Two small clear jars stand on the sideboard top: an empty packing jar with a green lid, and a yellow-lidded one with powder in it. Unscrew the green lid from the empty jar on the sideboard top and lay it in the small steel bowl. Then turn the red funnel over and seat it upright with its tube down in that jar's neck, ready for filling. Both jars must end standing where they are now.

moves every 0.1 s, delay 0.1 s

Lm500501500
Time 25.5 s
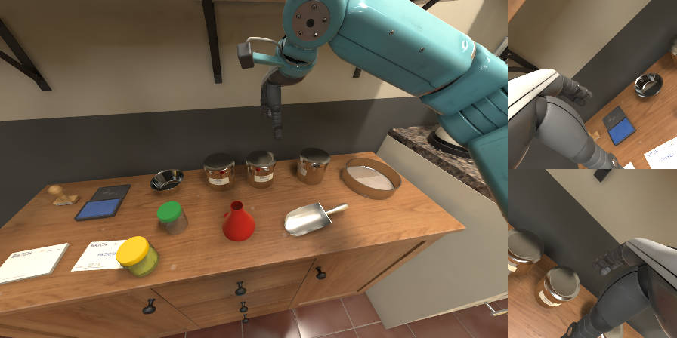C540 R510542344500600500482500598096t515488623i521606624m504606625e582520306 L401520297500600500517500402096t515512623i521394624m504394625e372514225

R497503498500501502500t500505501i500495501m500495500 L502503501500503500500t500494501i500506501m500506500
R493507496501502505500 L506508503500507500500t500489501i500511501m500512500
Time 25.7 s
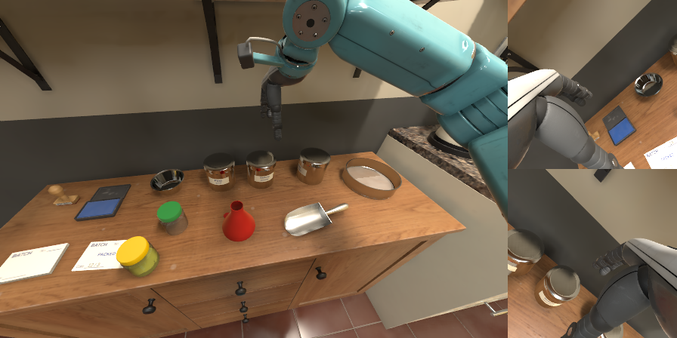C540 R509542343499600500483500599096t515489623i521604625m504605625e582520306 L402520297500600500516500401096t515511623i521396625m504396625e372515225

R487515492502505509500i500495501m500495500 L511516506500513500500t500492502i500505501m500504500
R481523487502507514500t500505500i500495500m500495500 L516523509500519500500t500480502i500512502m500507500
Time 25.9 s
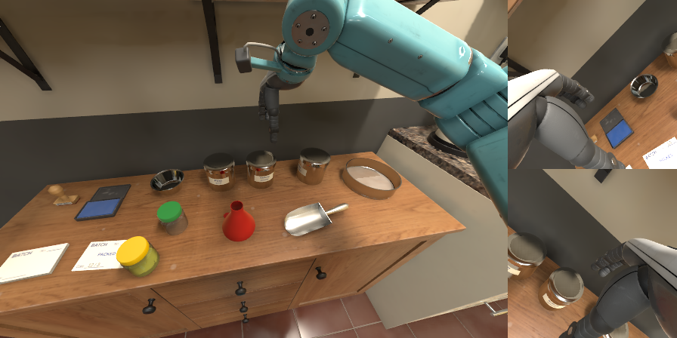C540 R508544342495600501485498599094t515493624i521601625m504602625e582521306 L403522298500600500510500401086t515504624i521403626m504402625e372515225

R476529484503509518500m500495500 L520529511500524500500t500498500i500503500m500503500
R474531483503510520500t500506501i500497500m500499500 L523532512500527500500t500490500i500508500m500505500
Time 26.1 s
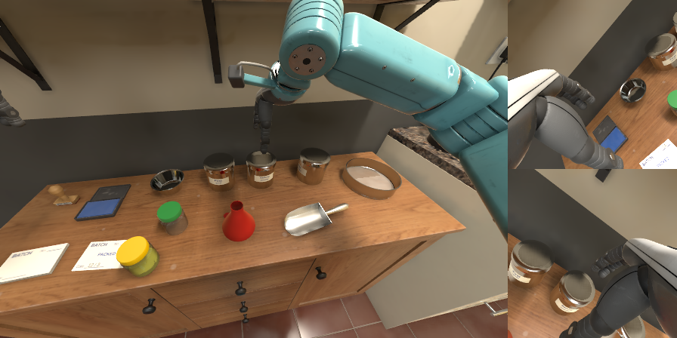C540 R501551339480598504493494600086t515496624i521596625m504598625e583527308 L408529301499600500490500401072t515494626i521409627m504405625e371519226

R472532482503510520500t500514501i500492501m500495500 L523533512500527499500t500507499i500495499m500501500
R472533481503510520500t499500500i500501500m500499500 L523533512500527499500t500498500i500501500m500502500
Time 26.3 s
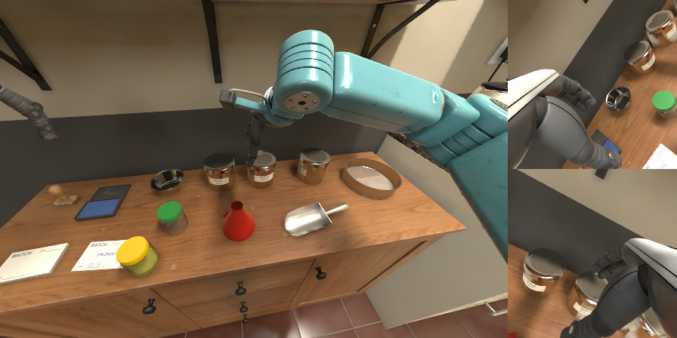C540 R496556336470595507500492600083t515498625i521596626m504598625e582530308 L412534303499600499475499403071t515494626i521410626m504406625e370520227

R472534481503510520500t500496500i500502500e487530505 L523533512501528499500t500506499i500497499m500499500
R471534482503511521500t500493499e482532504 L523533512501528500500e502505513
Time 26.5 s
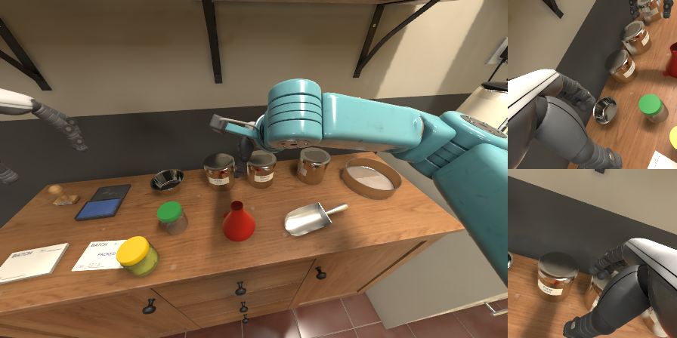C540 R488564331454588513510490599081t515500625i521595626m504596625e579540310 L418543306500600500451500413074t515496625i521408626m504407625e370523230

R471534482503511521500 L523534513500527500500
R471533481503510520500 L523533513500527500500
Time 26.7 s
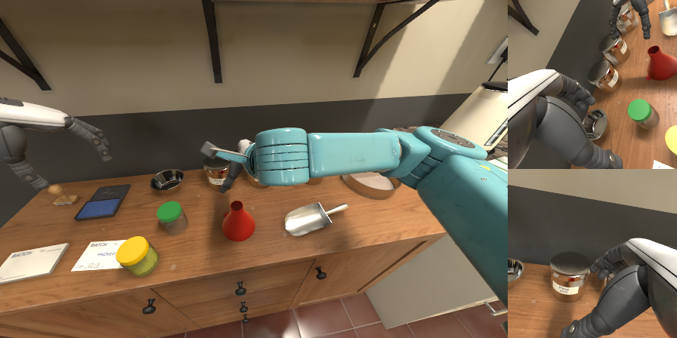C540 R482572327443580519520490598084t515498624i521596626m504596625e574548310 L423550309500600500434500424079t515500625i521406625m504406625e371524234

R471534481503510520500 L523534512500528499500i500499500
R471534482504510521500 L523533512500528499500
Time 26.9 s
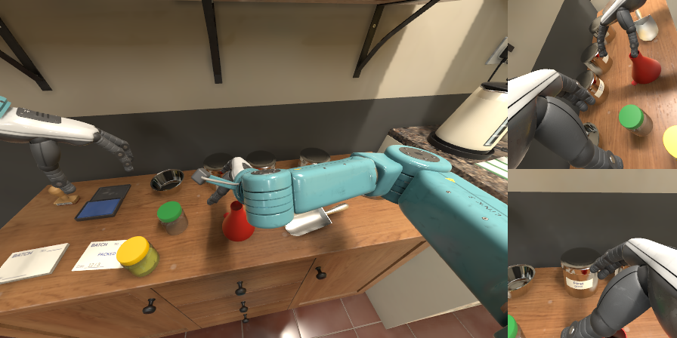C540 R475578323433570525528492596084t515497624i521596626m504596625e568557310 L428558311500600500420500439079t515500625i521406625m504406625e372526239

R471534482504510520500 L523533512500528500500
R471534482503510520500e468554478 L523533513501528500500e514508533
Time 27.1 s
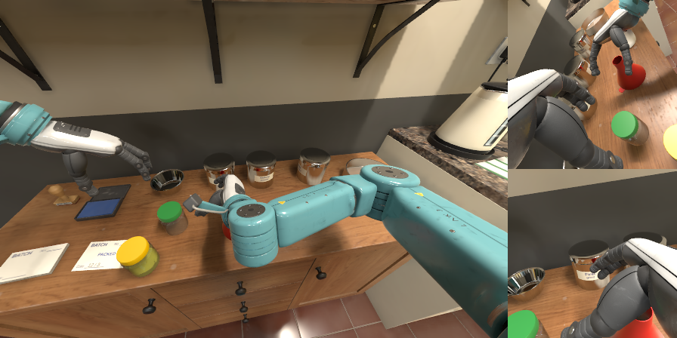C540 R470584321427562531534494594084t515497624i521596626m504596625e565562309 L431563313500600499412500453080t515500625i521406625m504406625e373527242

R473533482503509517500e473558470 L522532512501527500500
R477531484503506512500e479553466 L521530511500525500500
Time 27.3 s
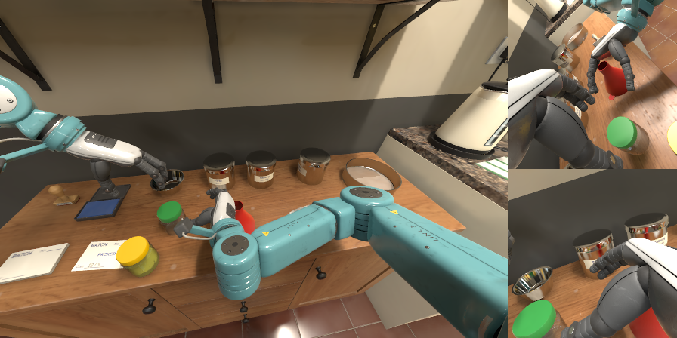C540 R463592316421548538543498590084t515497624i521596626m504596625e555579301 L437572317500600500403500476080t515500625i521405625m504406625e378530253

R483525489502504507500e486538471 L518525509500521500500
R489518494501502504500e492522481 L513518507501515500500
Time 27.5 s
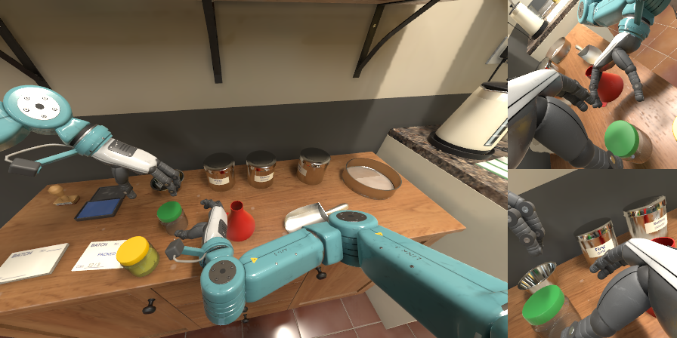C540 R459596314420544541545499589084t515497624i521596626m504596625e553585297 L441576318500600499401500489080t515500625i521405625m504406625e380531257

R494510497e497510490 L507510504501508500500
R498504498e500504496
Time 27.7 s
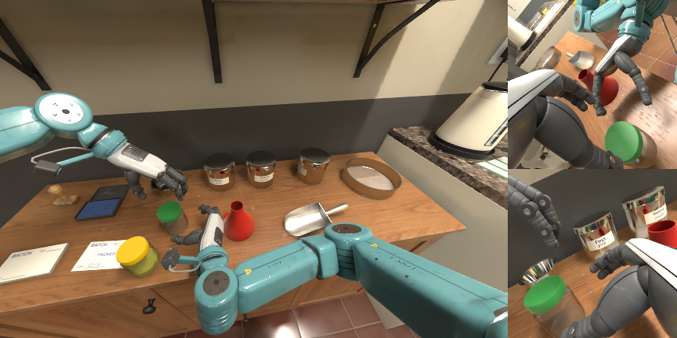C540 R457599313420542542546500589084t515497624i521596626m504596625e551590292 L443579320501600500400501499080t515500625i521405625m504406625e383533261

hold
L500500500500500501500
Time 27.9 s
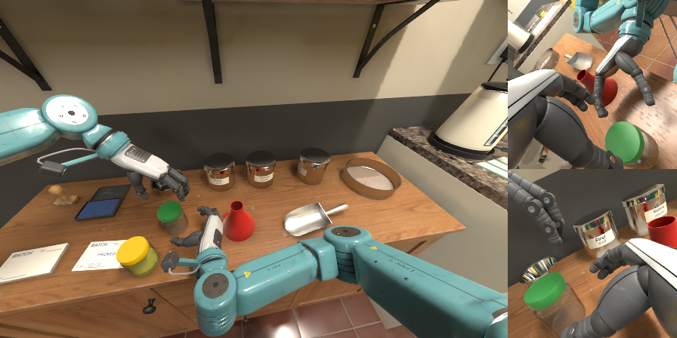C540 R457600312419542542546500589084t515497624i521596626m504596625e551591291 L443580320501600500400501500080t515500625i521405625m504406625e383534262

hold
Rt500502500i500501500m500499500 Li500501500
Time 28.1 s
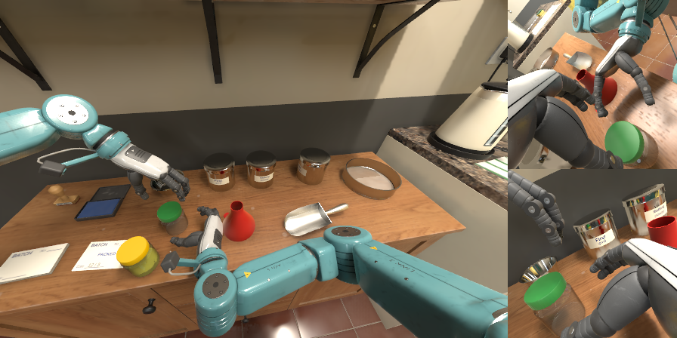C540 R457600312419542542546500589084t515497624i521596626m504596625e551591291 L443580320500600500400500500080t515500625i521405625m504406625e384533262

R498501502 L499502500t500498500i500502500m500501500
R494503504t500507501i500497500m500498500e496504496 L498506500t500492501i500506501m500503500
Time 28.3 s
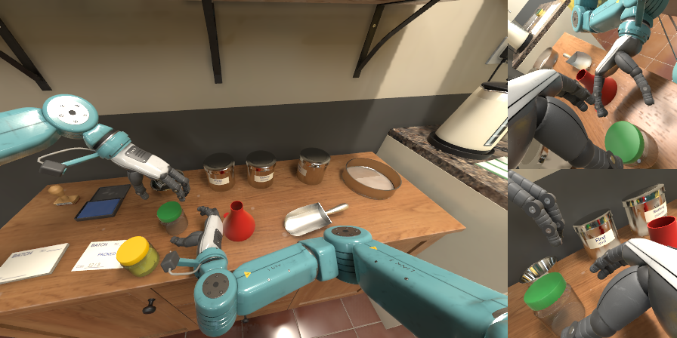C540 R457600313420542542546500589083t515499624i521597626m504596625e551591292 L443580320500600500400500500079t515500625i521406625m504406625e384533262

R487506506t500501500i500498500e492508491 L497512500t500497500i500503500m500501500
R481510508t500503500i500499500e487507490 L497518499t500492500i500506500m500503500
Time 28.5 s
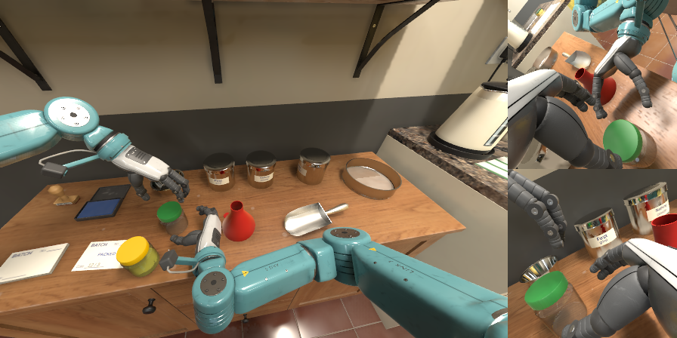C540 R454601314420542542546500589078t515502625i521595626m504595625e549592290 L443582320500600500400500500072t515496625i521410626m504407625e383534262

R478512510t500509500i500497500m500497500 L497521499t500502500i500499500m500501500
R478511511t499500500i500500499m500499500 L497522500t500495500i500504500m500504500
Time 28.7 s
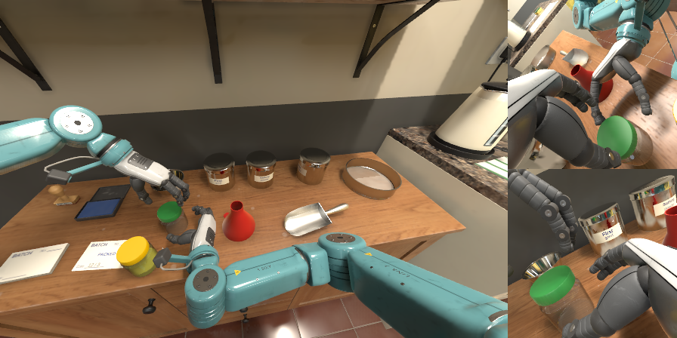C540 R451603316420542542546500589078t515502624i521595626m504595625e548593289 L442586320500600500400500500068t515493625i521412625m504408625e383535262

R480510510t500505500i500496500m500497500e484503493 L498519501t500503500i500498500m500501500
R483509508t500495500i500499500m500499500 L499516500t500502499
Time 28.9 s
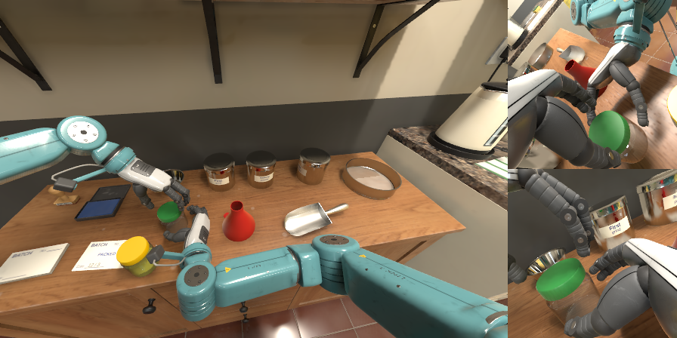C540 R446606318420542542546500589073t515505625i521593625m504593625e544593288 L442590320500600500400500500067t515493625i521412626m504410625e383538262

R487507506 L500512499
R492504504 L500508500
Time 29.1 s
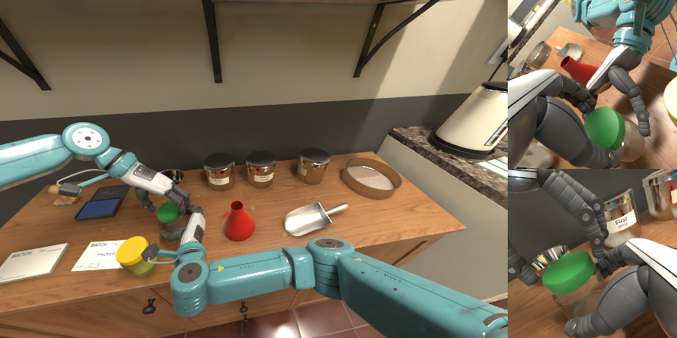C540 R443607319420542542546500589073t515504625i521592626m504592625e541594286 L441593319500600500400500500070t515495625i521410626m504410625e383539262

R496502502 L500504500t500501500
R499501501
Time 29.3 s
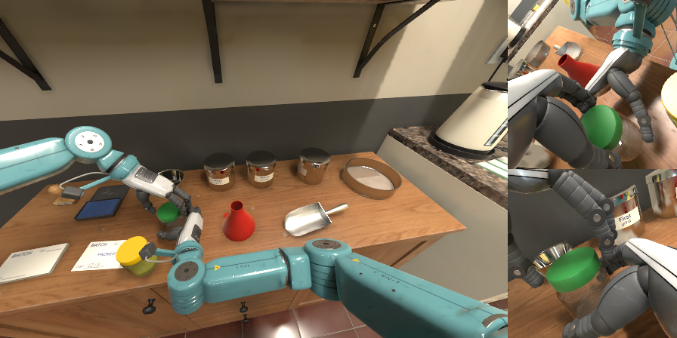C540 R441608320419542542546500589075t515502625i521592626m504592625e539593285 L441595320500600500400500500071t515496624i521410626m504410625e383540262

L500500500
Rt500499500m500499500 Lt500499500m500501500
Rt500504500i500495500m500494500 Lt500493500i500505500m500506500
Rt500510500i500489500m500488500 Lt500488500i500511500m500512500
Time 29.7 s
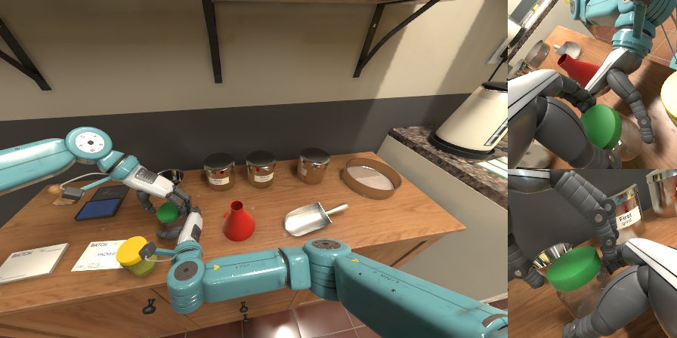C540 R441608320420542542546500589075t515501625i521592626m504592625e539593285 L441595320500600500400500500071t515496624i521410626m504410625e383540262

Rt500510500i500489500m500488500 Lt500488500i500511500m500512500
Rt500510500i500489500m500488500 Lt500490500i500511500m500507500
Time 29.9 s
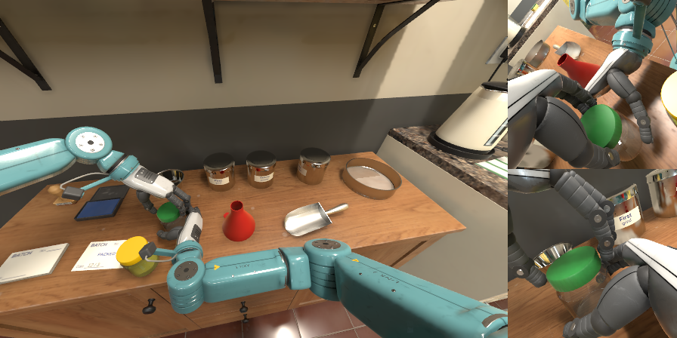C540 R441608320420542542546500589066t515505625i521587626m504586625e539593285 L441595320500600500400500500061t515491624i521415626m504416625e383540262

Rt500499500i500501500m500500499 Lt500492500i500503500m500501500
Rt501515499i500492499m500496499 Lt501476496i499512498m500506498
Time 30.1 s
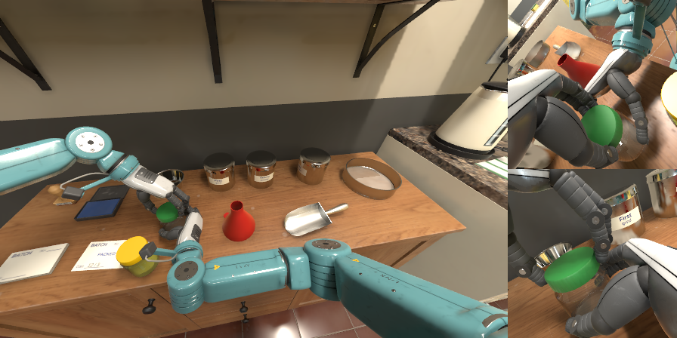C540 R441608320420542542546500589059t515508625i521582626m504582625e539593285 L442595320500600500400500500055t515489625i521419626m504419626e383540262

Rt502531495i500483497m500492498 Lt503462491i499521496m500511497
Rt503539491i499475495m500487497 Lt503461490i499524495m500513497
Lt503460488i499527494m500516496
Rt503539490i499472494m500483496
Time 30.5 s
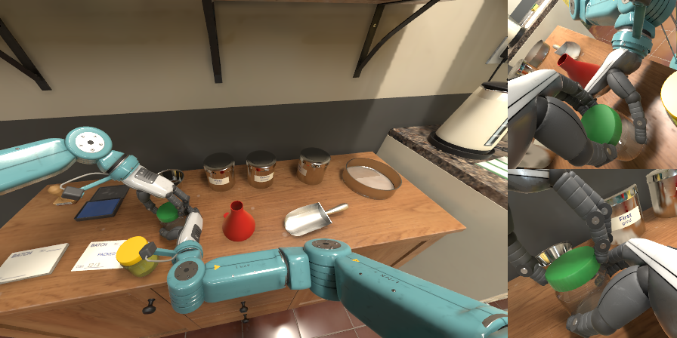C540 R441608320419542542546500589055t515511625i521582625m504582625e539593285 L441595320500600500400500500053t515487624i521419626m504419625e383540262

Lm501516496
Lt504461489
Lt504463490i499526495m501515497
L500500500500496499500
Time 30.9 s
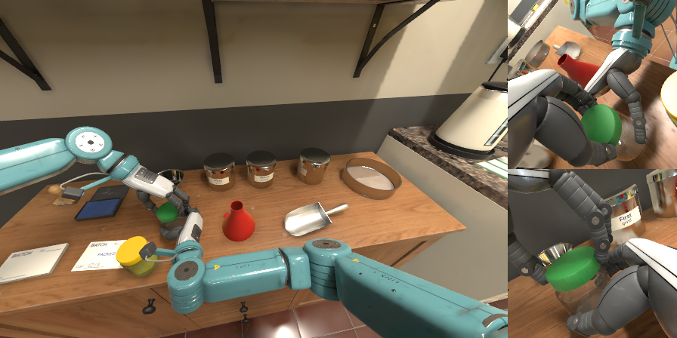C540 R441608320419542542546500589055t515511625i521581625m504581625e539593285 L441595320500600500400500500053t515487624i521419626m504419625e383540262

L500500500500489499500t503465491i499523495m501514497
L500500500500481500500t503467492i499522496m501513497
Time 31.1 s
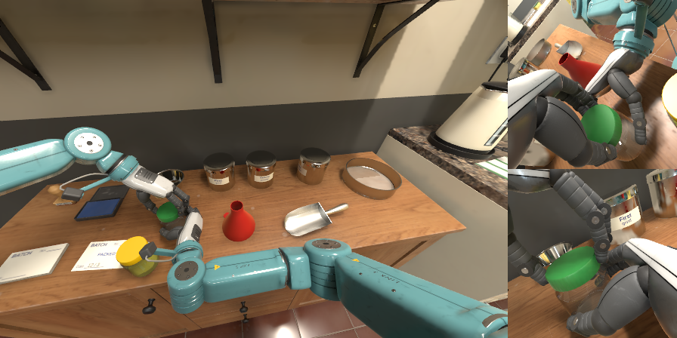C540 R441608320419542542546500589055t515511625i521581625m504581625e539593285 L441595319500600500400500496053t514487624i522419626m504419625e382540261

L500500500500474500500t505468493e489491484
L499500501500467500500t508468493i498520496
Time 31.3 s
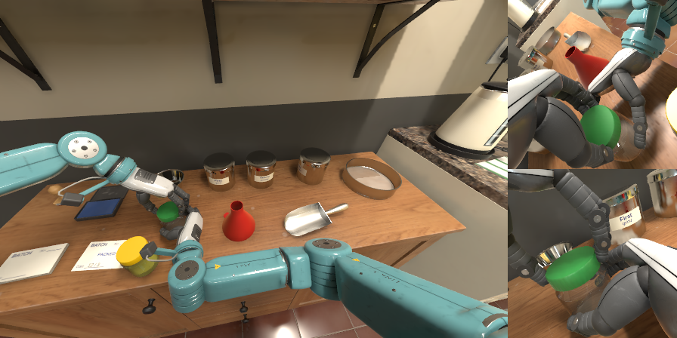C540 R441608320419542541545500589055t514511624i521581625m504582625e539593286 L442595319500600500403500476053t508487624i523420625m506418625e380539257

L499501502500461500500t513469494m499514497
L499501501500458500500t515469494i497518497m498513497
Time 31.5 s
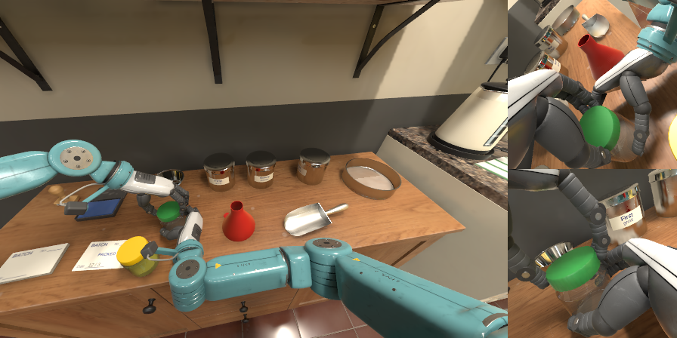C540 R441609321419542540545500589055t514512624i521582626m504582625e540593286 L442595320500600499413500451053t508487624i524421625m506419625e377537254

L499500501500458500500t515470494i497517497
L499500500500459500500t509466492i497520496
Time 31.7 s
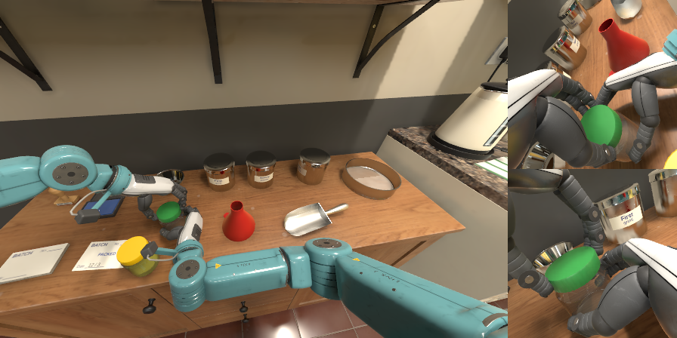C540 R441609320419542541545500589055t514511624i521581625m504581625e539593285 L441595320500600499431499428053t518488624i522420625m504420625e376534251

L500501500500458500500t503464491i498522496m501512498
R500500501 L500501500500456500500t501461489i499525495m501513497
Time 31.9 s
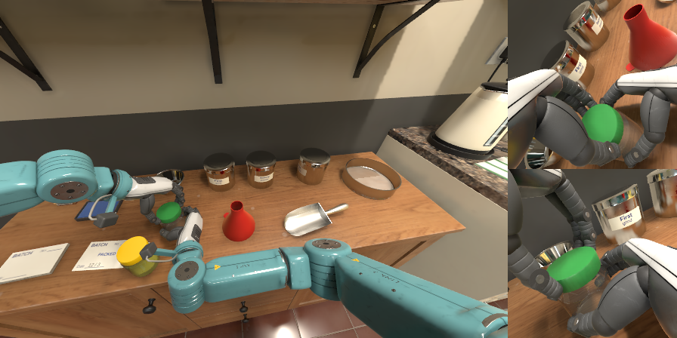C540 R441609320419542542546500589055t514511624i521581625m504581625e539593285 L441595320500600499456499410053t520487624i521419625m503421625e376533251

L500500500501454500500
L500500500501450500500t501462490i499524495
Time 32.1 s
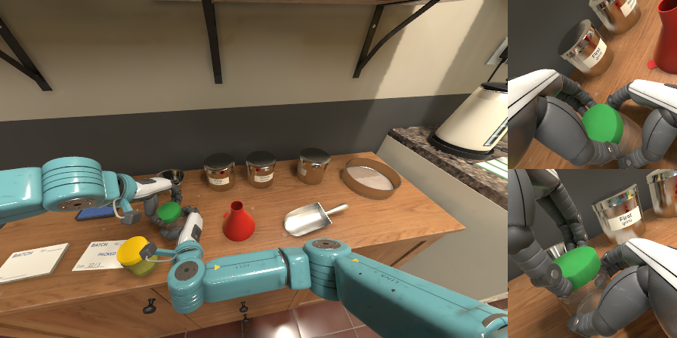C540 R441609320419542542546500589055t514511624i521581625m504581625e539593285 L441595320500600499487499401052t519487624i521419625m503420625e378534255

Ri500474494 L501501500500446500500t501463490e527499537
L500501501500444500500t500465491i499523495m501512497
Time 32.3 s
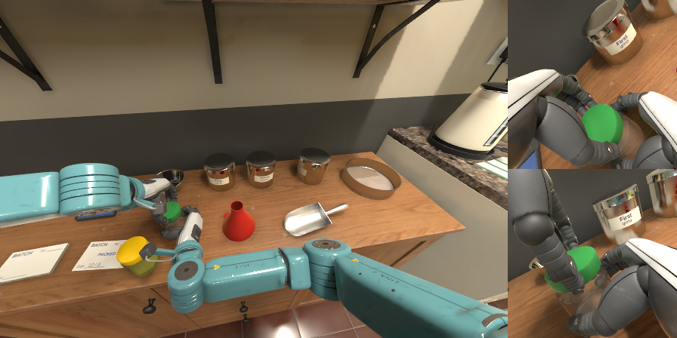C540 R441608320420542542546499589055t514511624i521581625m504581625e539593285 L442595320501600500525500403052t518487624i520419625m503420625e383534262

L500501500500444501500
L500501500499445501500t501467492i500521496m501511497e540500536
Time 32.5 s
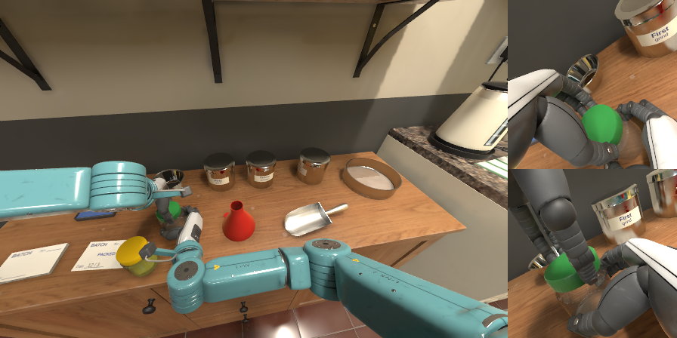C540 R441608320420542542546500589055t514511624i522581625m504581625e539593285 L441595320501600500562500421053t517488624i521420625m503420625e390534270

L501501499499445501500e542485531
L501501499499445501500t501466492e545473526
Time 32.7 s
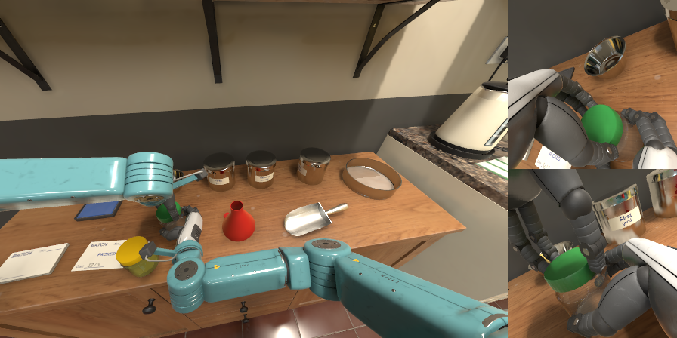C540 R441608320420542542546500589055t514511624i522581625m504581625e539593285 L442595320501600500582499443053t516487624i521419625m503420625e395534273

L500502499499445501500i499522496m501512498e544470520
L500502499499448500500e541471514
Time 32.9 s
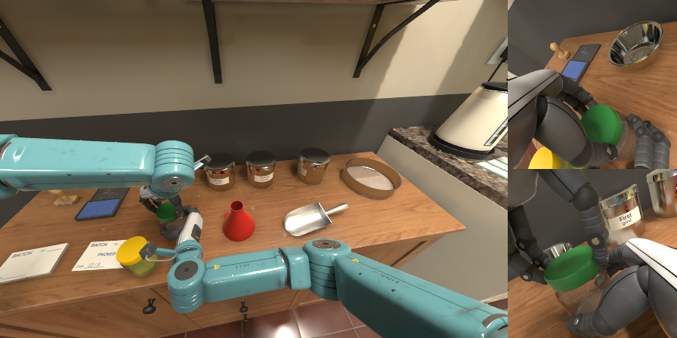C540 R441608320419542542546500589055t514511624i522581625m504581625e539593285 L441595320500600500598500479053t515487624i522419625m504420625e404529279

L500501499499452500500e533482510
L501501499499459500500e525491507
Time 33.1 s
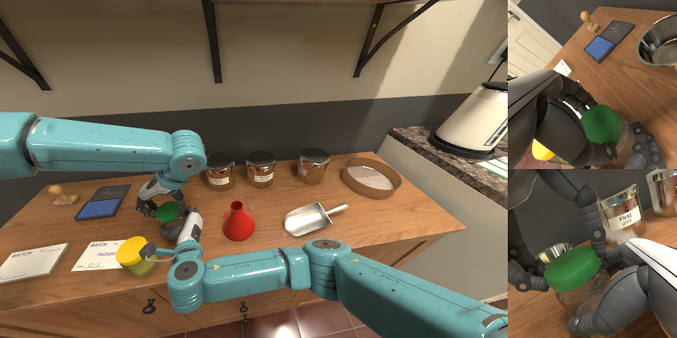C540 R441608320419542542546500589055t514511624i522581625m504581625e539593285 L441595320500600501599500516053t515487624i522419625m504419625e412522282

Rt505539491 L501502499499467500500e523488504
L501502499499476500500e526481502
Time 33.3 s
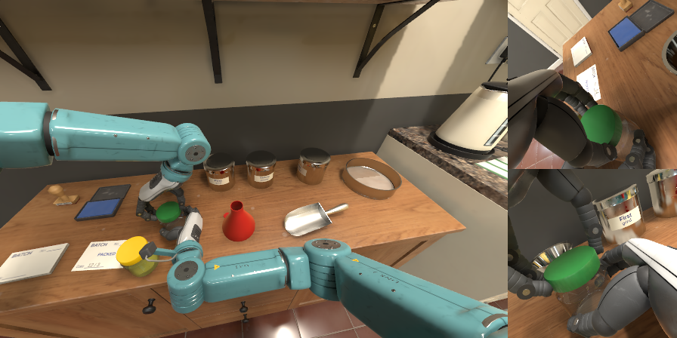C540 R441609320420542542546500589055t514511624i522580625m504581625e539593285 L441595320500600500588500547053t515487624i522419625m504419625e420519284

L501501499500484500500e523480500
Rt505538491i498475495m500485497 L501501500500492500500
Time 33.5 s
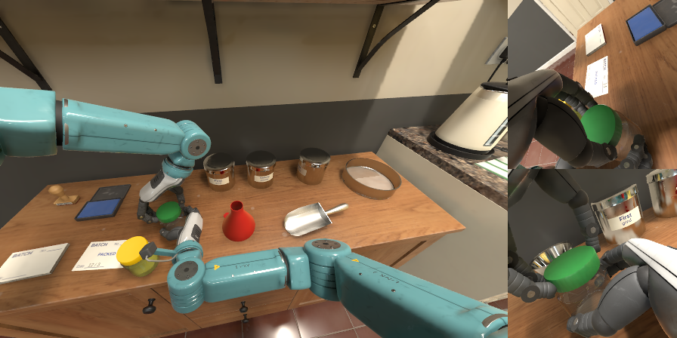C540 R441609320419542542546500589055t514510625i522580625m504581625e539593285 L441595320499600501581500558053t515487624i522419625m504419625e425514284

hold
L501502499
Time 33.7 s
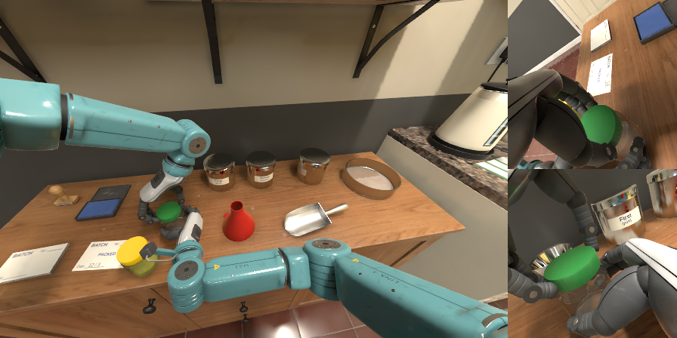C540 R441609321420542542546499589055t515510625i520580625m504581625e539593285 L441595320499600501580500560053t515487624i522419625m504419625e426514284

L501502499499500499500
L501501499t503469494i498520497m501511498
L501499499t502474496i498516498m501510499
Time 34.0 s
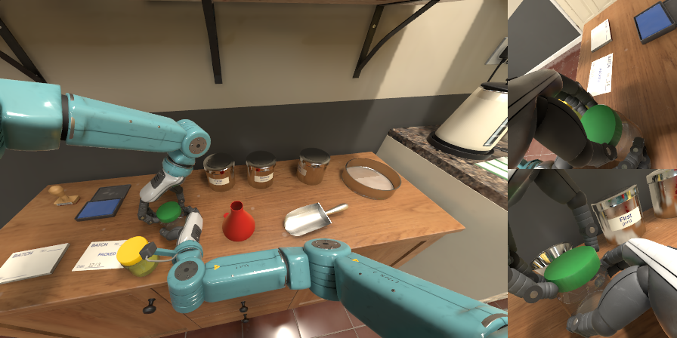C540 R441609321420542542546499589055t514510625i520580625m504581625e539593285 L441595320500600500580500560053t515487624i522419625m504419625e426514284

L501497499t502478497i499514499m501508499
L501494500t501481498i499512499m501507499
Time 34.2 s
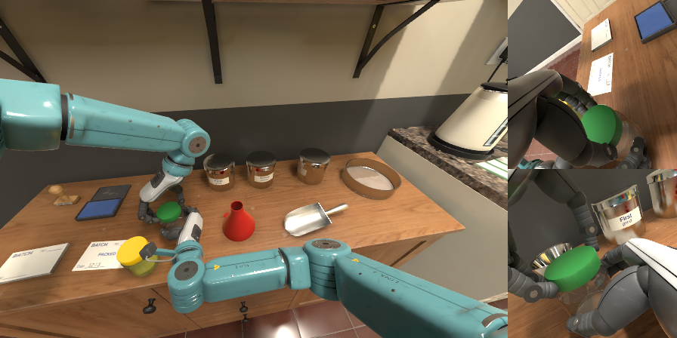C540 R441609320419542542546499589055t515510625i520580625m504580625e539593285 L441595320500600500580500560053t516488625i521419625m504420625e426514284

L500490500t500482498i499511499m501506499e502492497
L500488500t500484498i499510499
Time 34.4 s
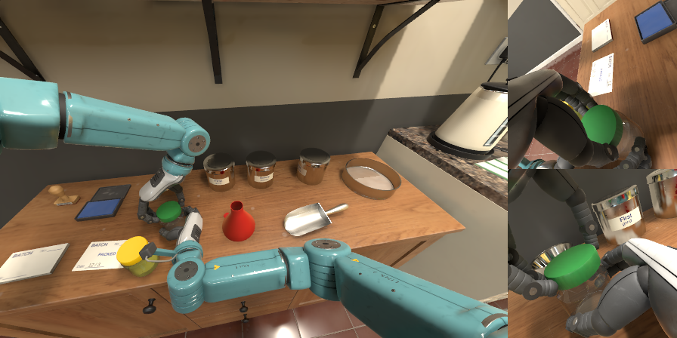C540 R441609320420542542546499589055t516510625i520580625m503580625e539593285 L441594320500600500580500560054t516488625i521419626m504420626e426513284

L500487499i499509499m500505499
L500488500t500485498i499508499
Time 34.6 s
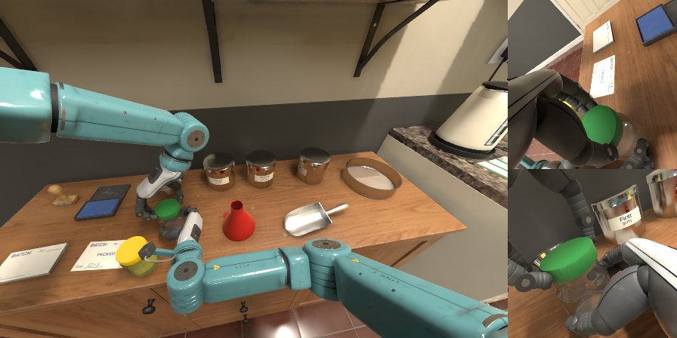C540 R441608320419542542546500589055t517510625i520580625m503580625e539593285 L441590319500600500580500560054t516488625i521419626m504419626e426509282

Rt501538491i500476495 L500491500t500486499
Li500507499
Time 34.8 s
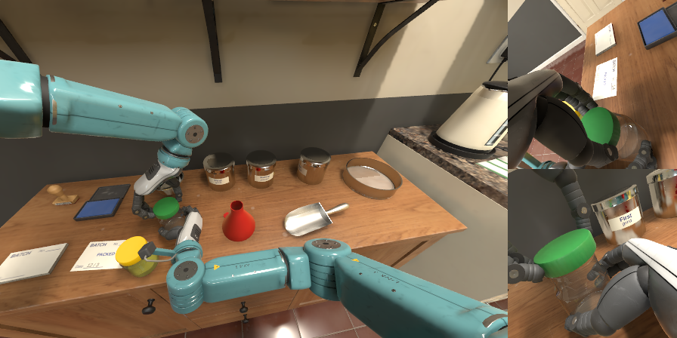C540 R441608320420542542546500589055t517510625i520580625m503580625e539593285 L441587319500600500580500560054t516488624i520420626m504419626e426509282

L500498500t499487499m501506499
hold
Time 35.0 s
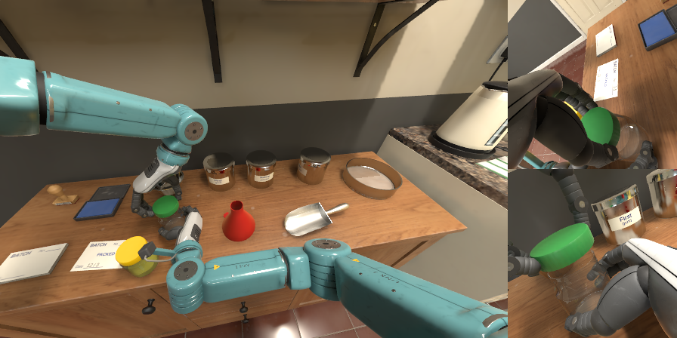C540 R441608320419542542546500589055t517510625i520580625m503580625e539593285 L441587319500600500580500560054t516488625i520420625m504419626e426509282

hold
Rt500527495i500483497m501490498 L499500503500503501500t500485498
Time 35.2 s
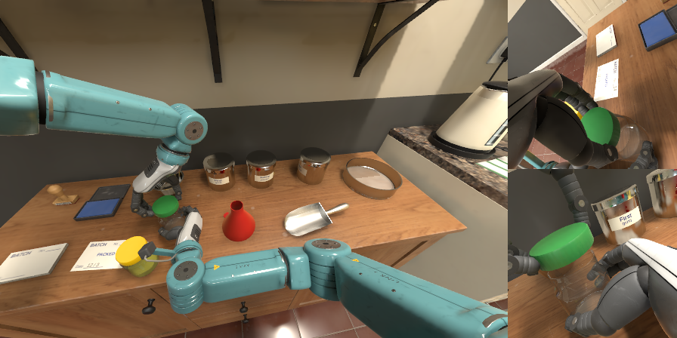C540 R441608320420542542546500589055t517510625i520580625m503580625e539593285 L441586319500600500580500560054t515488625i521420625m505419626e426508282

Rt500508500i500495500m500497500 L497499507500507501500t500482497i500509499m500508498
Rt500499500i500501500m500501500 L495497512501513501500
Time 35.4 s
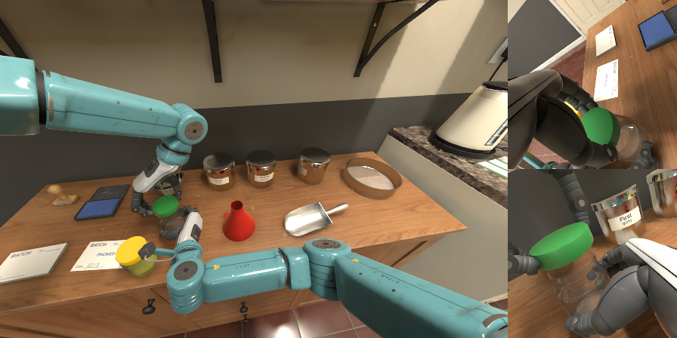C540 R441608320420542542546500589055t516510625i520580625m503580625e539593285 L441586320500600500581500559054t515488625i521420625m505419626e426508282

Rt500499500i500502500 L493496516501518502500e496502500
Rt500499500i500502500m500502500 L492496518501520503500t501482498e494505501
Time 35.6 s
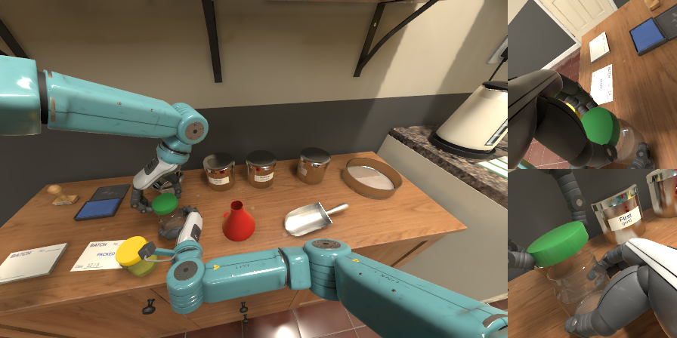C540 R441608320420542542546500589058t516508625i520581625m503581626e539593285 L440586322499600500586501552054t515488624i521420625m504419625e426508282

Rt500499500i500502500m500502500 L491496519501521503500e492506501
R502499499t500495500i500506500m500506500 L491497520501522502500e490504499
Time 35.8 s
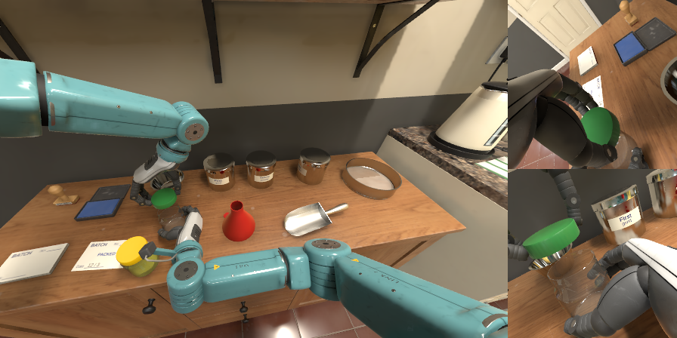C540 R441608320420542542546500589061t516507625i520583625m503582626e539593285 L438585327496600501594503535054t515488624i521420625m504419625e424510282

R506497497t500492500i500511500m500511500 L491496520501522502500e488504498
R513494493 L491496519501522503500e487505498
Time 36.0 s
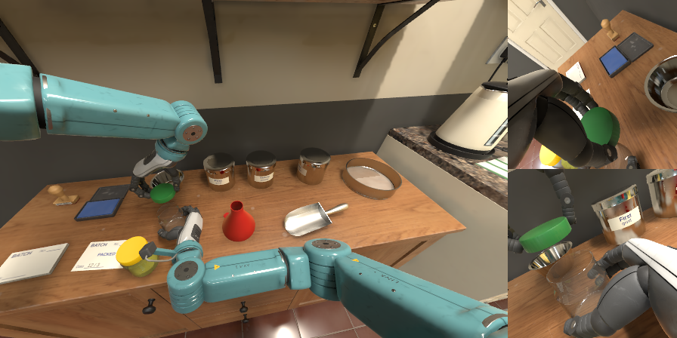C540 R441608320420542542546500589064t516506625i520585625m503584626e539593285 L436584330496600502597504523054t515488624i521420625m504419625e423511282

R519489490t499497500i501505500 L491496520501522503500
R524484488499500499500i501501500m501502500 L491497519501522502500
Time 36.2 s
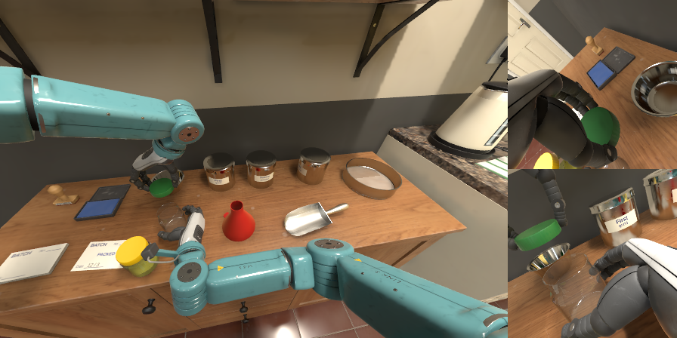C540 R444607319420542542546500589077t516500625i520593626m503592626e541594286 L434583335494600503600506507054t515488624i521420625m504419625e420512282

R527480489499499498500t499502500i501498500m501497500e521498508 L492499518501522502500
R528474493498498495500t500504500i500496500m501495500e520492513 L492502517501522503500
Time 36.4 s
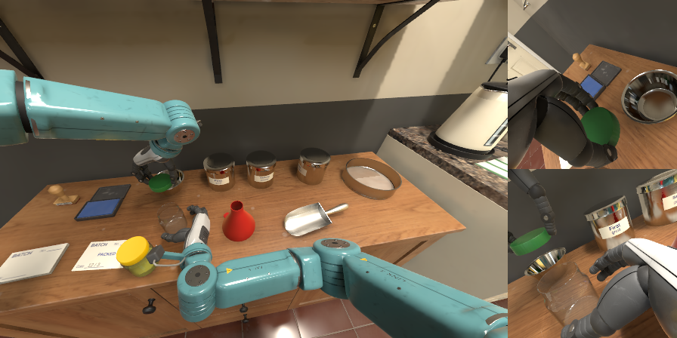C540 R450603316420543541546500589079t515499625i521593626m504593626e548594288 L432583340493600505599508486054t515488624i521420625m504419625e417512281

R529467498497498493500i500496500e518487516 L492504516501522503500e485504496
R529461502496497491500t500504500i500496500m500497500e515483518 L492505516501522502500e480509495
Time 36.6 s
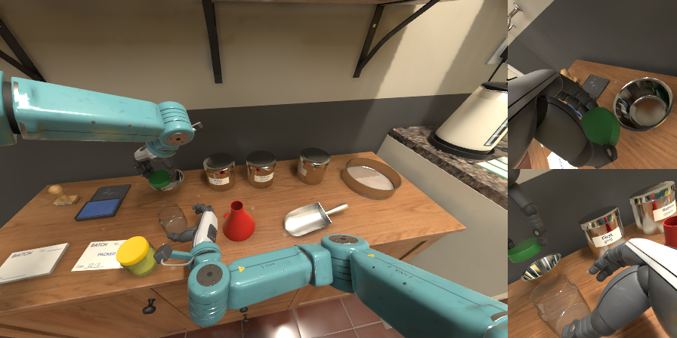C540 R455599315421546540545500589075t515501625i521592626m504591626e550593289 L431583343492600506596509474054t515488624i521420625m504419625e416512280

R529460504496496490500t500506500i500496500m500496500e513480519 L492506516501522502500
R531466505495496489500t500504500i500496500m500495500e515480517 L493505516501522502500
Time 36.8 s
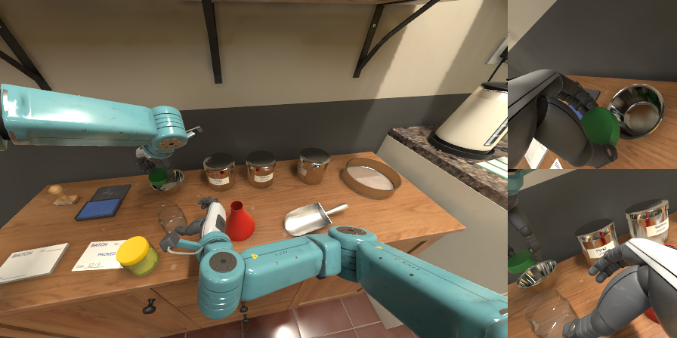C540 R462591315423552537543500590070t515503625i521589626m504588626e553590293 L429584346491599508591511459054t515488624i521420625m504419625e412514279

R534476506495497489500t500504500i500496500m500495500e519482514 L493504516501522502500e482508493
R537488506496497489500t500503500i500496500e526487510 L492504516501522503500e479514493
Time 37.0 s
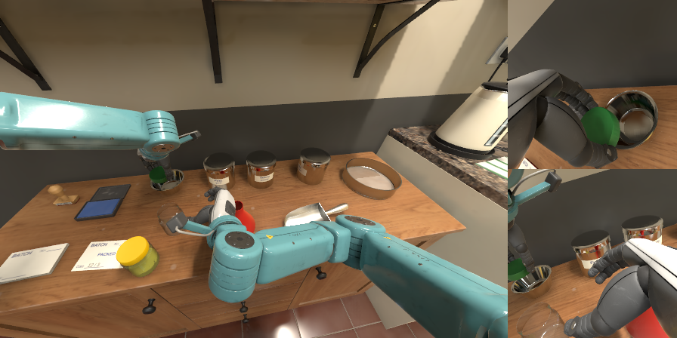C540 R470583316427560532540499592063t515507625i521586625m504585626e559584298 L427586351491599510580513441054t515488624i521420625m504419625e407515277

R538498506496497490500t500504500e533491505 L491506516501522503500e481512493
R539502506496497491500t500501500i500499500m500499500e535493502 L492505515501521502500
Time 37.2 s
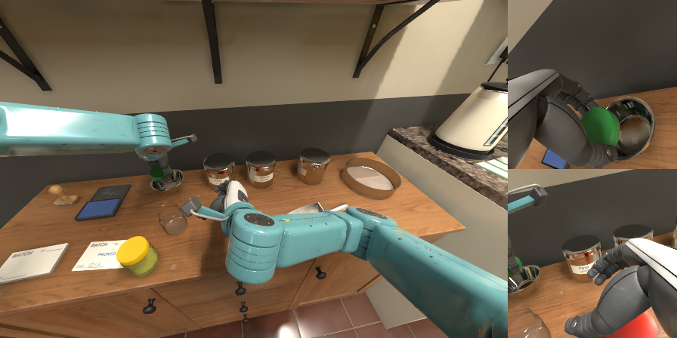C540 R478581317431567528537499593059t515509625i521584625m504583626e566582299 L425587354491599512569515429054t515488624i521420625m504419625e403518276

R536504505496497491500t500506500i500495500m500497500e534493500 L493503514501519501500
R527504504496498493500t500501500i500499500m500499500 L495503511501515501500
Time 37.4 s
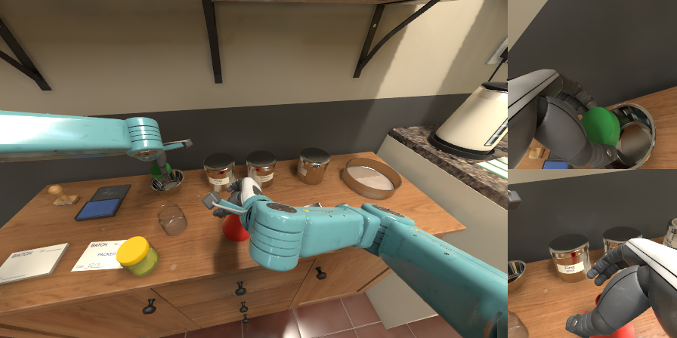C540 R487582318435572525535499594058t515510625i521583626m504582626e573580299 L423588357491599513557516420054t515488624i521420625m504419625e400519274

R517502503498498495500t500506499i500496499m500498499 L496502507501510501500
R509501501499499497500t500499500i500502500m500501500 L498502503
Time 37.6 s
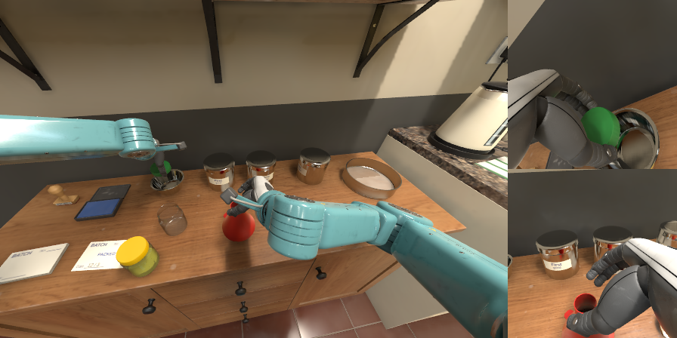C540 R491583319438575523534500594053t515512625i521580626m504581626e576580299 L423588359492599514550517415054t515488624i521420625m504419625e399520274

L499501501501501500500
hold
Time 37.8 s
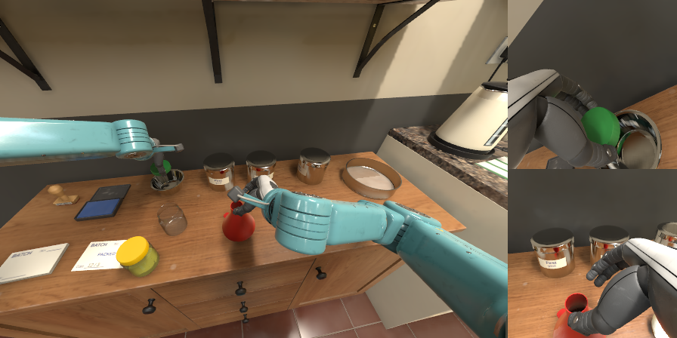C540 R493583319439577521533500594052t515514624i521581625m505581625e578579299 L422589360492598515547517413054t515488624i521420625m504419625e399520274

hold
R499503501t500500499i500499500 L500503500
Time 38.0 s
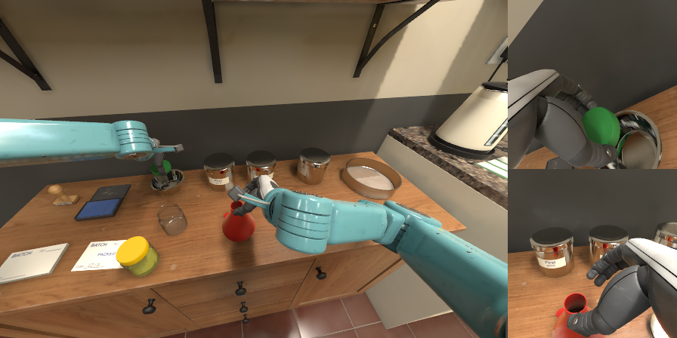C540 R493583319439577521533500594055t515512625i521582626m504582626e578579299 L422589360492598516546518413054t515488624i521420625m504419625e398520273

R498506501 L500508500
R497510501 L500514500
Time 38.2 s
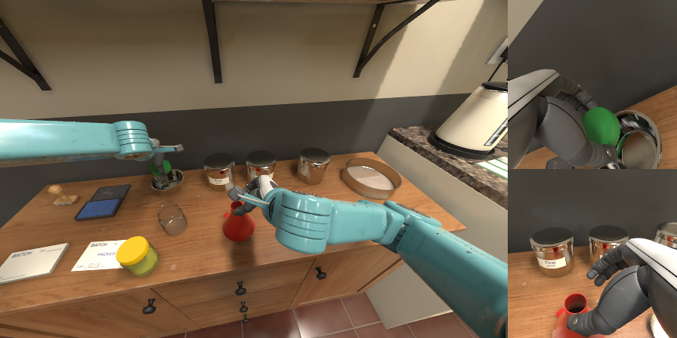C540 R493584319439577522533500594055t515512624i521582626m504582626e578580298 L422589360492598516547518413054t515488624i521420625m504419625e398521274

R495513502t500503501i500497500m500497500 L500517500
R494515502t500504501i500498500m500498500 L501518500
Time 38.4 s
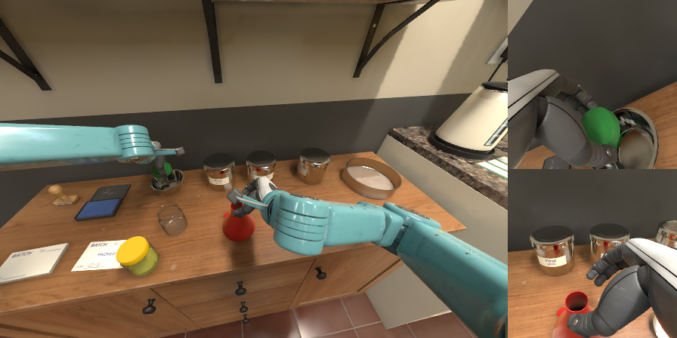C540 R493585319439577521533500594054t515512624i521581626m504582626e578580298 L422592360492598516547518413054t515488624i521420625m504419625e398522274

R494514502t500509499i500495499m500497499 L501517500
R494512502t500502500i500498500 L500515500
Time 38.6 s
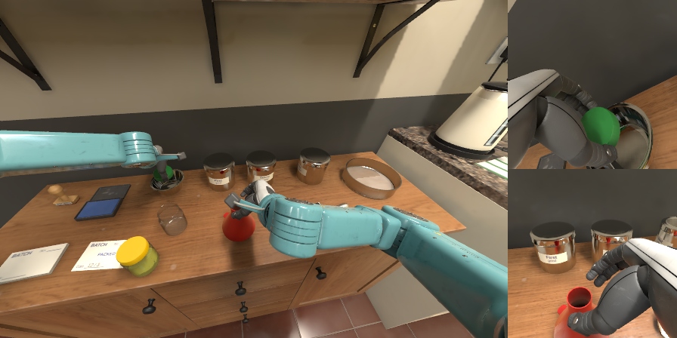C540 R491589320440577521533500594049t515515625i521579625m505580626e577583297 L422597360492598516547518413054t515488624i521420625m504419625e399526275

R494510502t500499500i500499500m500499500 L500512500
R496507501i500501500e500500500 L500508500
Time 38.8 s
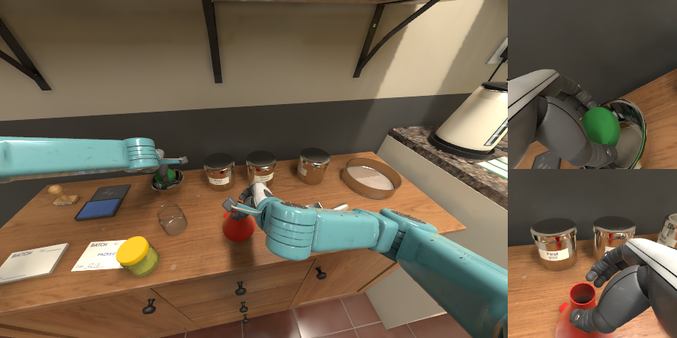C540 R490591320439577522533500594044t515519624i521577625m505579625e577583296 L422599360492598516547518413054t515488624i521420625m504419625e399526275

R498505501i500501500 L500505500
R499502501
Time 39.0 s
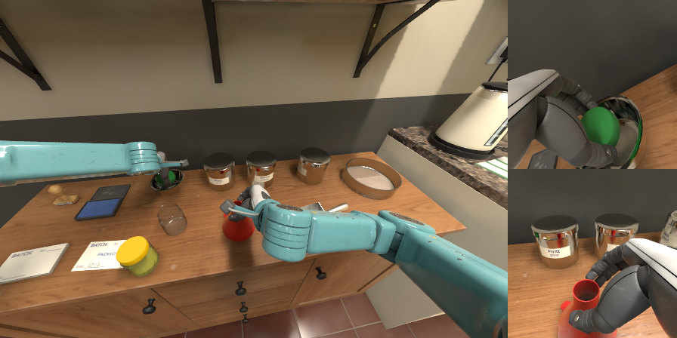C540 R489593321440577521533500594047t515516624i521578625m505579625e577584296 L422601360492598516547518413054t515488624i521420625m504419625e399528276

hold
hold
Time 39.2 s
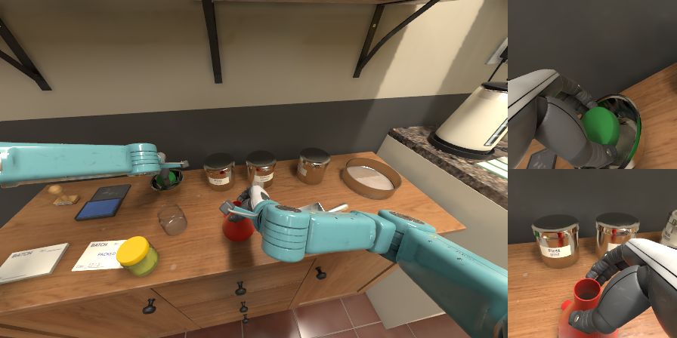C540 R489593321439577522533500594047t515516624i521578625m505579625e577583296 L422602360492598516547518413054t515488624i521420625m504419625e399528276

Rt500506500i500494500m500494500 L500500500t501491500i500505500m500504500
Rt500511500i500489500m500489500 Lt500501500i500501500m500501500
Rt500512500i500488500m500488500 Li500499500m500499500
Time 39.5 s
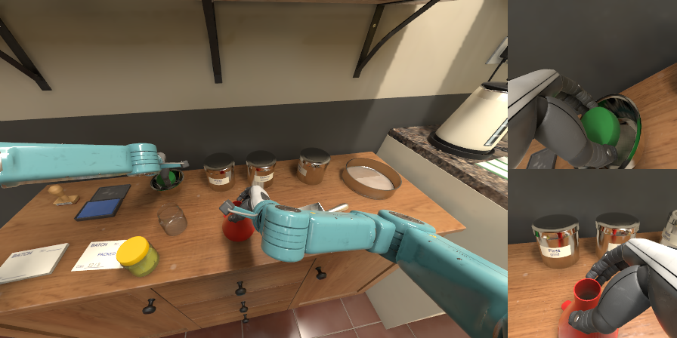C540 R489593321439577522533500594045t515517624i521577625m505577625e577583296 L422602360492598516547518413054t515488624i521420625m504419625e399528276

Rt500511500i500488500m500488500 Lt500501500i500498500m500498500
Rt500502499i500499499m500499499 Lt500501500i500497500m500497500
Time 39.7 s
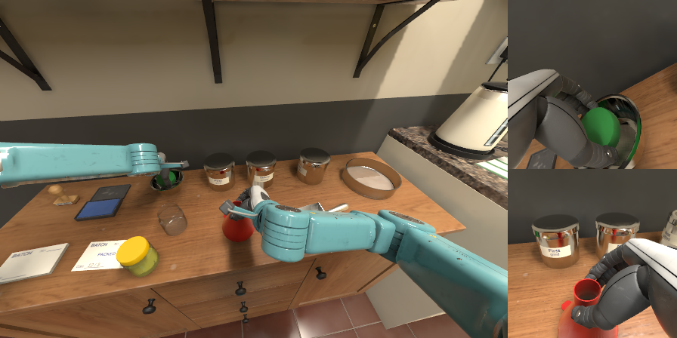C540 R489593321439577522533500594032t515523625i521569626m504570626e577583296 L422602360492598516547518413057t515490624i521419625m504418626e399528276

Rt500509497i500497498m500499498 Lt500502500i500497500m500497500
Rt501516495i499494497m500498497 Lt500504500i500495500m500496500
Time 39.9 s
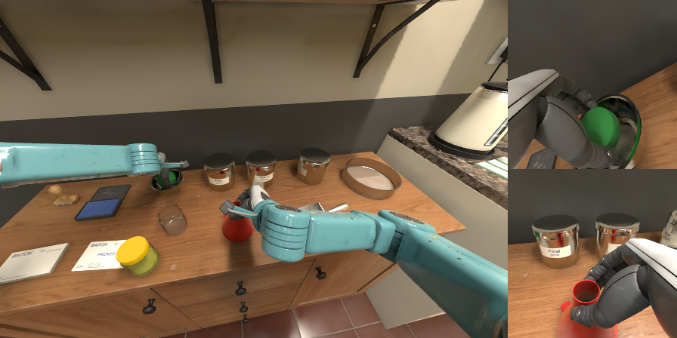C540 R489593321439577522533500594031t515522625i521568626m504568627e577583296 L422602360492598516547518413059t515491624i521418625m504416626e399528276

Rt501516496i499492498m500496498 Lt500503500
Ri499490498m500494498
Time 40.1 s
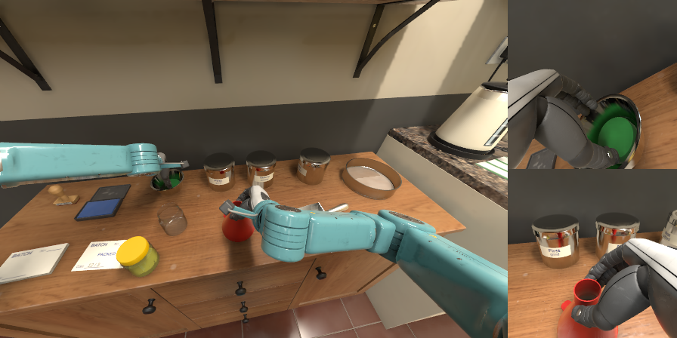C540 R489593321439577522533500594030t515524624i521569625m504570625e577583296 L422602360492598516547518413064t515493624i521414626m504414626e399528276

Ri500490498
hold
hold
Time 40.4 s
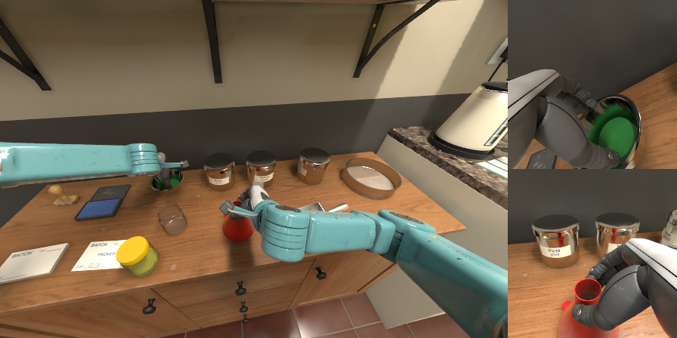C540 R489593321439577522533500594030t515524624i521569625m504570625e577583296 L422602360492598516547518413066t515494624i521413625m504413626e399528276

R500495500 L500497500
R500488500 L500492500
R500480500499500501500 L500486500
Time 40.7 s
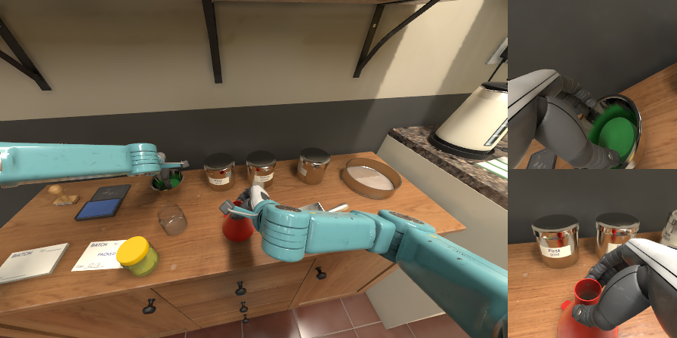C540 R489592321440577522533500594030t515524624i521569625m504570625e576583297 L422601360492598516547518413066t515494624i521413625m504413626e399527276

R500476501496501502500 L500481500
R500478505491503505500 L500479500
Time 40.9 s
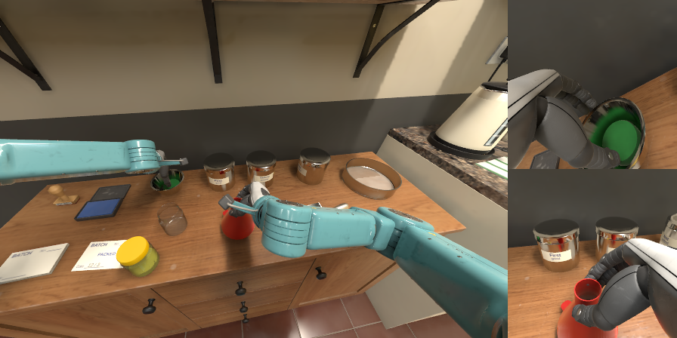C540 R489587321439576521534501594030t515524624i521569625m504570625e574581298 L422597360492598516547518413066t515494624i521413625m504412626e398526275

R499484508486505508500 L501478500t500497500i500502500m500503500
R499491510480507512500e496501500 L503478499500502498500t500491500i500508500m500508500
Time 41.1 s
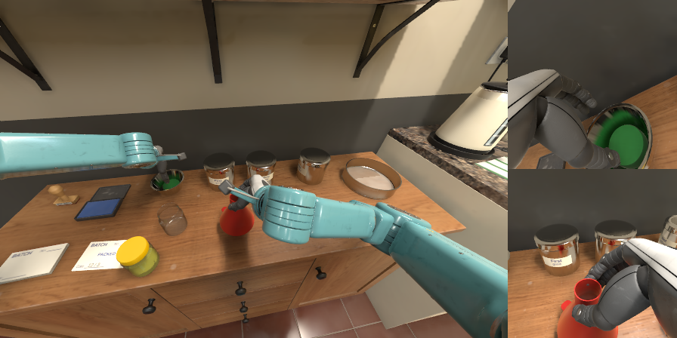C540 R489584322437576518535507593030t515524624i521569625m504570625e573581299 L422594360492598516547518413066t515494624i521413625m504412626e398524274

R500496512477508514500 L505478497500504496500t500488500i500512500m500512500
R500498512476508515500 L509479495500506492500t500489500i500512500m500512500
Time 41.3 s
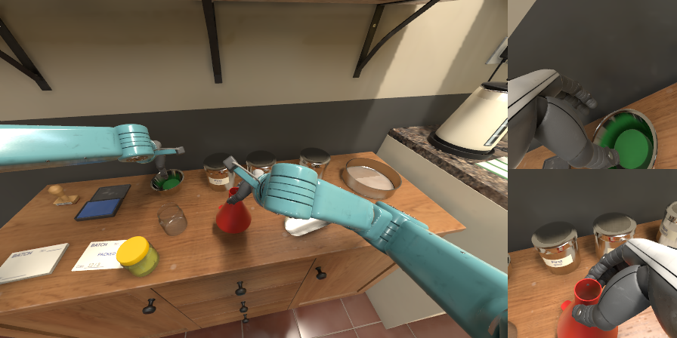C540 R488582323432572510538523589030t515524624i521569625m504570625e572581299 L423589360493598516546518413060t515491624i521416626m504416626e397522273

R500498512475508515500e500503499 L513481493501508489500t500490500i500512500m500513500
R500498512475509514500e503498501 L515482492502510487500t500491500i500506500m500506500e484495484
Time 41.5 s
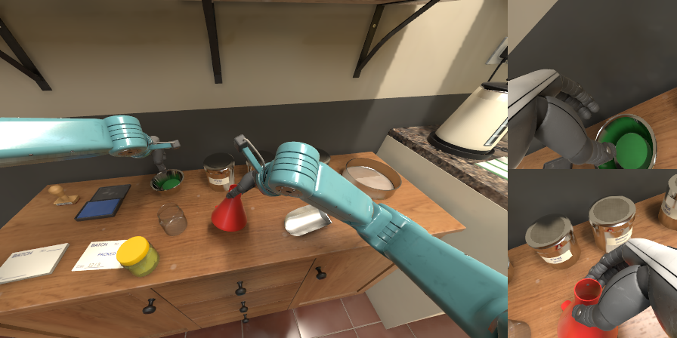C540 R488581326425566502540543581030t515524624i521569625m504570625e572583298 L425585359499599516543515411044t515483625i521424626m504424626e395521271

R500498512476509514500e501500500 L516482492502511486500t500497500i500505500m500505500e485496484
R499499511476508515500e497505496 L517481492502511485500t500497500
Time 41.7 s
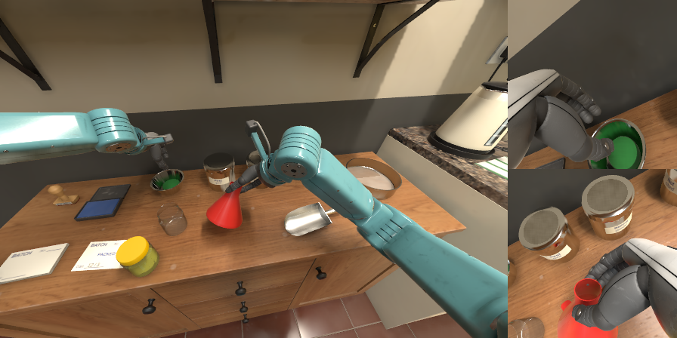C540 R487580328417555494539565565030t515524624i521569625m504570625e572582298 L429580357512598518536513408031t515477625i521430626m504430626e390519266

R499500512475508515500 L517483492502511485500i500503499m500502499
R499499512475509515500 L517482492502512485500t501492499i500506499m500503499
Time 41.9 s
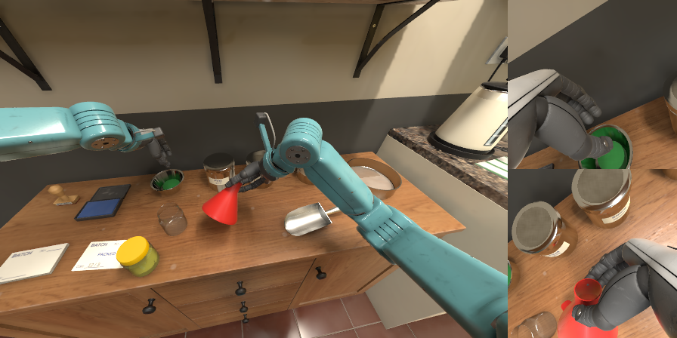C540 R487579331411544490534580549030t515524624i521569625m504570625e571584297 L434576355524595518530510405029t515476625i521432626m504432626e387520263

R499499511476509514500 L517483491502512486500t500498500i500501500m500501500
R499500510476508514500 L517483492502511486500i500499500m500499500
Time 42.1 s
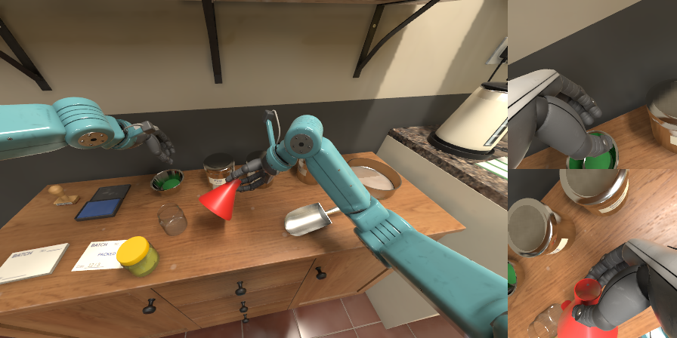C540 R487579333406532489527591531030t515524624i521569625m504570625e569586296 L438572354536592517523509403023t516472624i521435625m504434625e385521260

R499500510475508515500 L517483492501511485500m500499500
R499499510475509515500 L516483492501511485500
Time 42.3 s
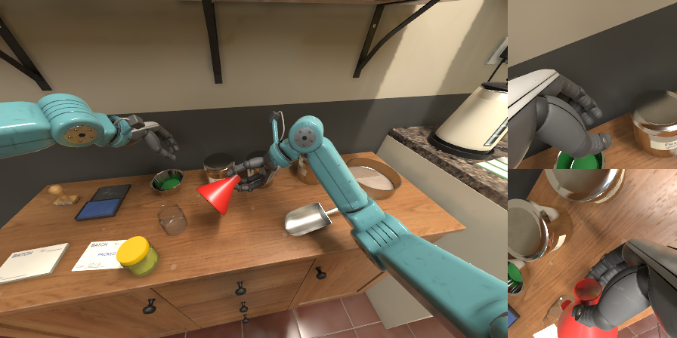C540 R486578335403520490519597512030t515524624i521569625m504570625e568588295 L442568352546588515516509402024t515473624i521434625m504433625e383522259

R498499509476509515500 L516483492502511486500
R498499509476508515500e497506496 L517484493502511486500
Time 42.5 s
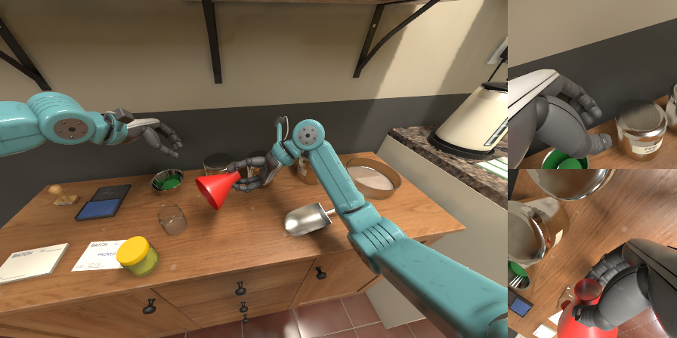C540 R486577338400508494508599493030t515524624i521569625m504570625e566590293 L446564350556582512509508401025t515473625i521433625m504433625e382525258

R498500509475508514500e502504497 L518483493502511485500
R498499509476508514500e499505496 L517484493502511486500
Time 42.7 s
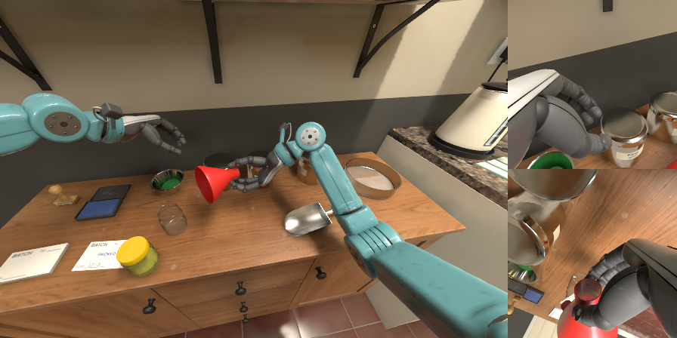C540 R485577339400499498499598479030t515524624i521569625m504570625e566590293 L449561349563577509503509400025t515473625i521433625m504433625e381526258

R498499508479508513500e499505495 L515485493502510487500
R499500506484506510500e503503497 L511489495501507490500
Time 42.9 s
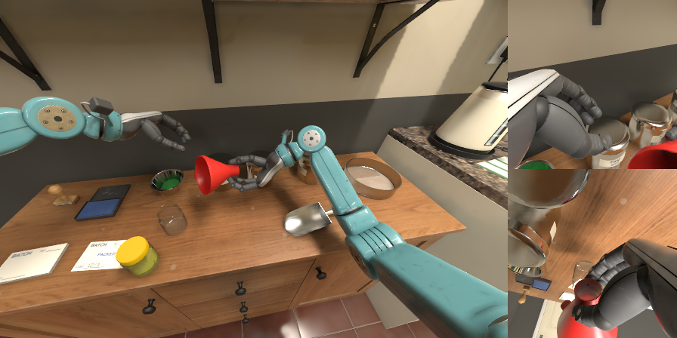C540 R485576341401489505488592462030t515524624i521569625m504570625e566591292 L453557347571570505496511401025t515473625i521433625m504433625e381530258

R500500504489504507500e503502498 L508493497501505493500
hold
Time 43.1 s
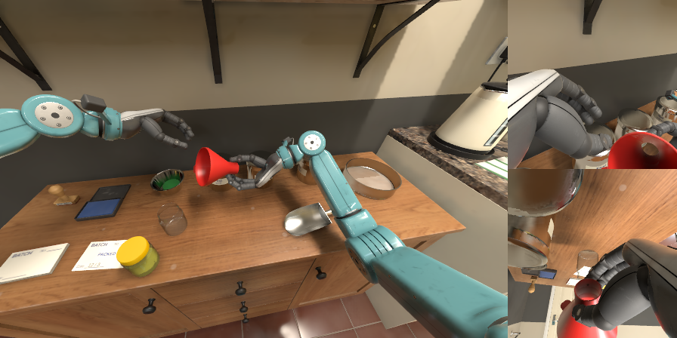C540 R485576343402483511479585451030t515524624i521569625m504570625e566592291 L456555346576564502492513401025t515473625i521433625m504433625e381533258

R499499500498500501500 L501499499
hold
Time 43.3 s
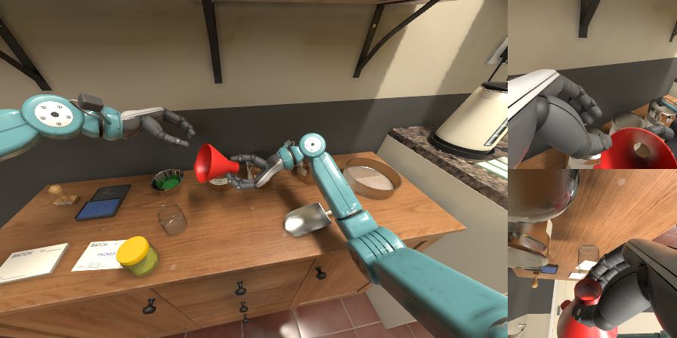C540 R485576344403480514476582448030t515524624i521569625m504570625e566592291 L457554345578562500490514401025t515473625i521433625m504433625e381534258

R500500500500500500500
L501501500
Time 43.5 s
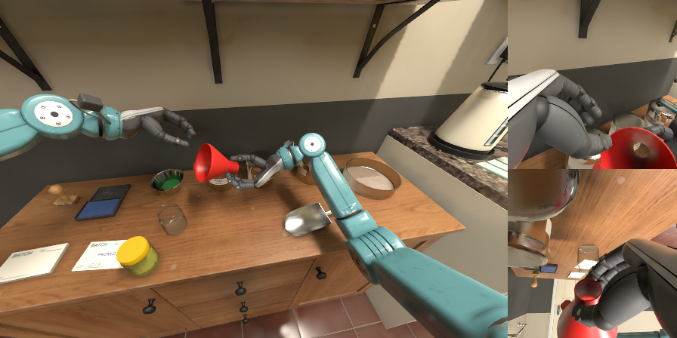C540 R484576344403480514476581447030t515524624i521569625m504570625e566592291 L457554345578562500490513401025t515473625i521433625m504433625e381534258

L503502500
L505504500
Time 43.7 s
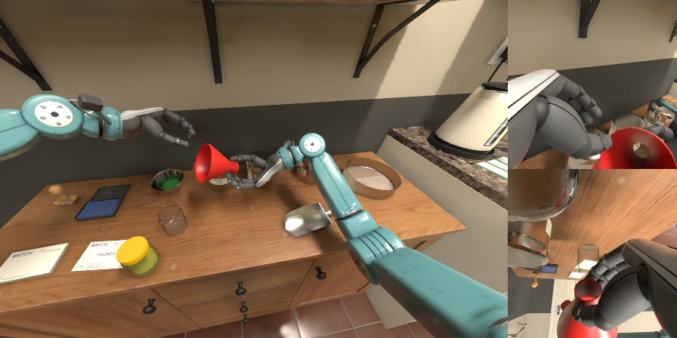C540 R484576344403480514476582447030t515524624i521569625m504570625e566592291 L457554345578562500490513401025t515473625i521433625m504433625e381534259

L509507500499501500500
L512510501t500498499i500501500m500502500
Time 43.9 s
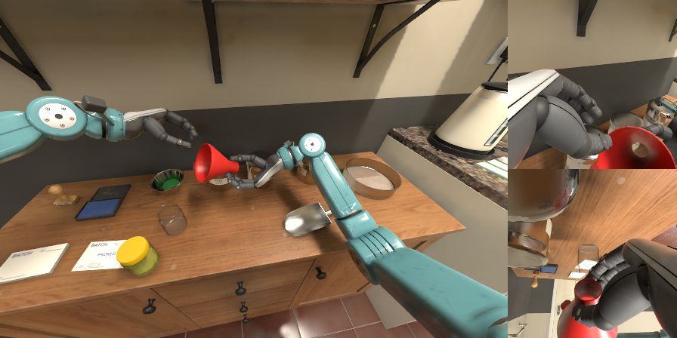C540 R484576344403480514476582447030t515524624i521569625m504570625e566592291 L459555345578562500489513401025t515473625i521433625m504433625e381535260

L513511501t500496499m500501500
L513511500t500492498i500503499m500502499
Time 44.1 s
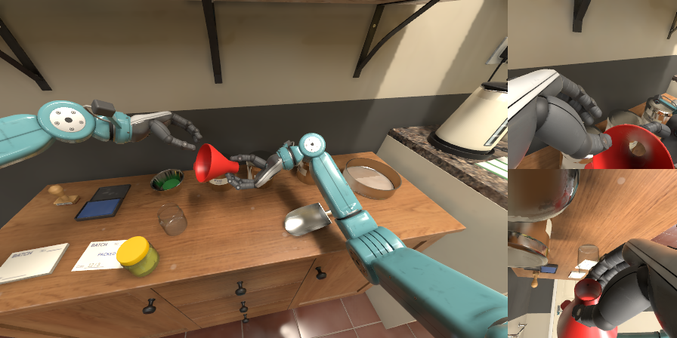C540 R484576344403480514476582447030t515524624i521569625m504570625e566592291 L462558345578562499489512401023t515472624i521434625m504434625e382535261

L512509500t500500501i500499500m499500500
L511509499t500497500i500502500m500502500
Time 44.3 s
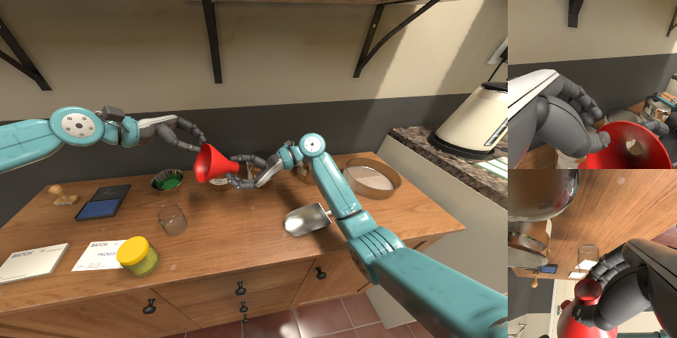C540 R484576344403480514476582447030t515524624i521569625m504570625e566592291 L464559346578562499489513401018t515468623i521435624m504435625e383535261

L508507499t501493498i500505499m500503499
L505504500t500501500i500498500m500499500
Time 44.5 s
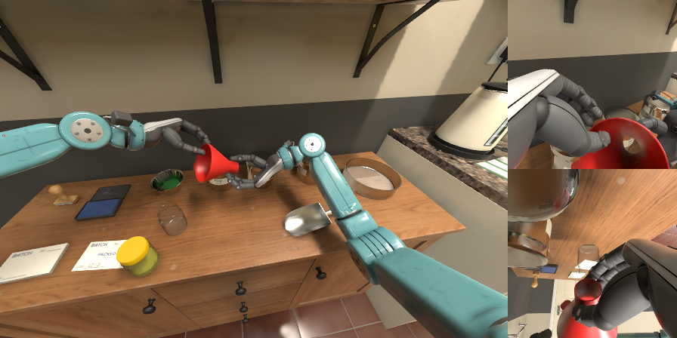C540 R484576344403480514476582447030t515524624i521569625m504570625e566592291 L466561345578562499489513401016t515467623i521436624m504436625e384535263

Lt500505501i500498501m500499501
hold
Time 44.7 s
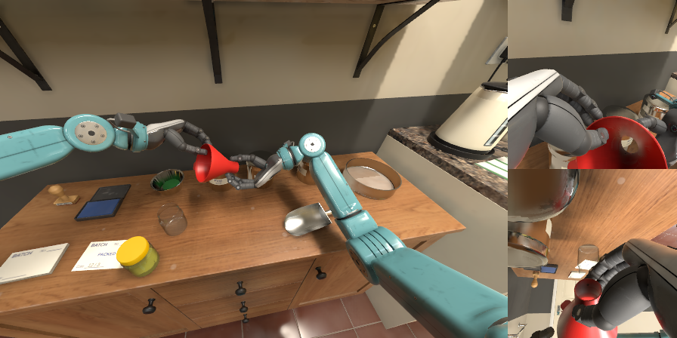C540 R484576344403480514476582447030t515524624i521569625m504570625e566592291 L467562345578562499489513401016t516467623i521436624m504435624e384535263

hold
Lt500495500i500504500m500505500
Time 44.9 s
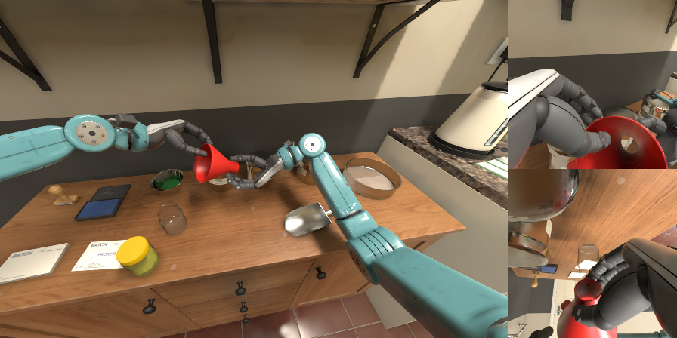C540 R484576344403480514476582447030t515524624i521569625m504570625e566592291 L467562345578562499489513401021t515471624i521434625m504435626e384535263

Li500505500m500506500
Li500505500m500506500
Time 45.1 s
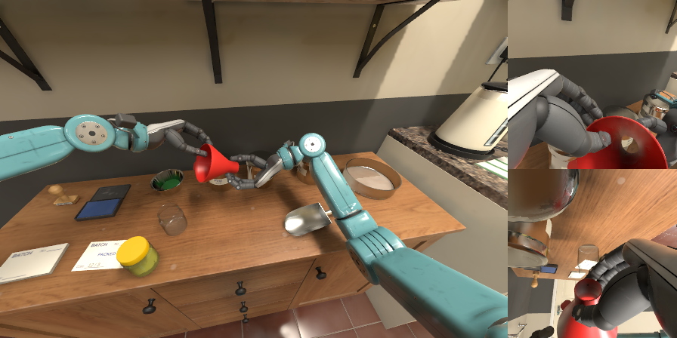C540 R484576344403480514476582447030t515524624i521569625m504570625e566592291 L467562345578562499489513401015t515467624i521437625m504438626e384535263

Lt500496500i500505500m500506500
Lt500496500i500505500m500506500
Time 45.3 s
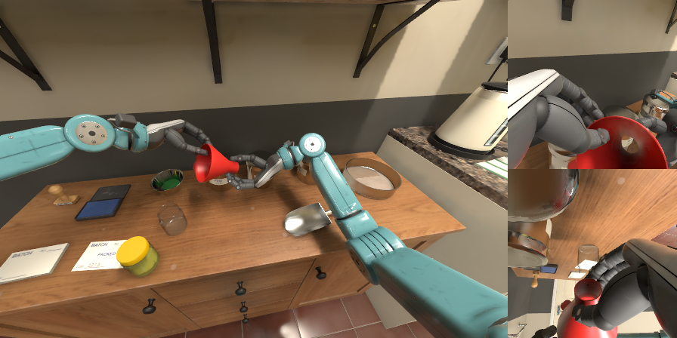C540 R484576344403480514476582447030t515524624i521569625m504570625e566592291 L467562345578562499489513401009t516465624i521440626m504442626e384535263

Li500505500m500506500
Lt500496500i500506500m500506500
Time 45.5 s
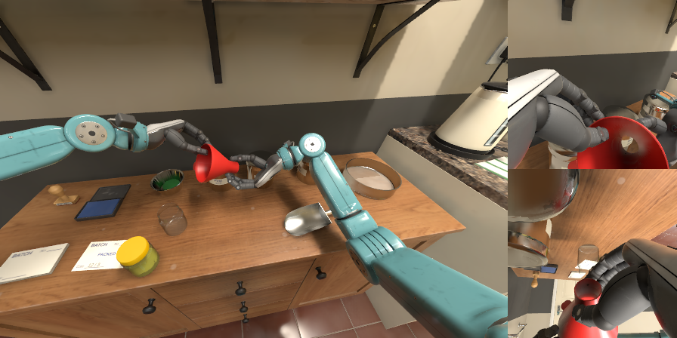C540 R484576344403480514476582447030t515524624i521569625m504570625e566592291 L467562345578562499489513401005t516463624i521442626m504445626e384535263

Lt499496500i500506500
Lt499496500i500505500m500501499
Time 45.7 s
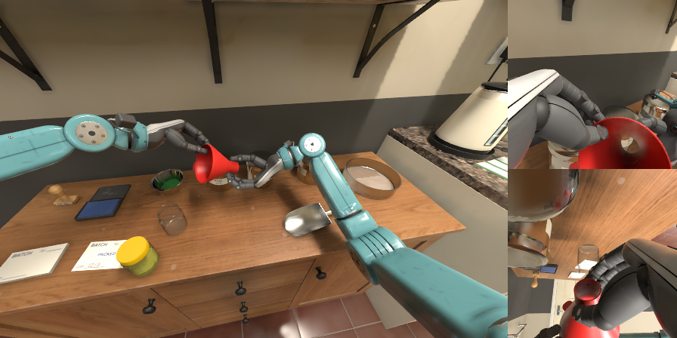C540 R484576343403480514476582447030t515524624i521569625m504570625e566592291 L467562346578562499489513401000t515462625i521446626m504448626e384535263

Lt500493498i499505498m500504498
Lt503479491i498513493m501509495
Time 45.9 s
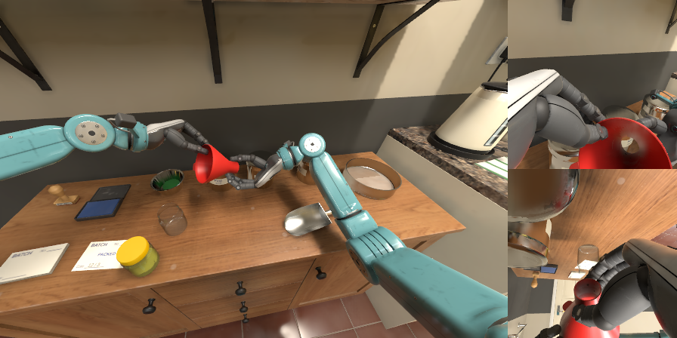C540 R484576343403480514476582447030t515524624i521569625m504570625e566592291 L467562346578562499489513401000t515461625i521447626m504447626e384535263

Lt505467482i498521488m501513493
Lt505465480i499523487m501514492
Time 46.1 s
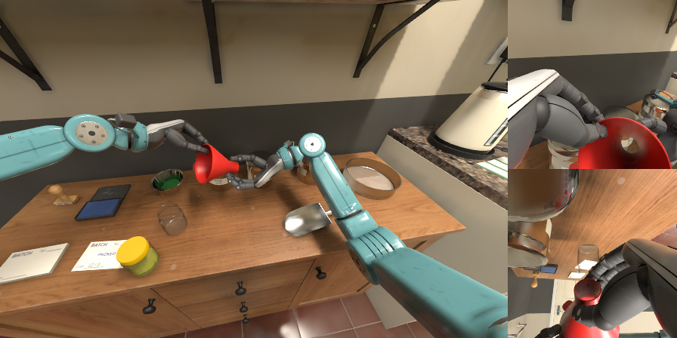C540 R484576344403480514476582447030t515524624i521569625m504570625e566592291 L467562345578562499489513401000t516459624i520448625m504448625e384535263

Rt500507499i499495499m500497500 Li499524487m501515492
Rt499500500i500499500m500499500
Rt500499500i500501500m500501500
Rt500499500i500502500m500502500
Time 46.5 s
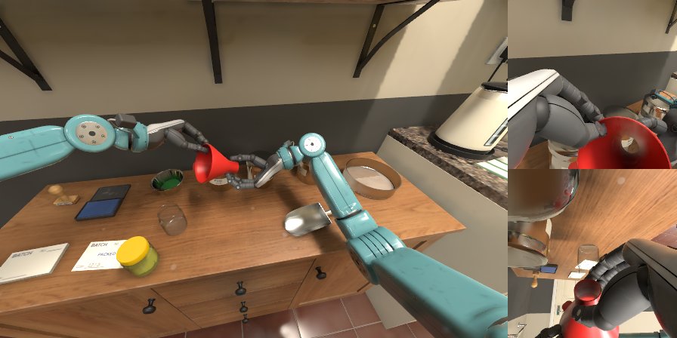C540 R484576343403480514476582447032t515523624i521569625m504570625e566592291 L467562346578562499489513401000t516459624i521448625m504449626e384535263

Rt501499500i500502500m500503500
Rt501498500i500503500m500503500
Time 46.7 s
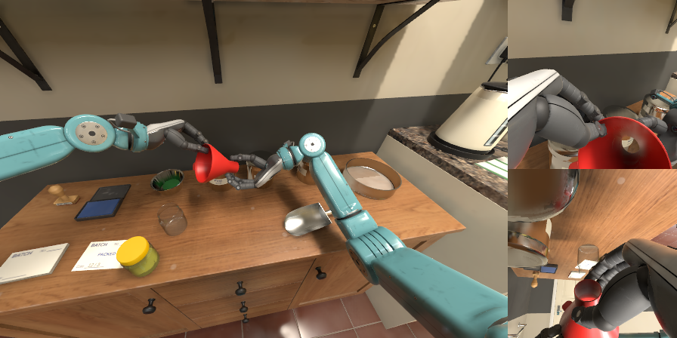C540 R484576344403480514476582447034t515522624i521570625m504572625e566592291 L467562346578562499489513401000t516459624i521448625m504449626e384535263

Rt500492500i500509500m500508500
Rt500491500i500509500m500508500
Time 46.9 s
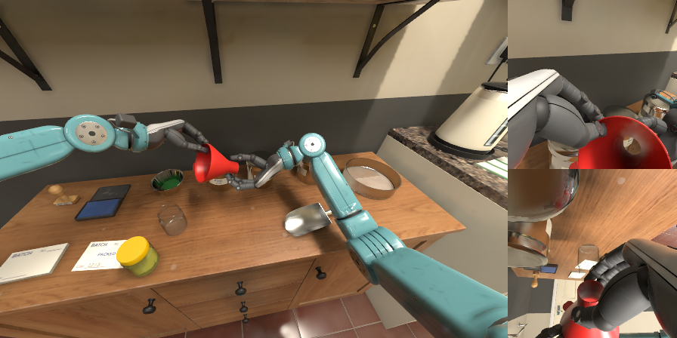C540 R484576344403480514476582447036t515522624i521572625m504573625e566592291 L467562345578562499489513401000t516459624i521448625m504449626e384535263

Ri500507500
hold
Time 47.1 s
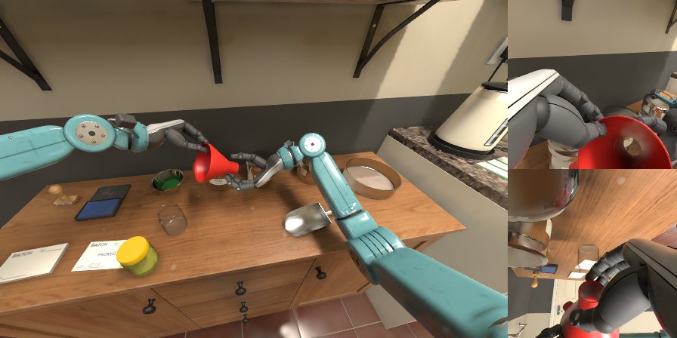C540 R484576344403480514476582447050t515515624i521579625m504580625e566592291 L467562345578562499489513401000t516459624i521448625m504449626e384535263

hold
hold
L498498499
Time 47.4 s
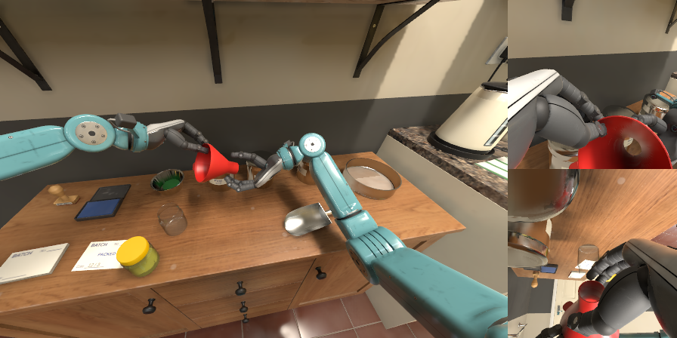C540 R484576344403480514476582447053t515513624i521581625m504581625e566592291 L467562345578562499489513401000t516459624i521448625m504449626e384535263

L494496496e496496495
L488493493499500502500e494493492
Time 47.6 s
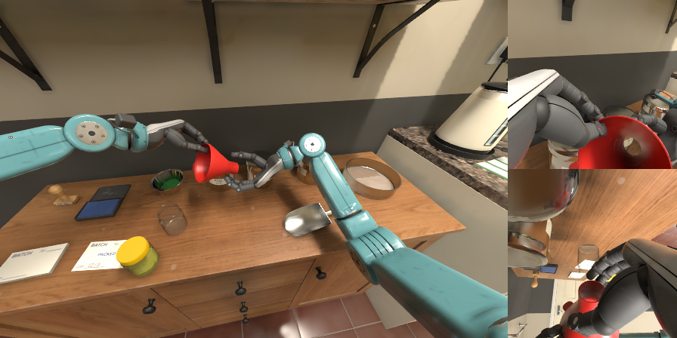C540 R484576344403480514476582447053t515513624i521581625m504581625e566592291 L466561345578562499489513401000t516459624i521448625m504449626e383535262

L483491491497500505500e493488489
R501500500 L482492490494500510500
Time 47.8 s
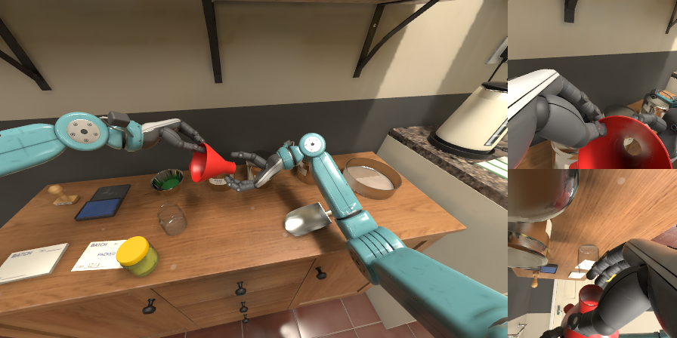C540 R484576343403480514476582447053t515513624i521581625m504581625e566592291 L463560343577564499489511401000t516459624i521448625m504449626e382532260

L484496490491501516500
R504501501 L485501492488500522500
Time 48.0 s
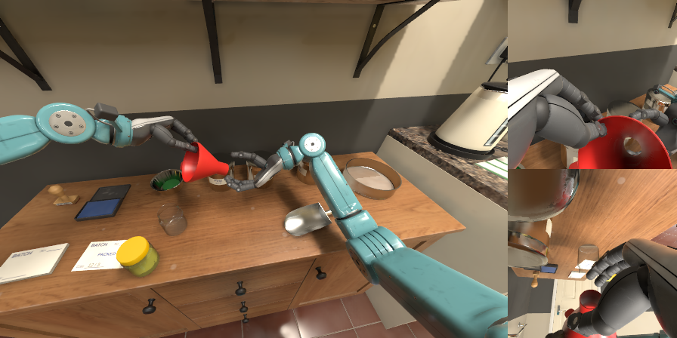C540 R485576344403480514476582447053t515513624i521581625m504581625e566592291 L460559342573568496488507401000t516459624i521448625m504449626e382530259

R508502502 L486503493486500525500
R512503502 L487504494486500526500
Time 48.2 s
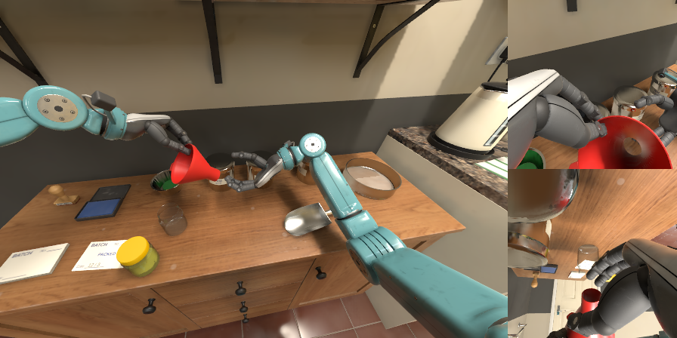C540 R486576344403480514476582447053t515513624i521581625m504581625e567592291 L455559339559580488488494401000t516459624i521448625m504449626e385522261

R514504503 L488505494486500526500
R515504503 L488507494486500526500e527475516
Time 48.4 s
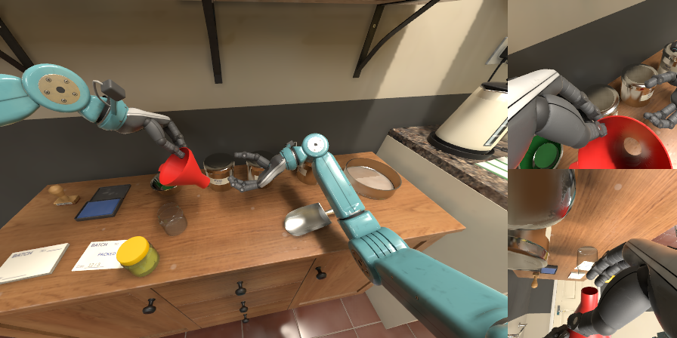C540 R488577344403480514476582447053t515513624i521581625m504581625e569592291 L452561337543588479490481402000t516459624i521448625m504449626e389517264

R515504503 L488508493487500525500e527477514
R515503503 L487511493488500522500e524483512
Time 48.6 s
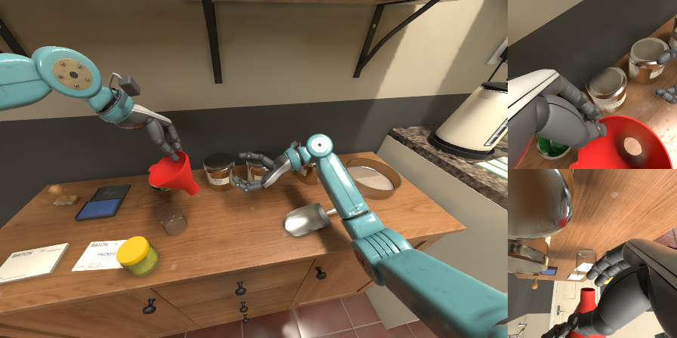C540 R492578345403480514476582447053t515513624i521581625m504581625e571592290 L449562335526592469495470405000t516459624i521448625m504449626e395512267

R515503504 L485514493490500518500
R513502504 L487515493493500513500
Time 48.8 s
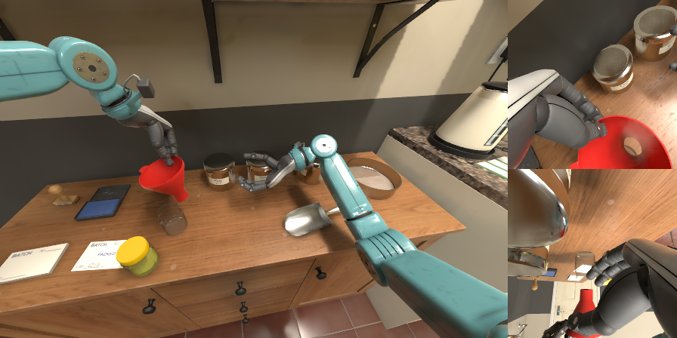C540 R495578346403480514476582447053t515513624i521581625m504581625e572592290 L445565334513591462500461408000t516459624i521448625m504449626e399510269

R510501504 L490513494496501509500
R506500503 L494509497498501505500
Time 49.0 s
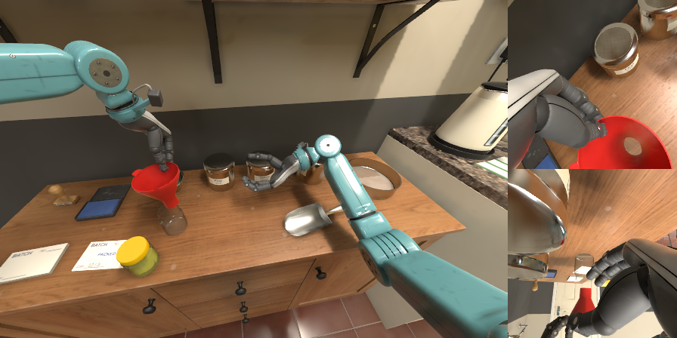C540 R497579347403480514476582447053t515513624i521581625m504581625e573592290 L442568332505590458504457410000t516459624i521448625m504449626e400510270

hold
hold
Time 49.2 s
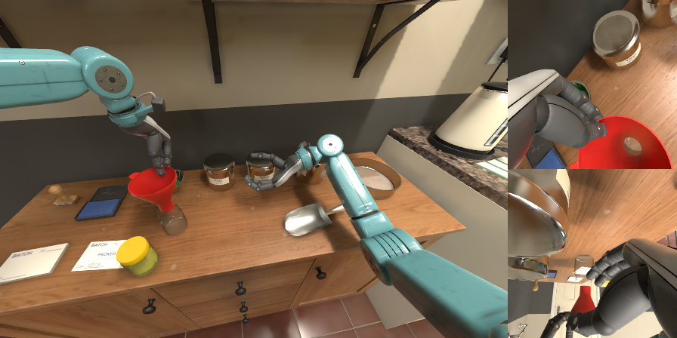C540 R498579347403480514476582447053t515513624i521581625m504581625e574592290 L441569331502590457504456410000t516459624i521448625m504449626e400510270

hold
L499500500
L497501501
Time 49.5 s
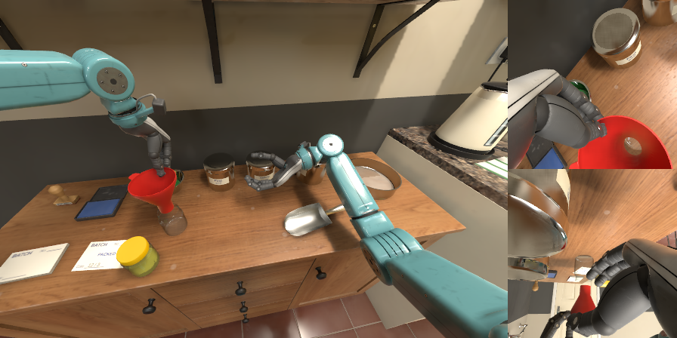C540 R499579347403480514476582447053t515513624i521581625m504581625e574592290 L441570331502590456504456410000t516459624i521448625m504449626e400510270

L495502501
L496503501501500501500
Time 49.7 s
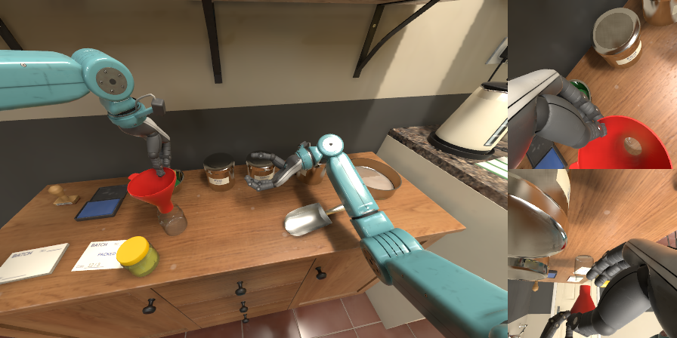C540 R498579347403480514476582447053t515513624i521581625m504581625e574592290 L440570331502590456504456410000t516459624i521448625m504449626e400510270

L498504501
L500505500500500500500
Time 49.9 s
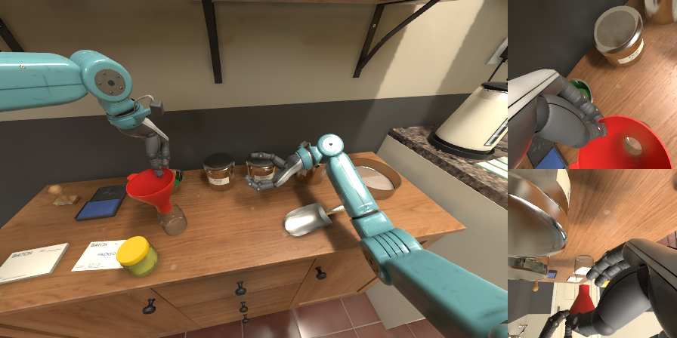C540 R498579347403480514476582447053t515513624i521581625m504581625e574592290 L440571332502590457504457410000t516459624i521448625m504449626e399511270

L500506500
L500506500
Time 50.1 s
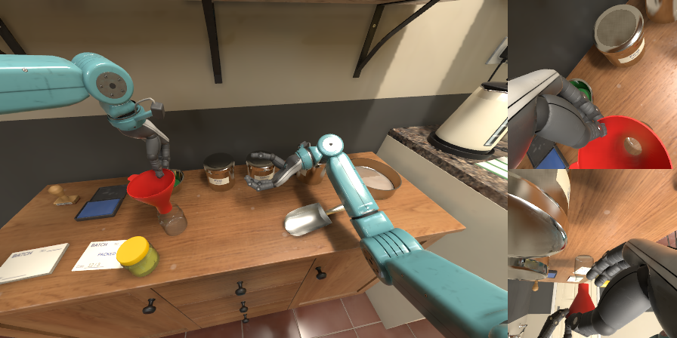C540 R498579347403480514476582447053t515513624i521581625m504581625e574592290 L439572332502590457505457410000t516459624i521448625m504449626e399511270

L500506500
L500506500
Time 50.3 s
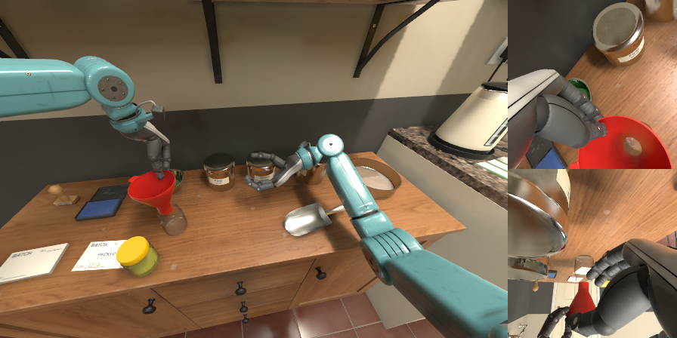C540 R498579347403480514476582447053t515513624i521581625m504581625e574592290 L439573332502590457504457410000t516459624i521448625m504449626e399512270

L500506500
L500505500t503466481i498523488m501515491
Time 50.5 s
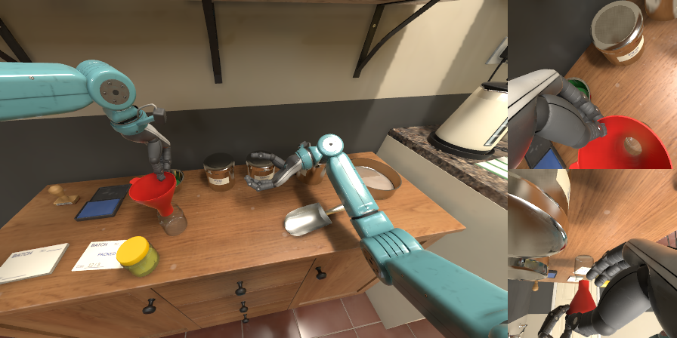C540 R498579347403480514476582447053t515513624i521581625m504581625e574592290 L439574332502590457504457410000t516459624i521448625m504449626e399512270

hold
L500501500
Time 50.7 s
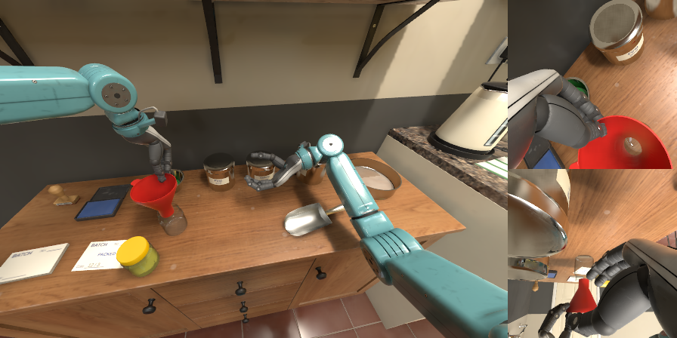C540 R498579347403480514476582447053t515513624i521581625m504581625e574592290 L439575332502590457504457410000t516459624i521448625m504449626e399513270

hold
hold
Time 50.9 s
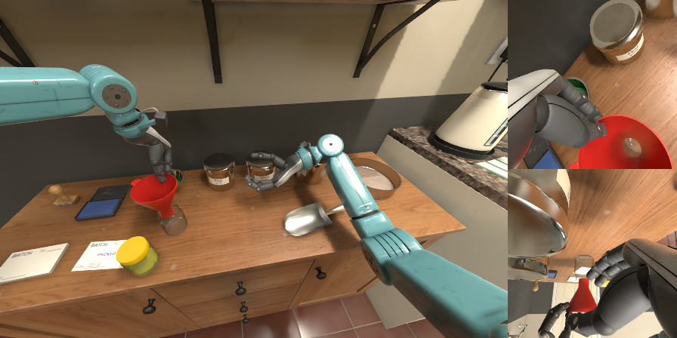C540 R498579347403480514476582447053t515513624i521581625m504581625e574592290 L439576332502590457504457410000t516459624i521448625m504449625e399513270

hold
L500502500
L500504500
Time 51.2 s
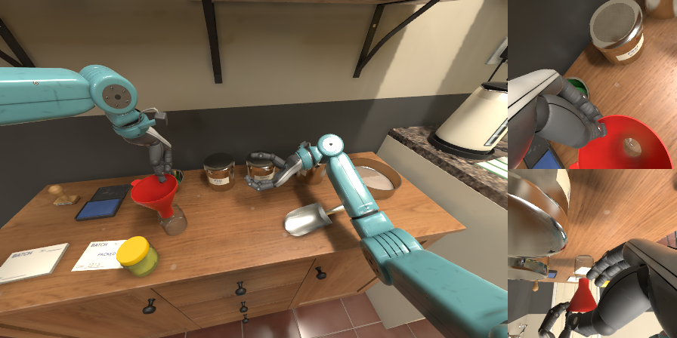C540 R498579347403480514476582447053t515513624i521581625m504581625e574592290 L440576332502590457504457410000t516459624i521448625m504449625e398513270

L500508500
L500511500
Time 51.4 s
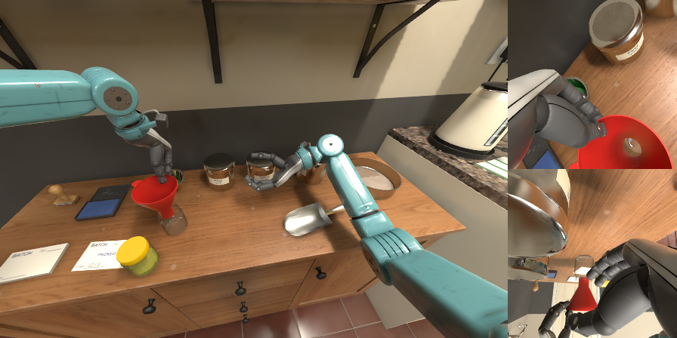C540 R498579347403480514476582447053t515513624i521581625m504581625e574592290 L440577332502590457504457410000t516459624i521448625m504449625e398513271

L500512500
L500512500
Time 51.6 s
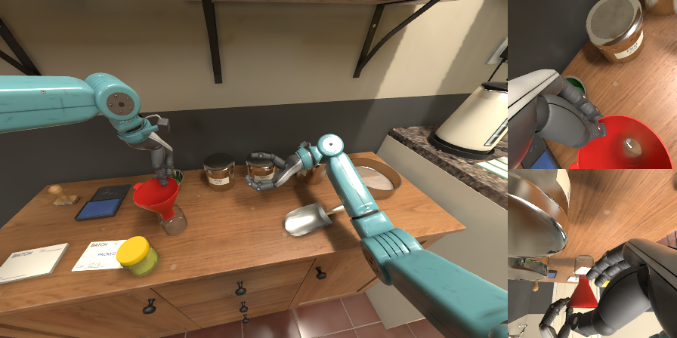C540 R498579347403480514476582447053t515513624i521581625m504581625e574592290 L440580332502590457505457410000t516459624i521448625m504449625e398515271

L500509499
L500507499
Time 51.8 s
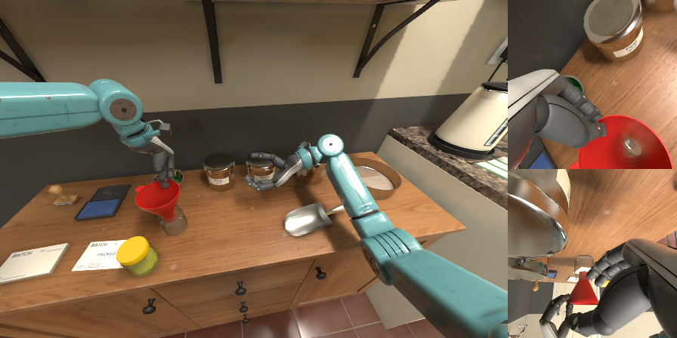C540 R498579347403480514476582447053t515513624i521581625m504581625e574592290 L440582332502590457504457410000t516458624i521448625m504449625e398516271

L500505500
hold
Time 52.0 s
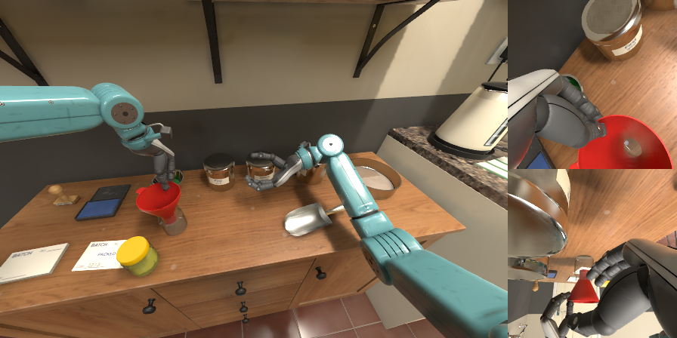C540 R498579347403480514476582447053t515513624i521581625m504581625e574592290 L440583332502590457504457410000t516458624i521448625m504449625e398516271

hold
hold
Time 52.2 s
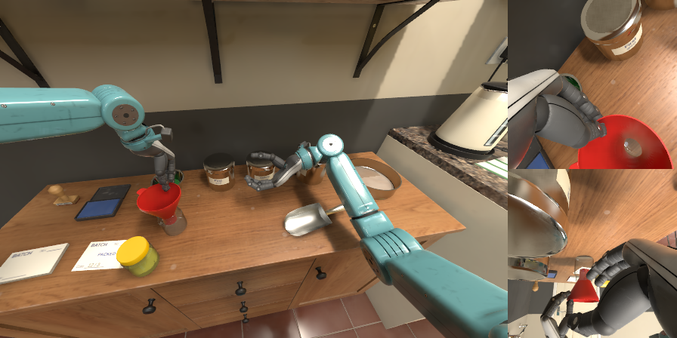C540 R498579347403480514476582447053t515513624i521581625m504581625e574592290 L440583332502590457504457410000t516458624i521448625m504449625e398516271

hold
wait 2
L500501500
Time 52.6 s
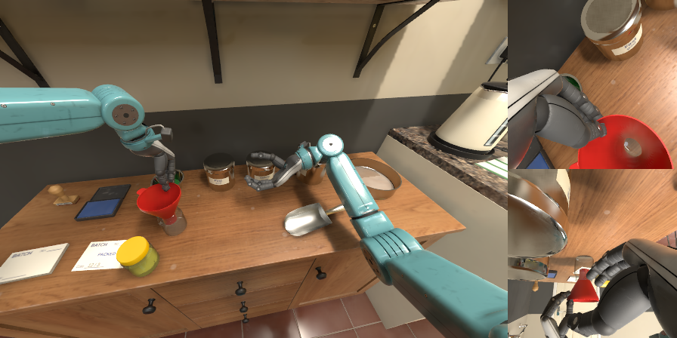C540 R498579347403480514476582447053t515513624i521581625m504581625e574592290 L440583332502590457504457410000t516458624i521448625m504449625e398516272

L500502500
hold
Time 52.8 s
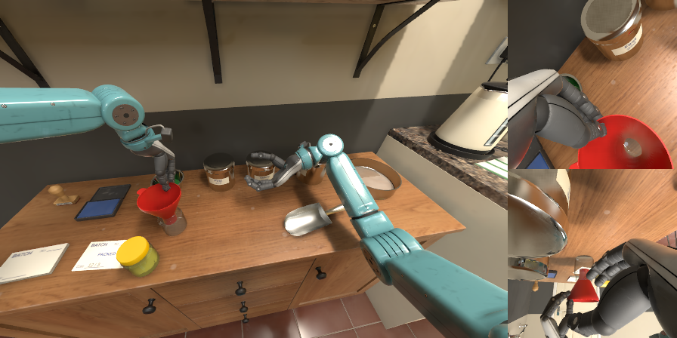C540 R498579347403480514476582447053t515513624i521581625m504581625e574592290 L440584332502590457504457410000t516458624i521448625m504449625e398517272

hold
hold
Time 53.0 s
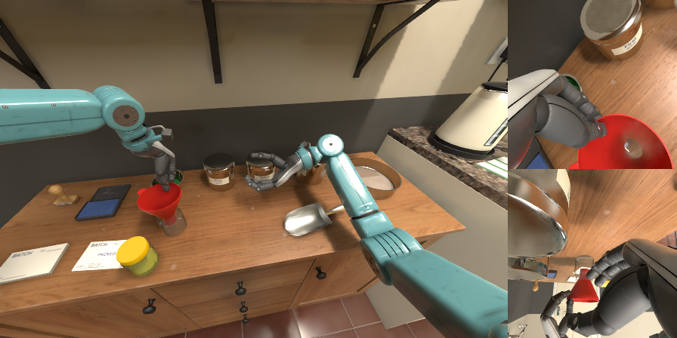C540 R498579347403480514476582447053t515513624i521581625m504581625e574592290 L440584332502590457504457410000t516458624i521448625m504449625e398517272

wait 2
L500501500
hold
L500501500
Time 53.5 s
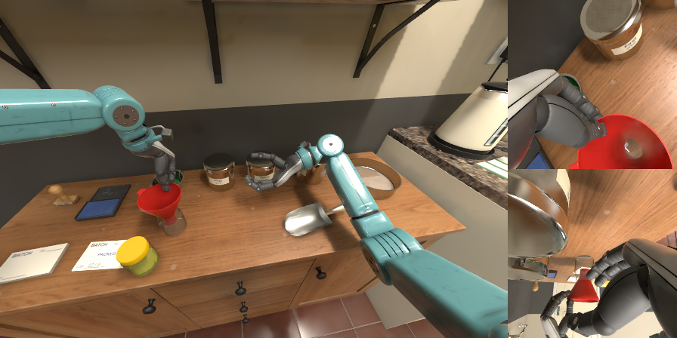C540 R498579347403480514476582447053t515513624i521581625m504581625e574592290 L440584332502590457504457410000t516458624i521448625m504449625e398517272

hold
hold
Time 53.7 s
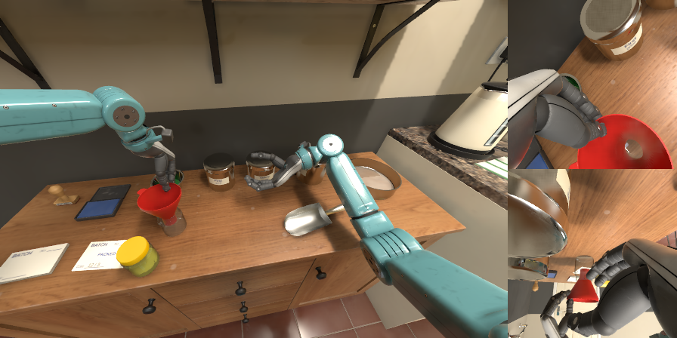C540 R498579347403480514476582447053t515513624i521581625m504581625e574592290 L440584332502590457504457410000t516458624i521448625m504449625e398517272

hold
Lt502467481
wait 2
Lt501482492i499512494m501507496
Lt501500500i500501500m500501500
Lt500501500i500499500m500499500
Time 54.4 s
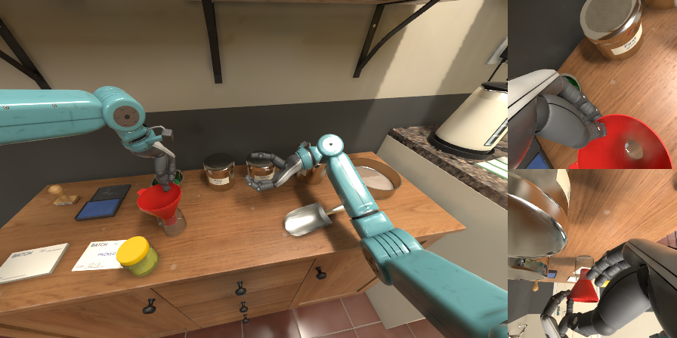C540 R498579347403480514476582447053t515513624i521581625m504581625e574592290 L440584332502590457504457410000t516459624i520447625m504449626e398517272

Lt500501500i500498500m500498500
Lt500501500i500498500
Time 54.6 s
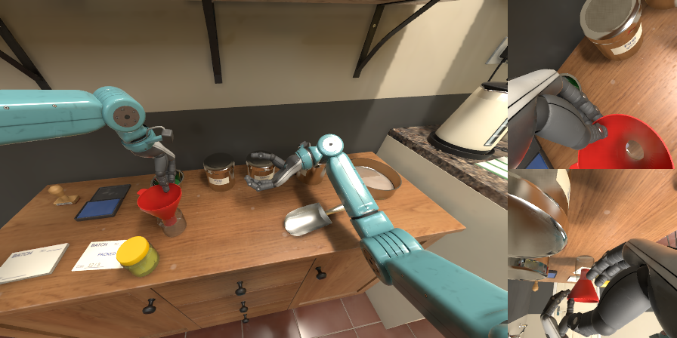C540 R498579347403480514476582447053t515513624i521581625m504581625e574592290 L440584332502590457504457410000t516461624i521446626m504447626e398517272

Lt500502500i500498500m500497500
Lt500509500i500492500m500490500
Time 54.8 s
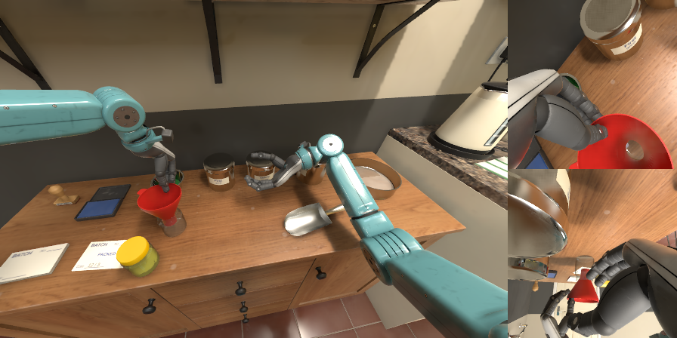C540 R498579347403480514476582447053t515513624i521581625m504581625e574592290 L440584332502590457504457410001t516462624i521444626m504446626e398517272

Lt499511500i500490500m500488500
Lt499508501
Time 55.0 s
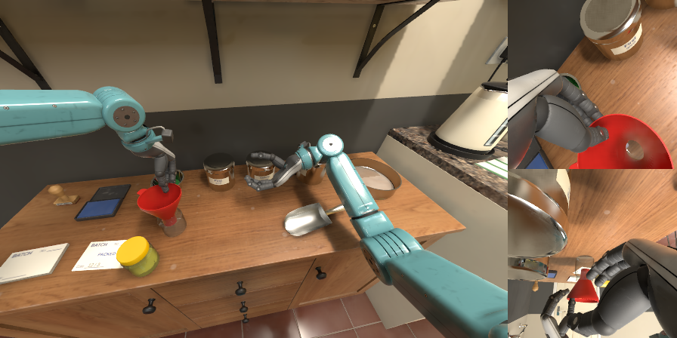C540 R498579347403480514476582447053t515513624i521581625m504581625e574592290 L440584332502590457504457410014t516468624i521439625m504439626e398517272

hold
Lt500501500
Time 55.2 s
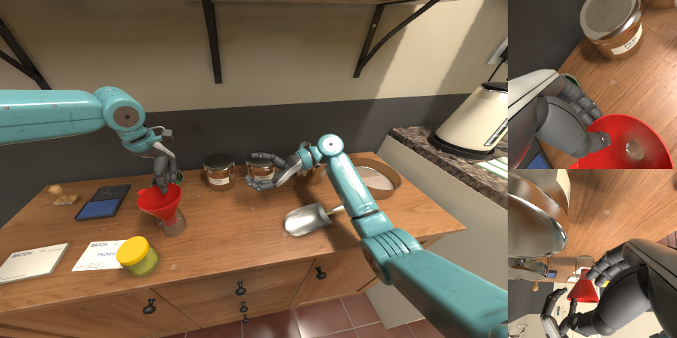C540 R498579347403480514476582447053t515513624i521581625m504581625e574592290 L440584332502590457504457410022t515472625i521434626m504434626e398517272

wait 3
L500499501t500503500i500497500m500497500
L500495503e504495500
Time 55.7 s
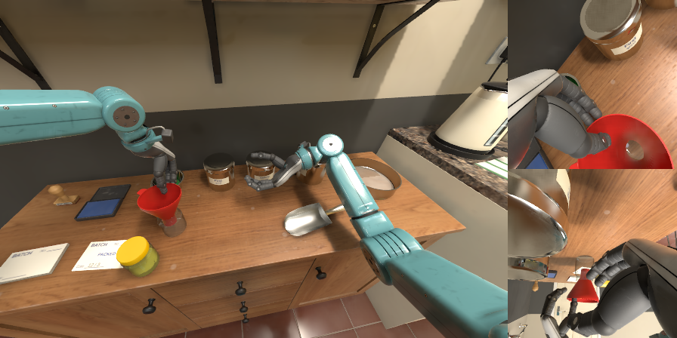C540 R498579347403480514476582447053t515513624i521581625m504581625e574592290 L440584332502590457505457410024t515472624i521434626m504434626e398517272

L500489505
L500483506
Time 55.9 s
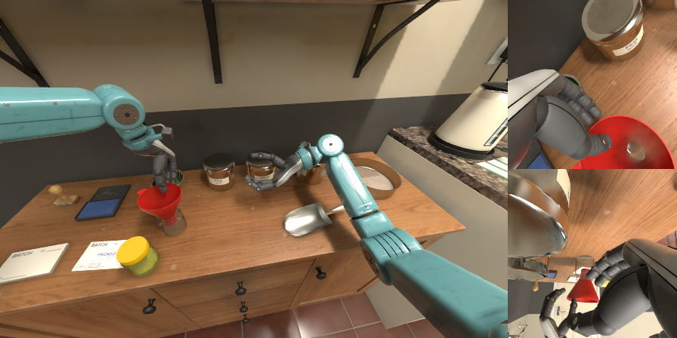C540 R498579347403480514476582447053t515513624i521581625m504581625e574592290 L439582333502590457505457410028t515474624i521432626m504432626e399515272

L500479503t500504500i500496500m500496500
L500475496t500510500i500490500m500490500
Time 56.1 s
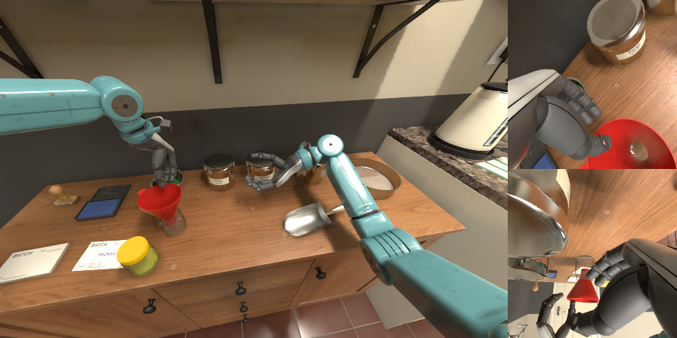C540 R498579347403480514476582447053t515513624i521581625m504581625e574592290 L439578334502590457504457410030t515475624i521431626m504431626e400514272

L500474488t500510500i500490500m500490500
L500474480
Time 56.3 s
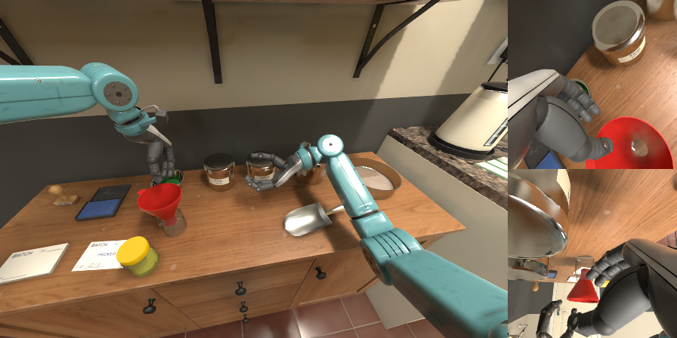C540 R498579347403480514476582447053t515513624i521581625m504581625e574592290 L439573332502590457505457410040t515480624i521425626m504425626e399513271

L500478480
L500484484e495488488
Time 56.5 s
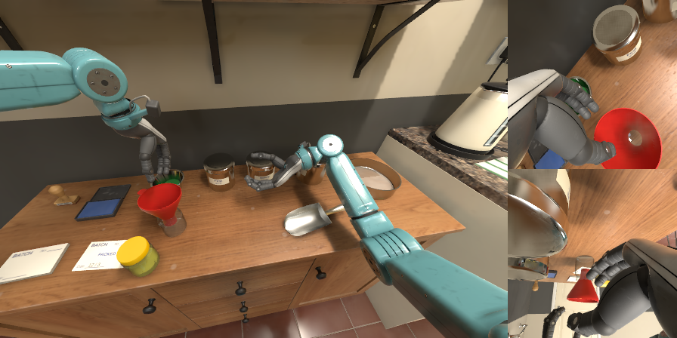C540 R498579347403480514476582447053t515513624i521581625m504581625e574592290 L440568328502590457505457410048t515484624i521421626m504421626e397510268

L500491491e498492493
L500496496t500501500
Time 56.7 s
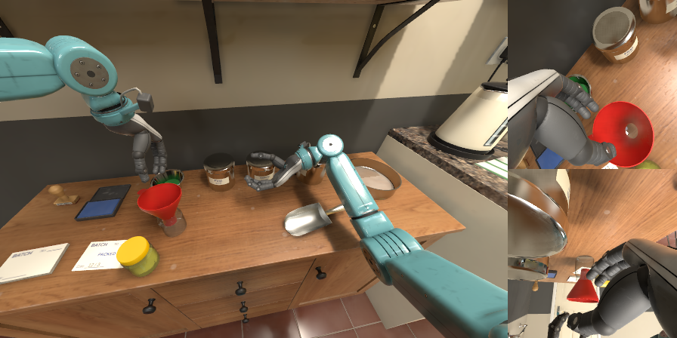C540 R498579347403480514476582447053t515513624i521581625m504581625e574592290 L439565325502590457505457410049t515485624i521421626m504421626e396507265

L500499499500500500500
hold
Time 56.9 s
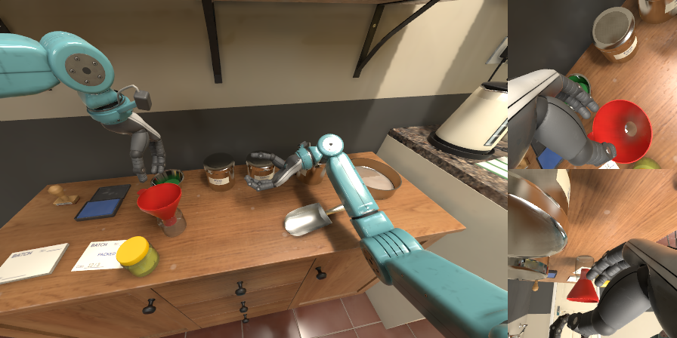C540 R498579347403480514476582447053t515513624i521581625m504581625e574592290 L440564324502590457505457410049t515485624i521421626m504421626e396507264

hold
hold
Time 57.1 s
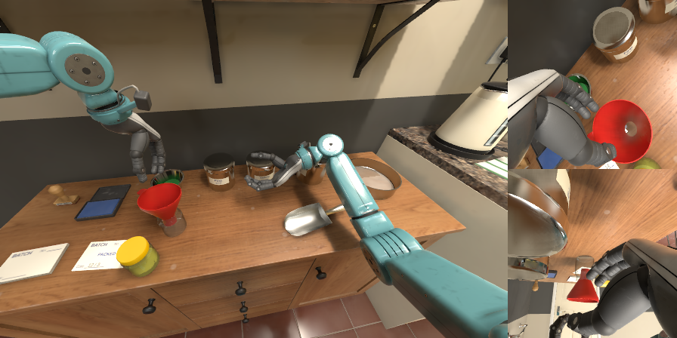C540 R498579347403480514476582447053t515513624i521581625m504581625e574592290 L440564324502590457505457410050t515486624i521421626m504421626e396507264

hold
hold
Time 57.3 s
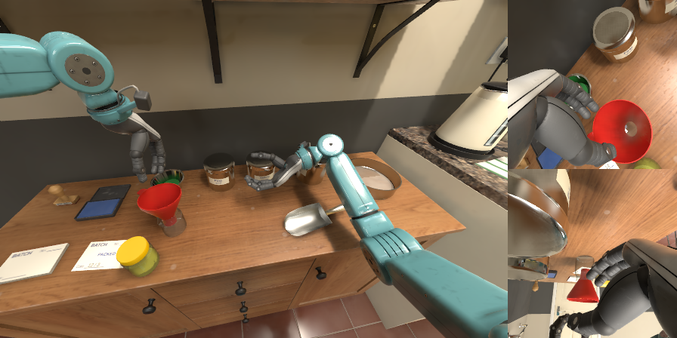C540 R498579347403480514476582447053t515513624i521581625m504581625e574592290 L440564324502590457505457410050t515486624i521421626m504421626e396507264

hold
hold
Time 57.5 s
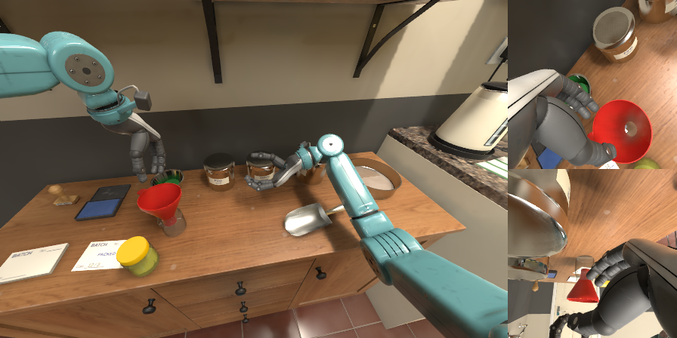C540 R498579347403480514476582447053t515513624i521581625m504581625e574592290 L440564324502590457505457410050t515486624i521421626m504421626e396507264

hold
hold
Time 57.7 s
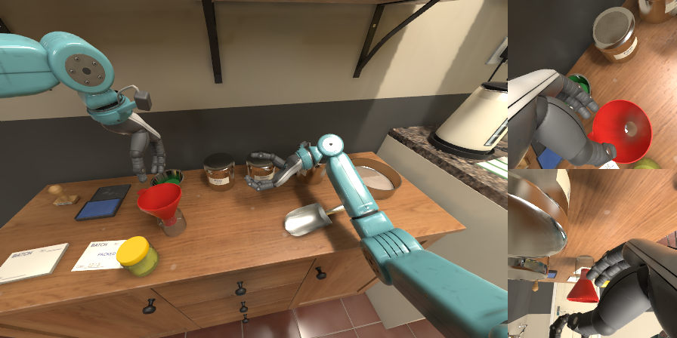C540 R498579347403480514476582447053t515513624i521581625m504581625e574592290 L440564324502590457505457410050t515486624i521421626m504421626e396507264

done
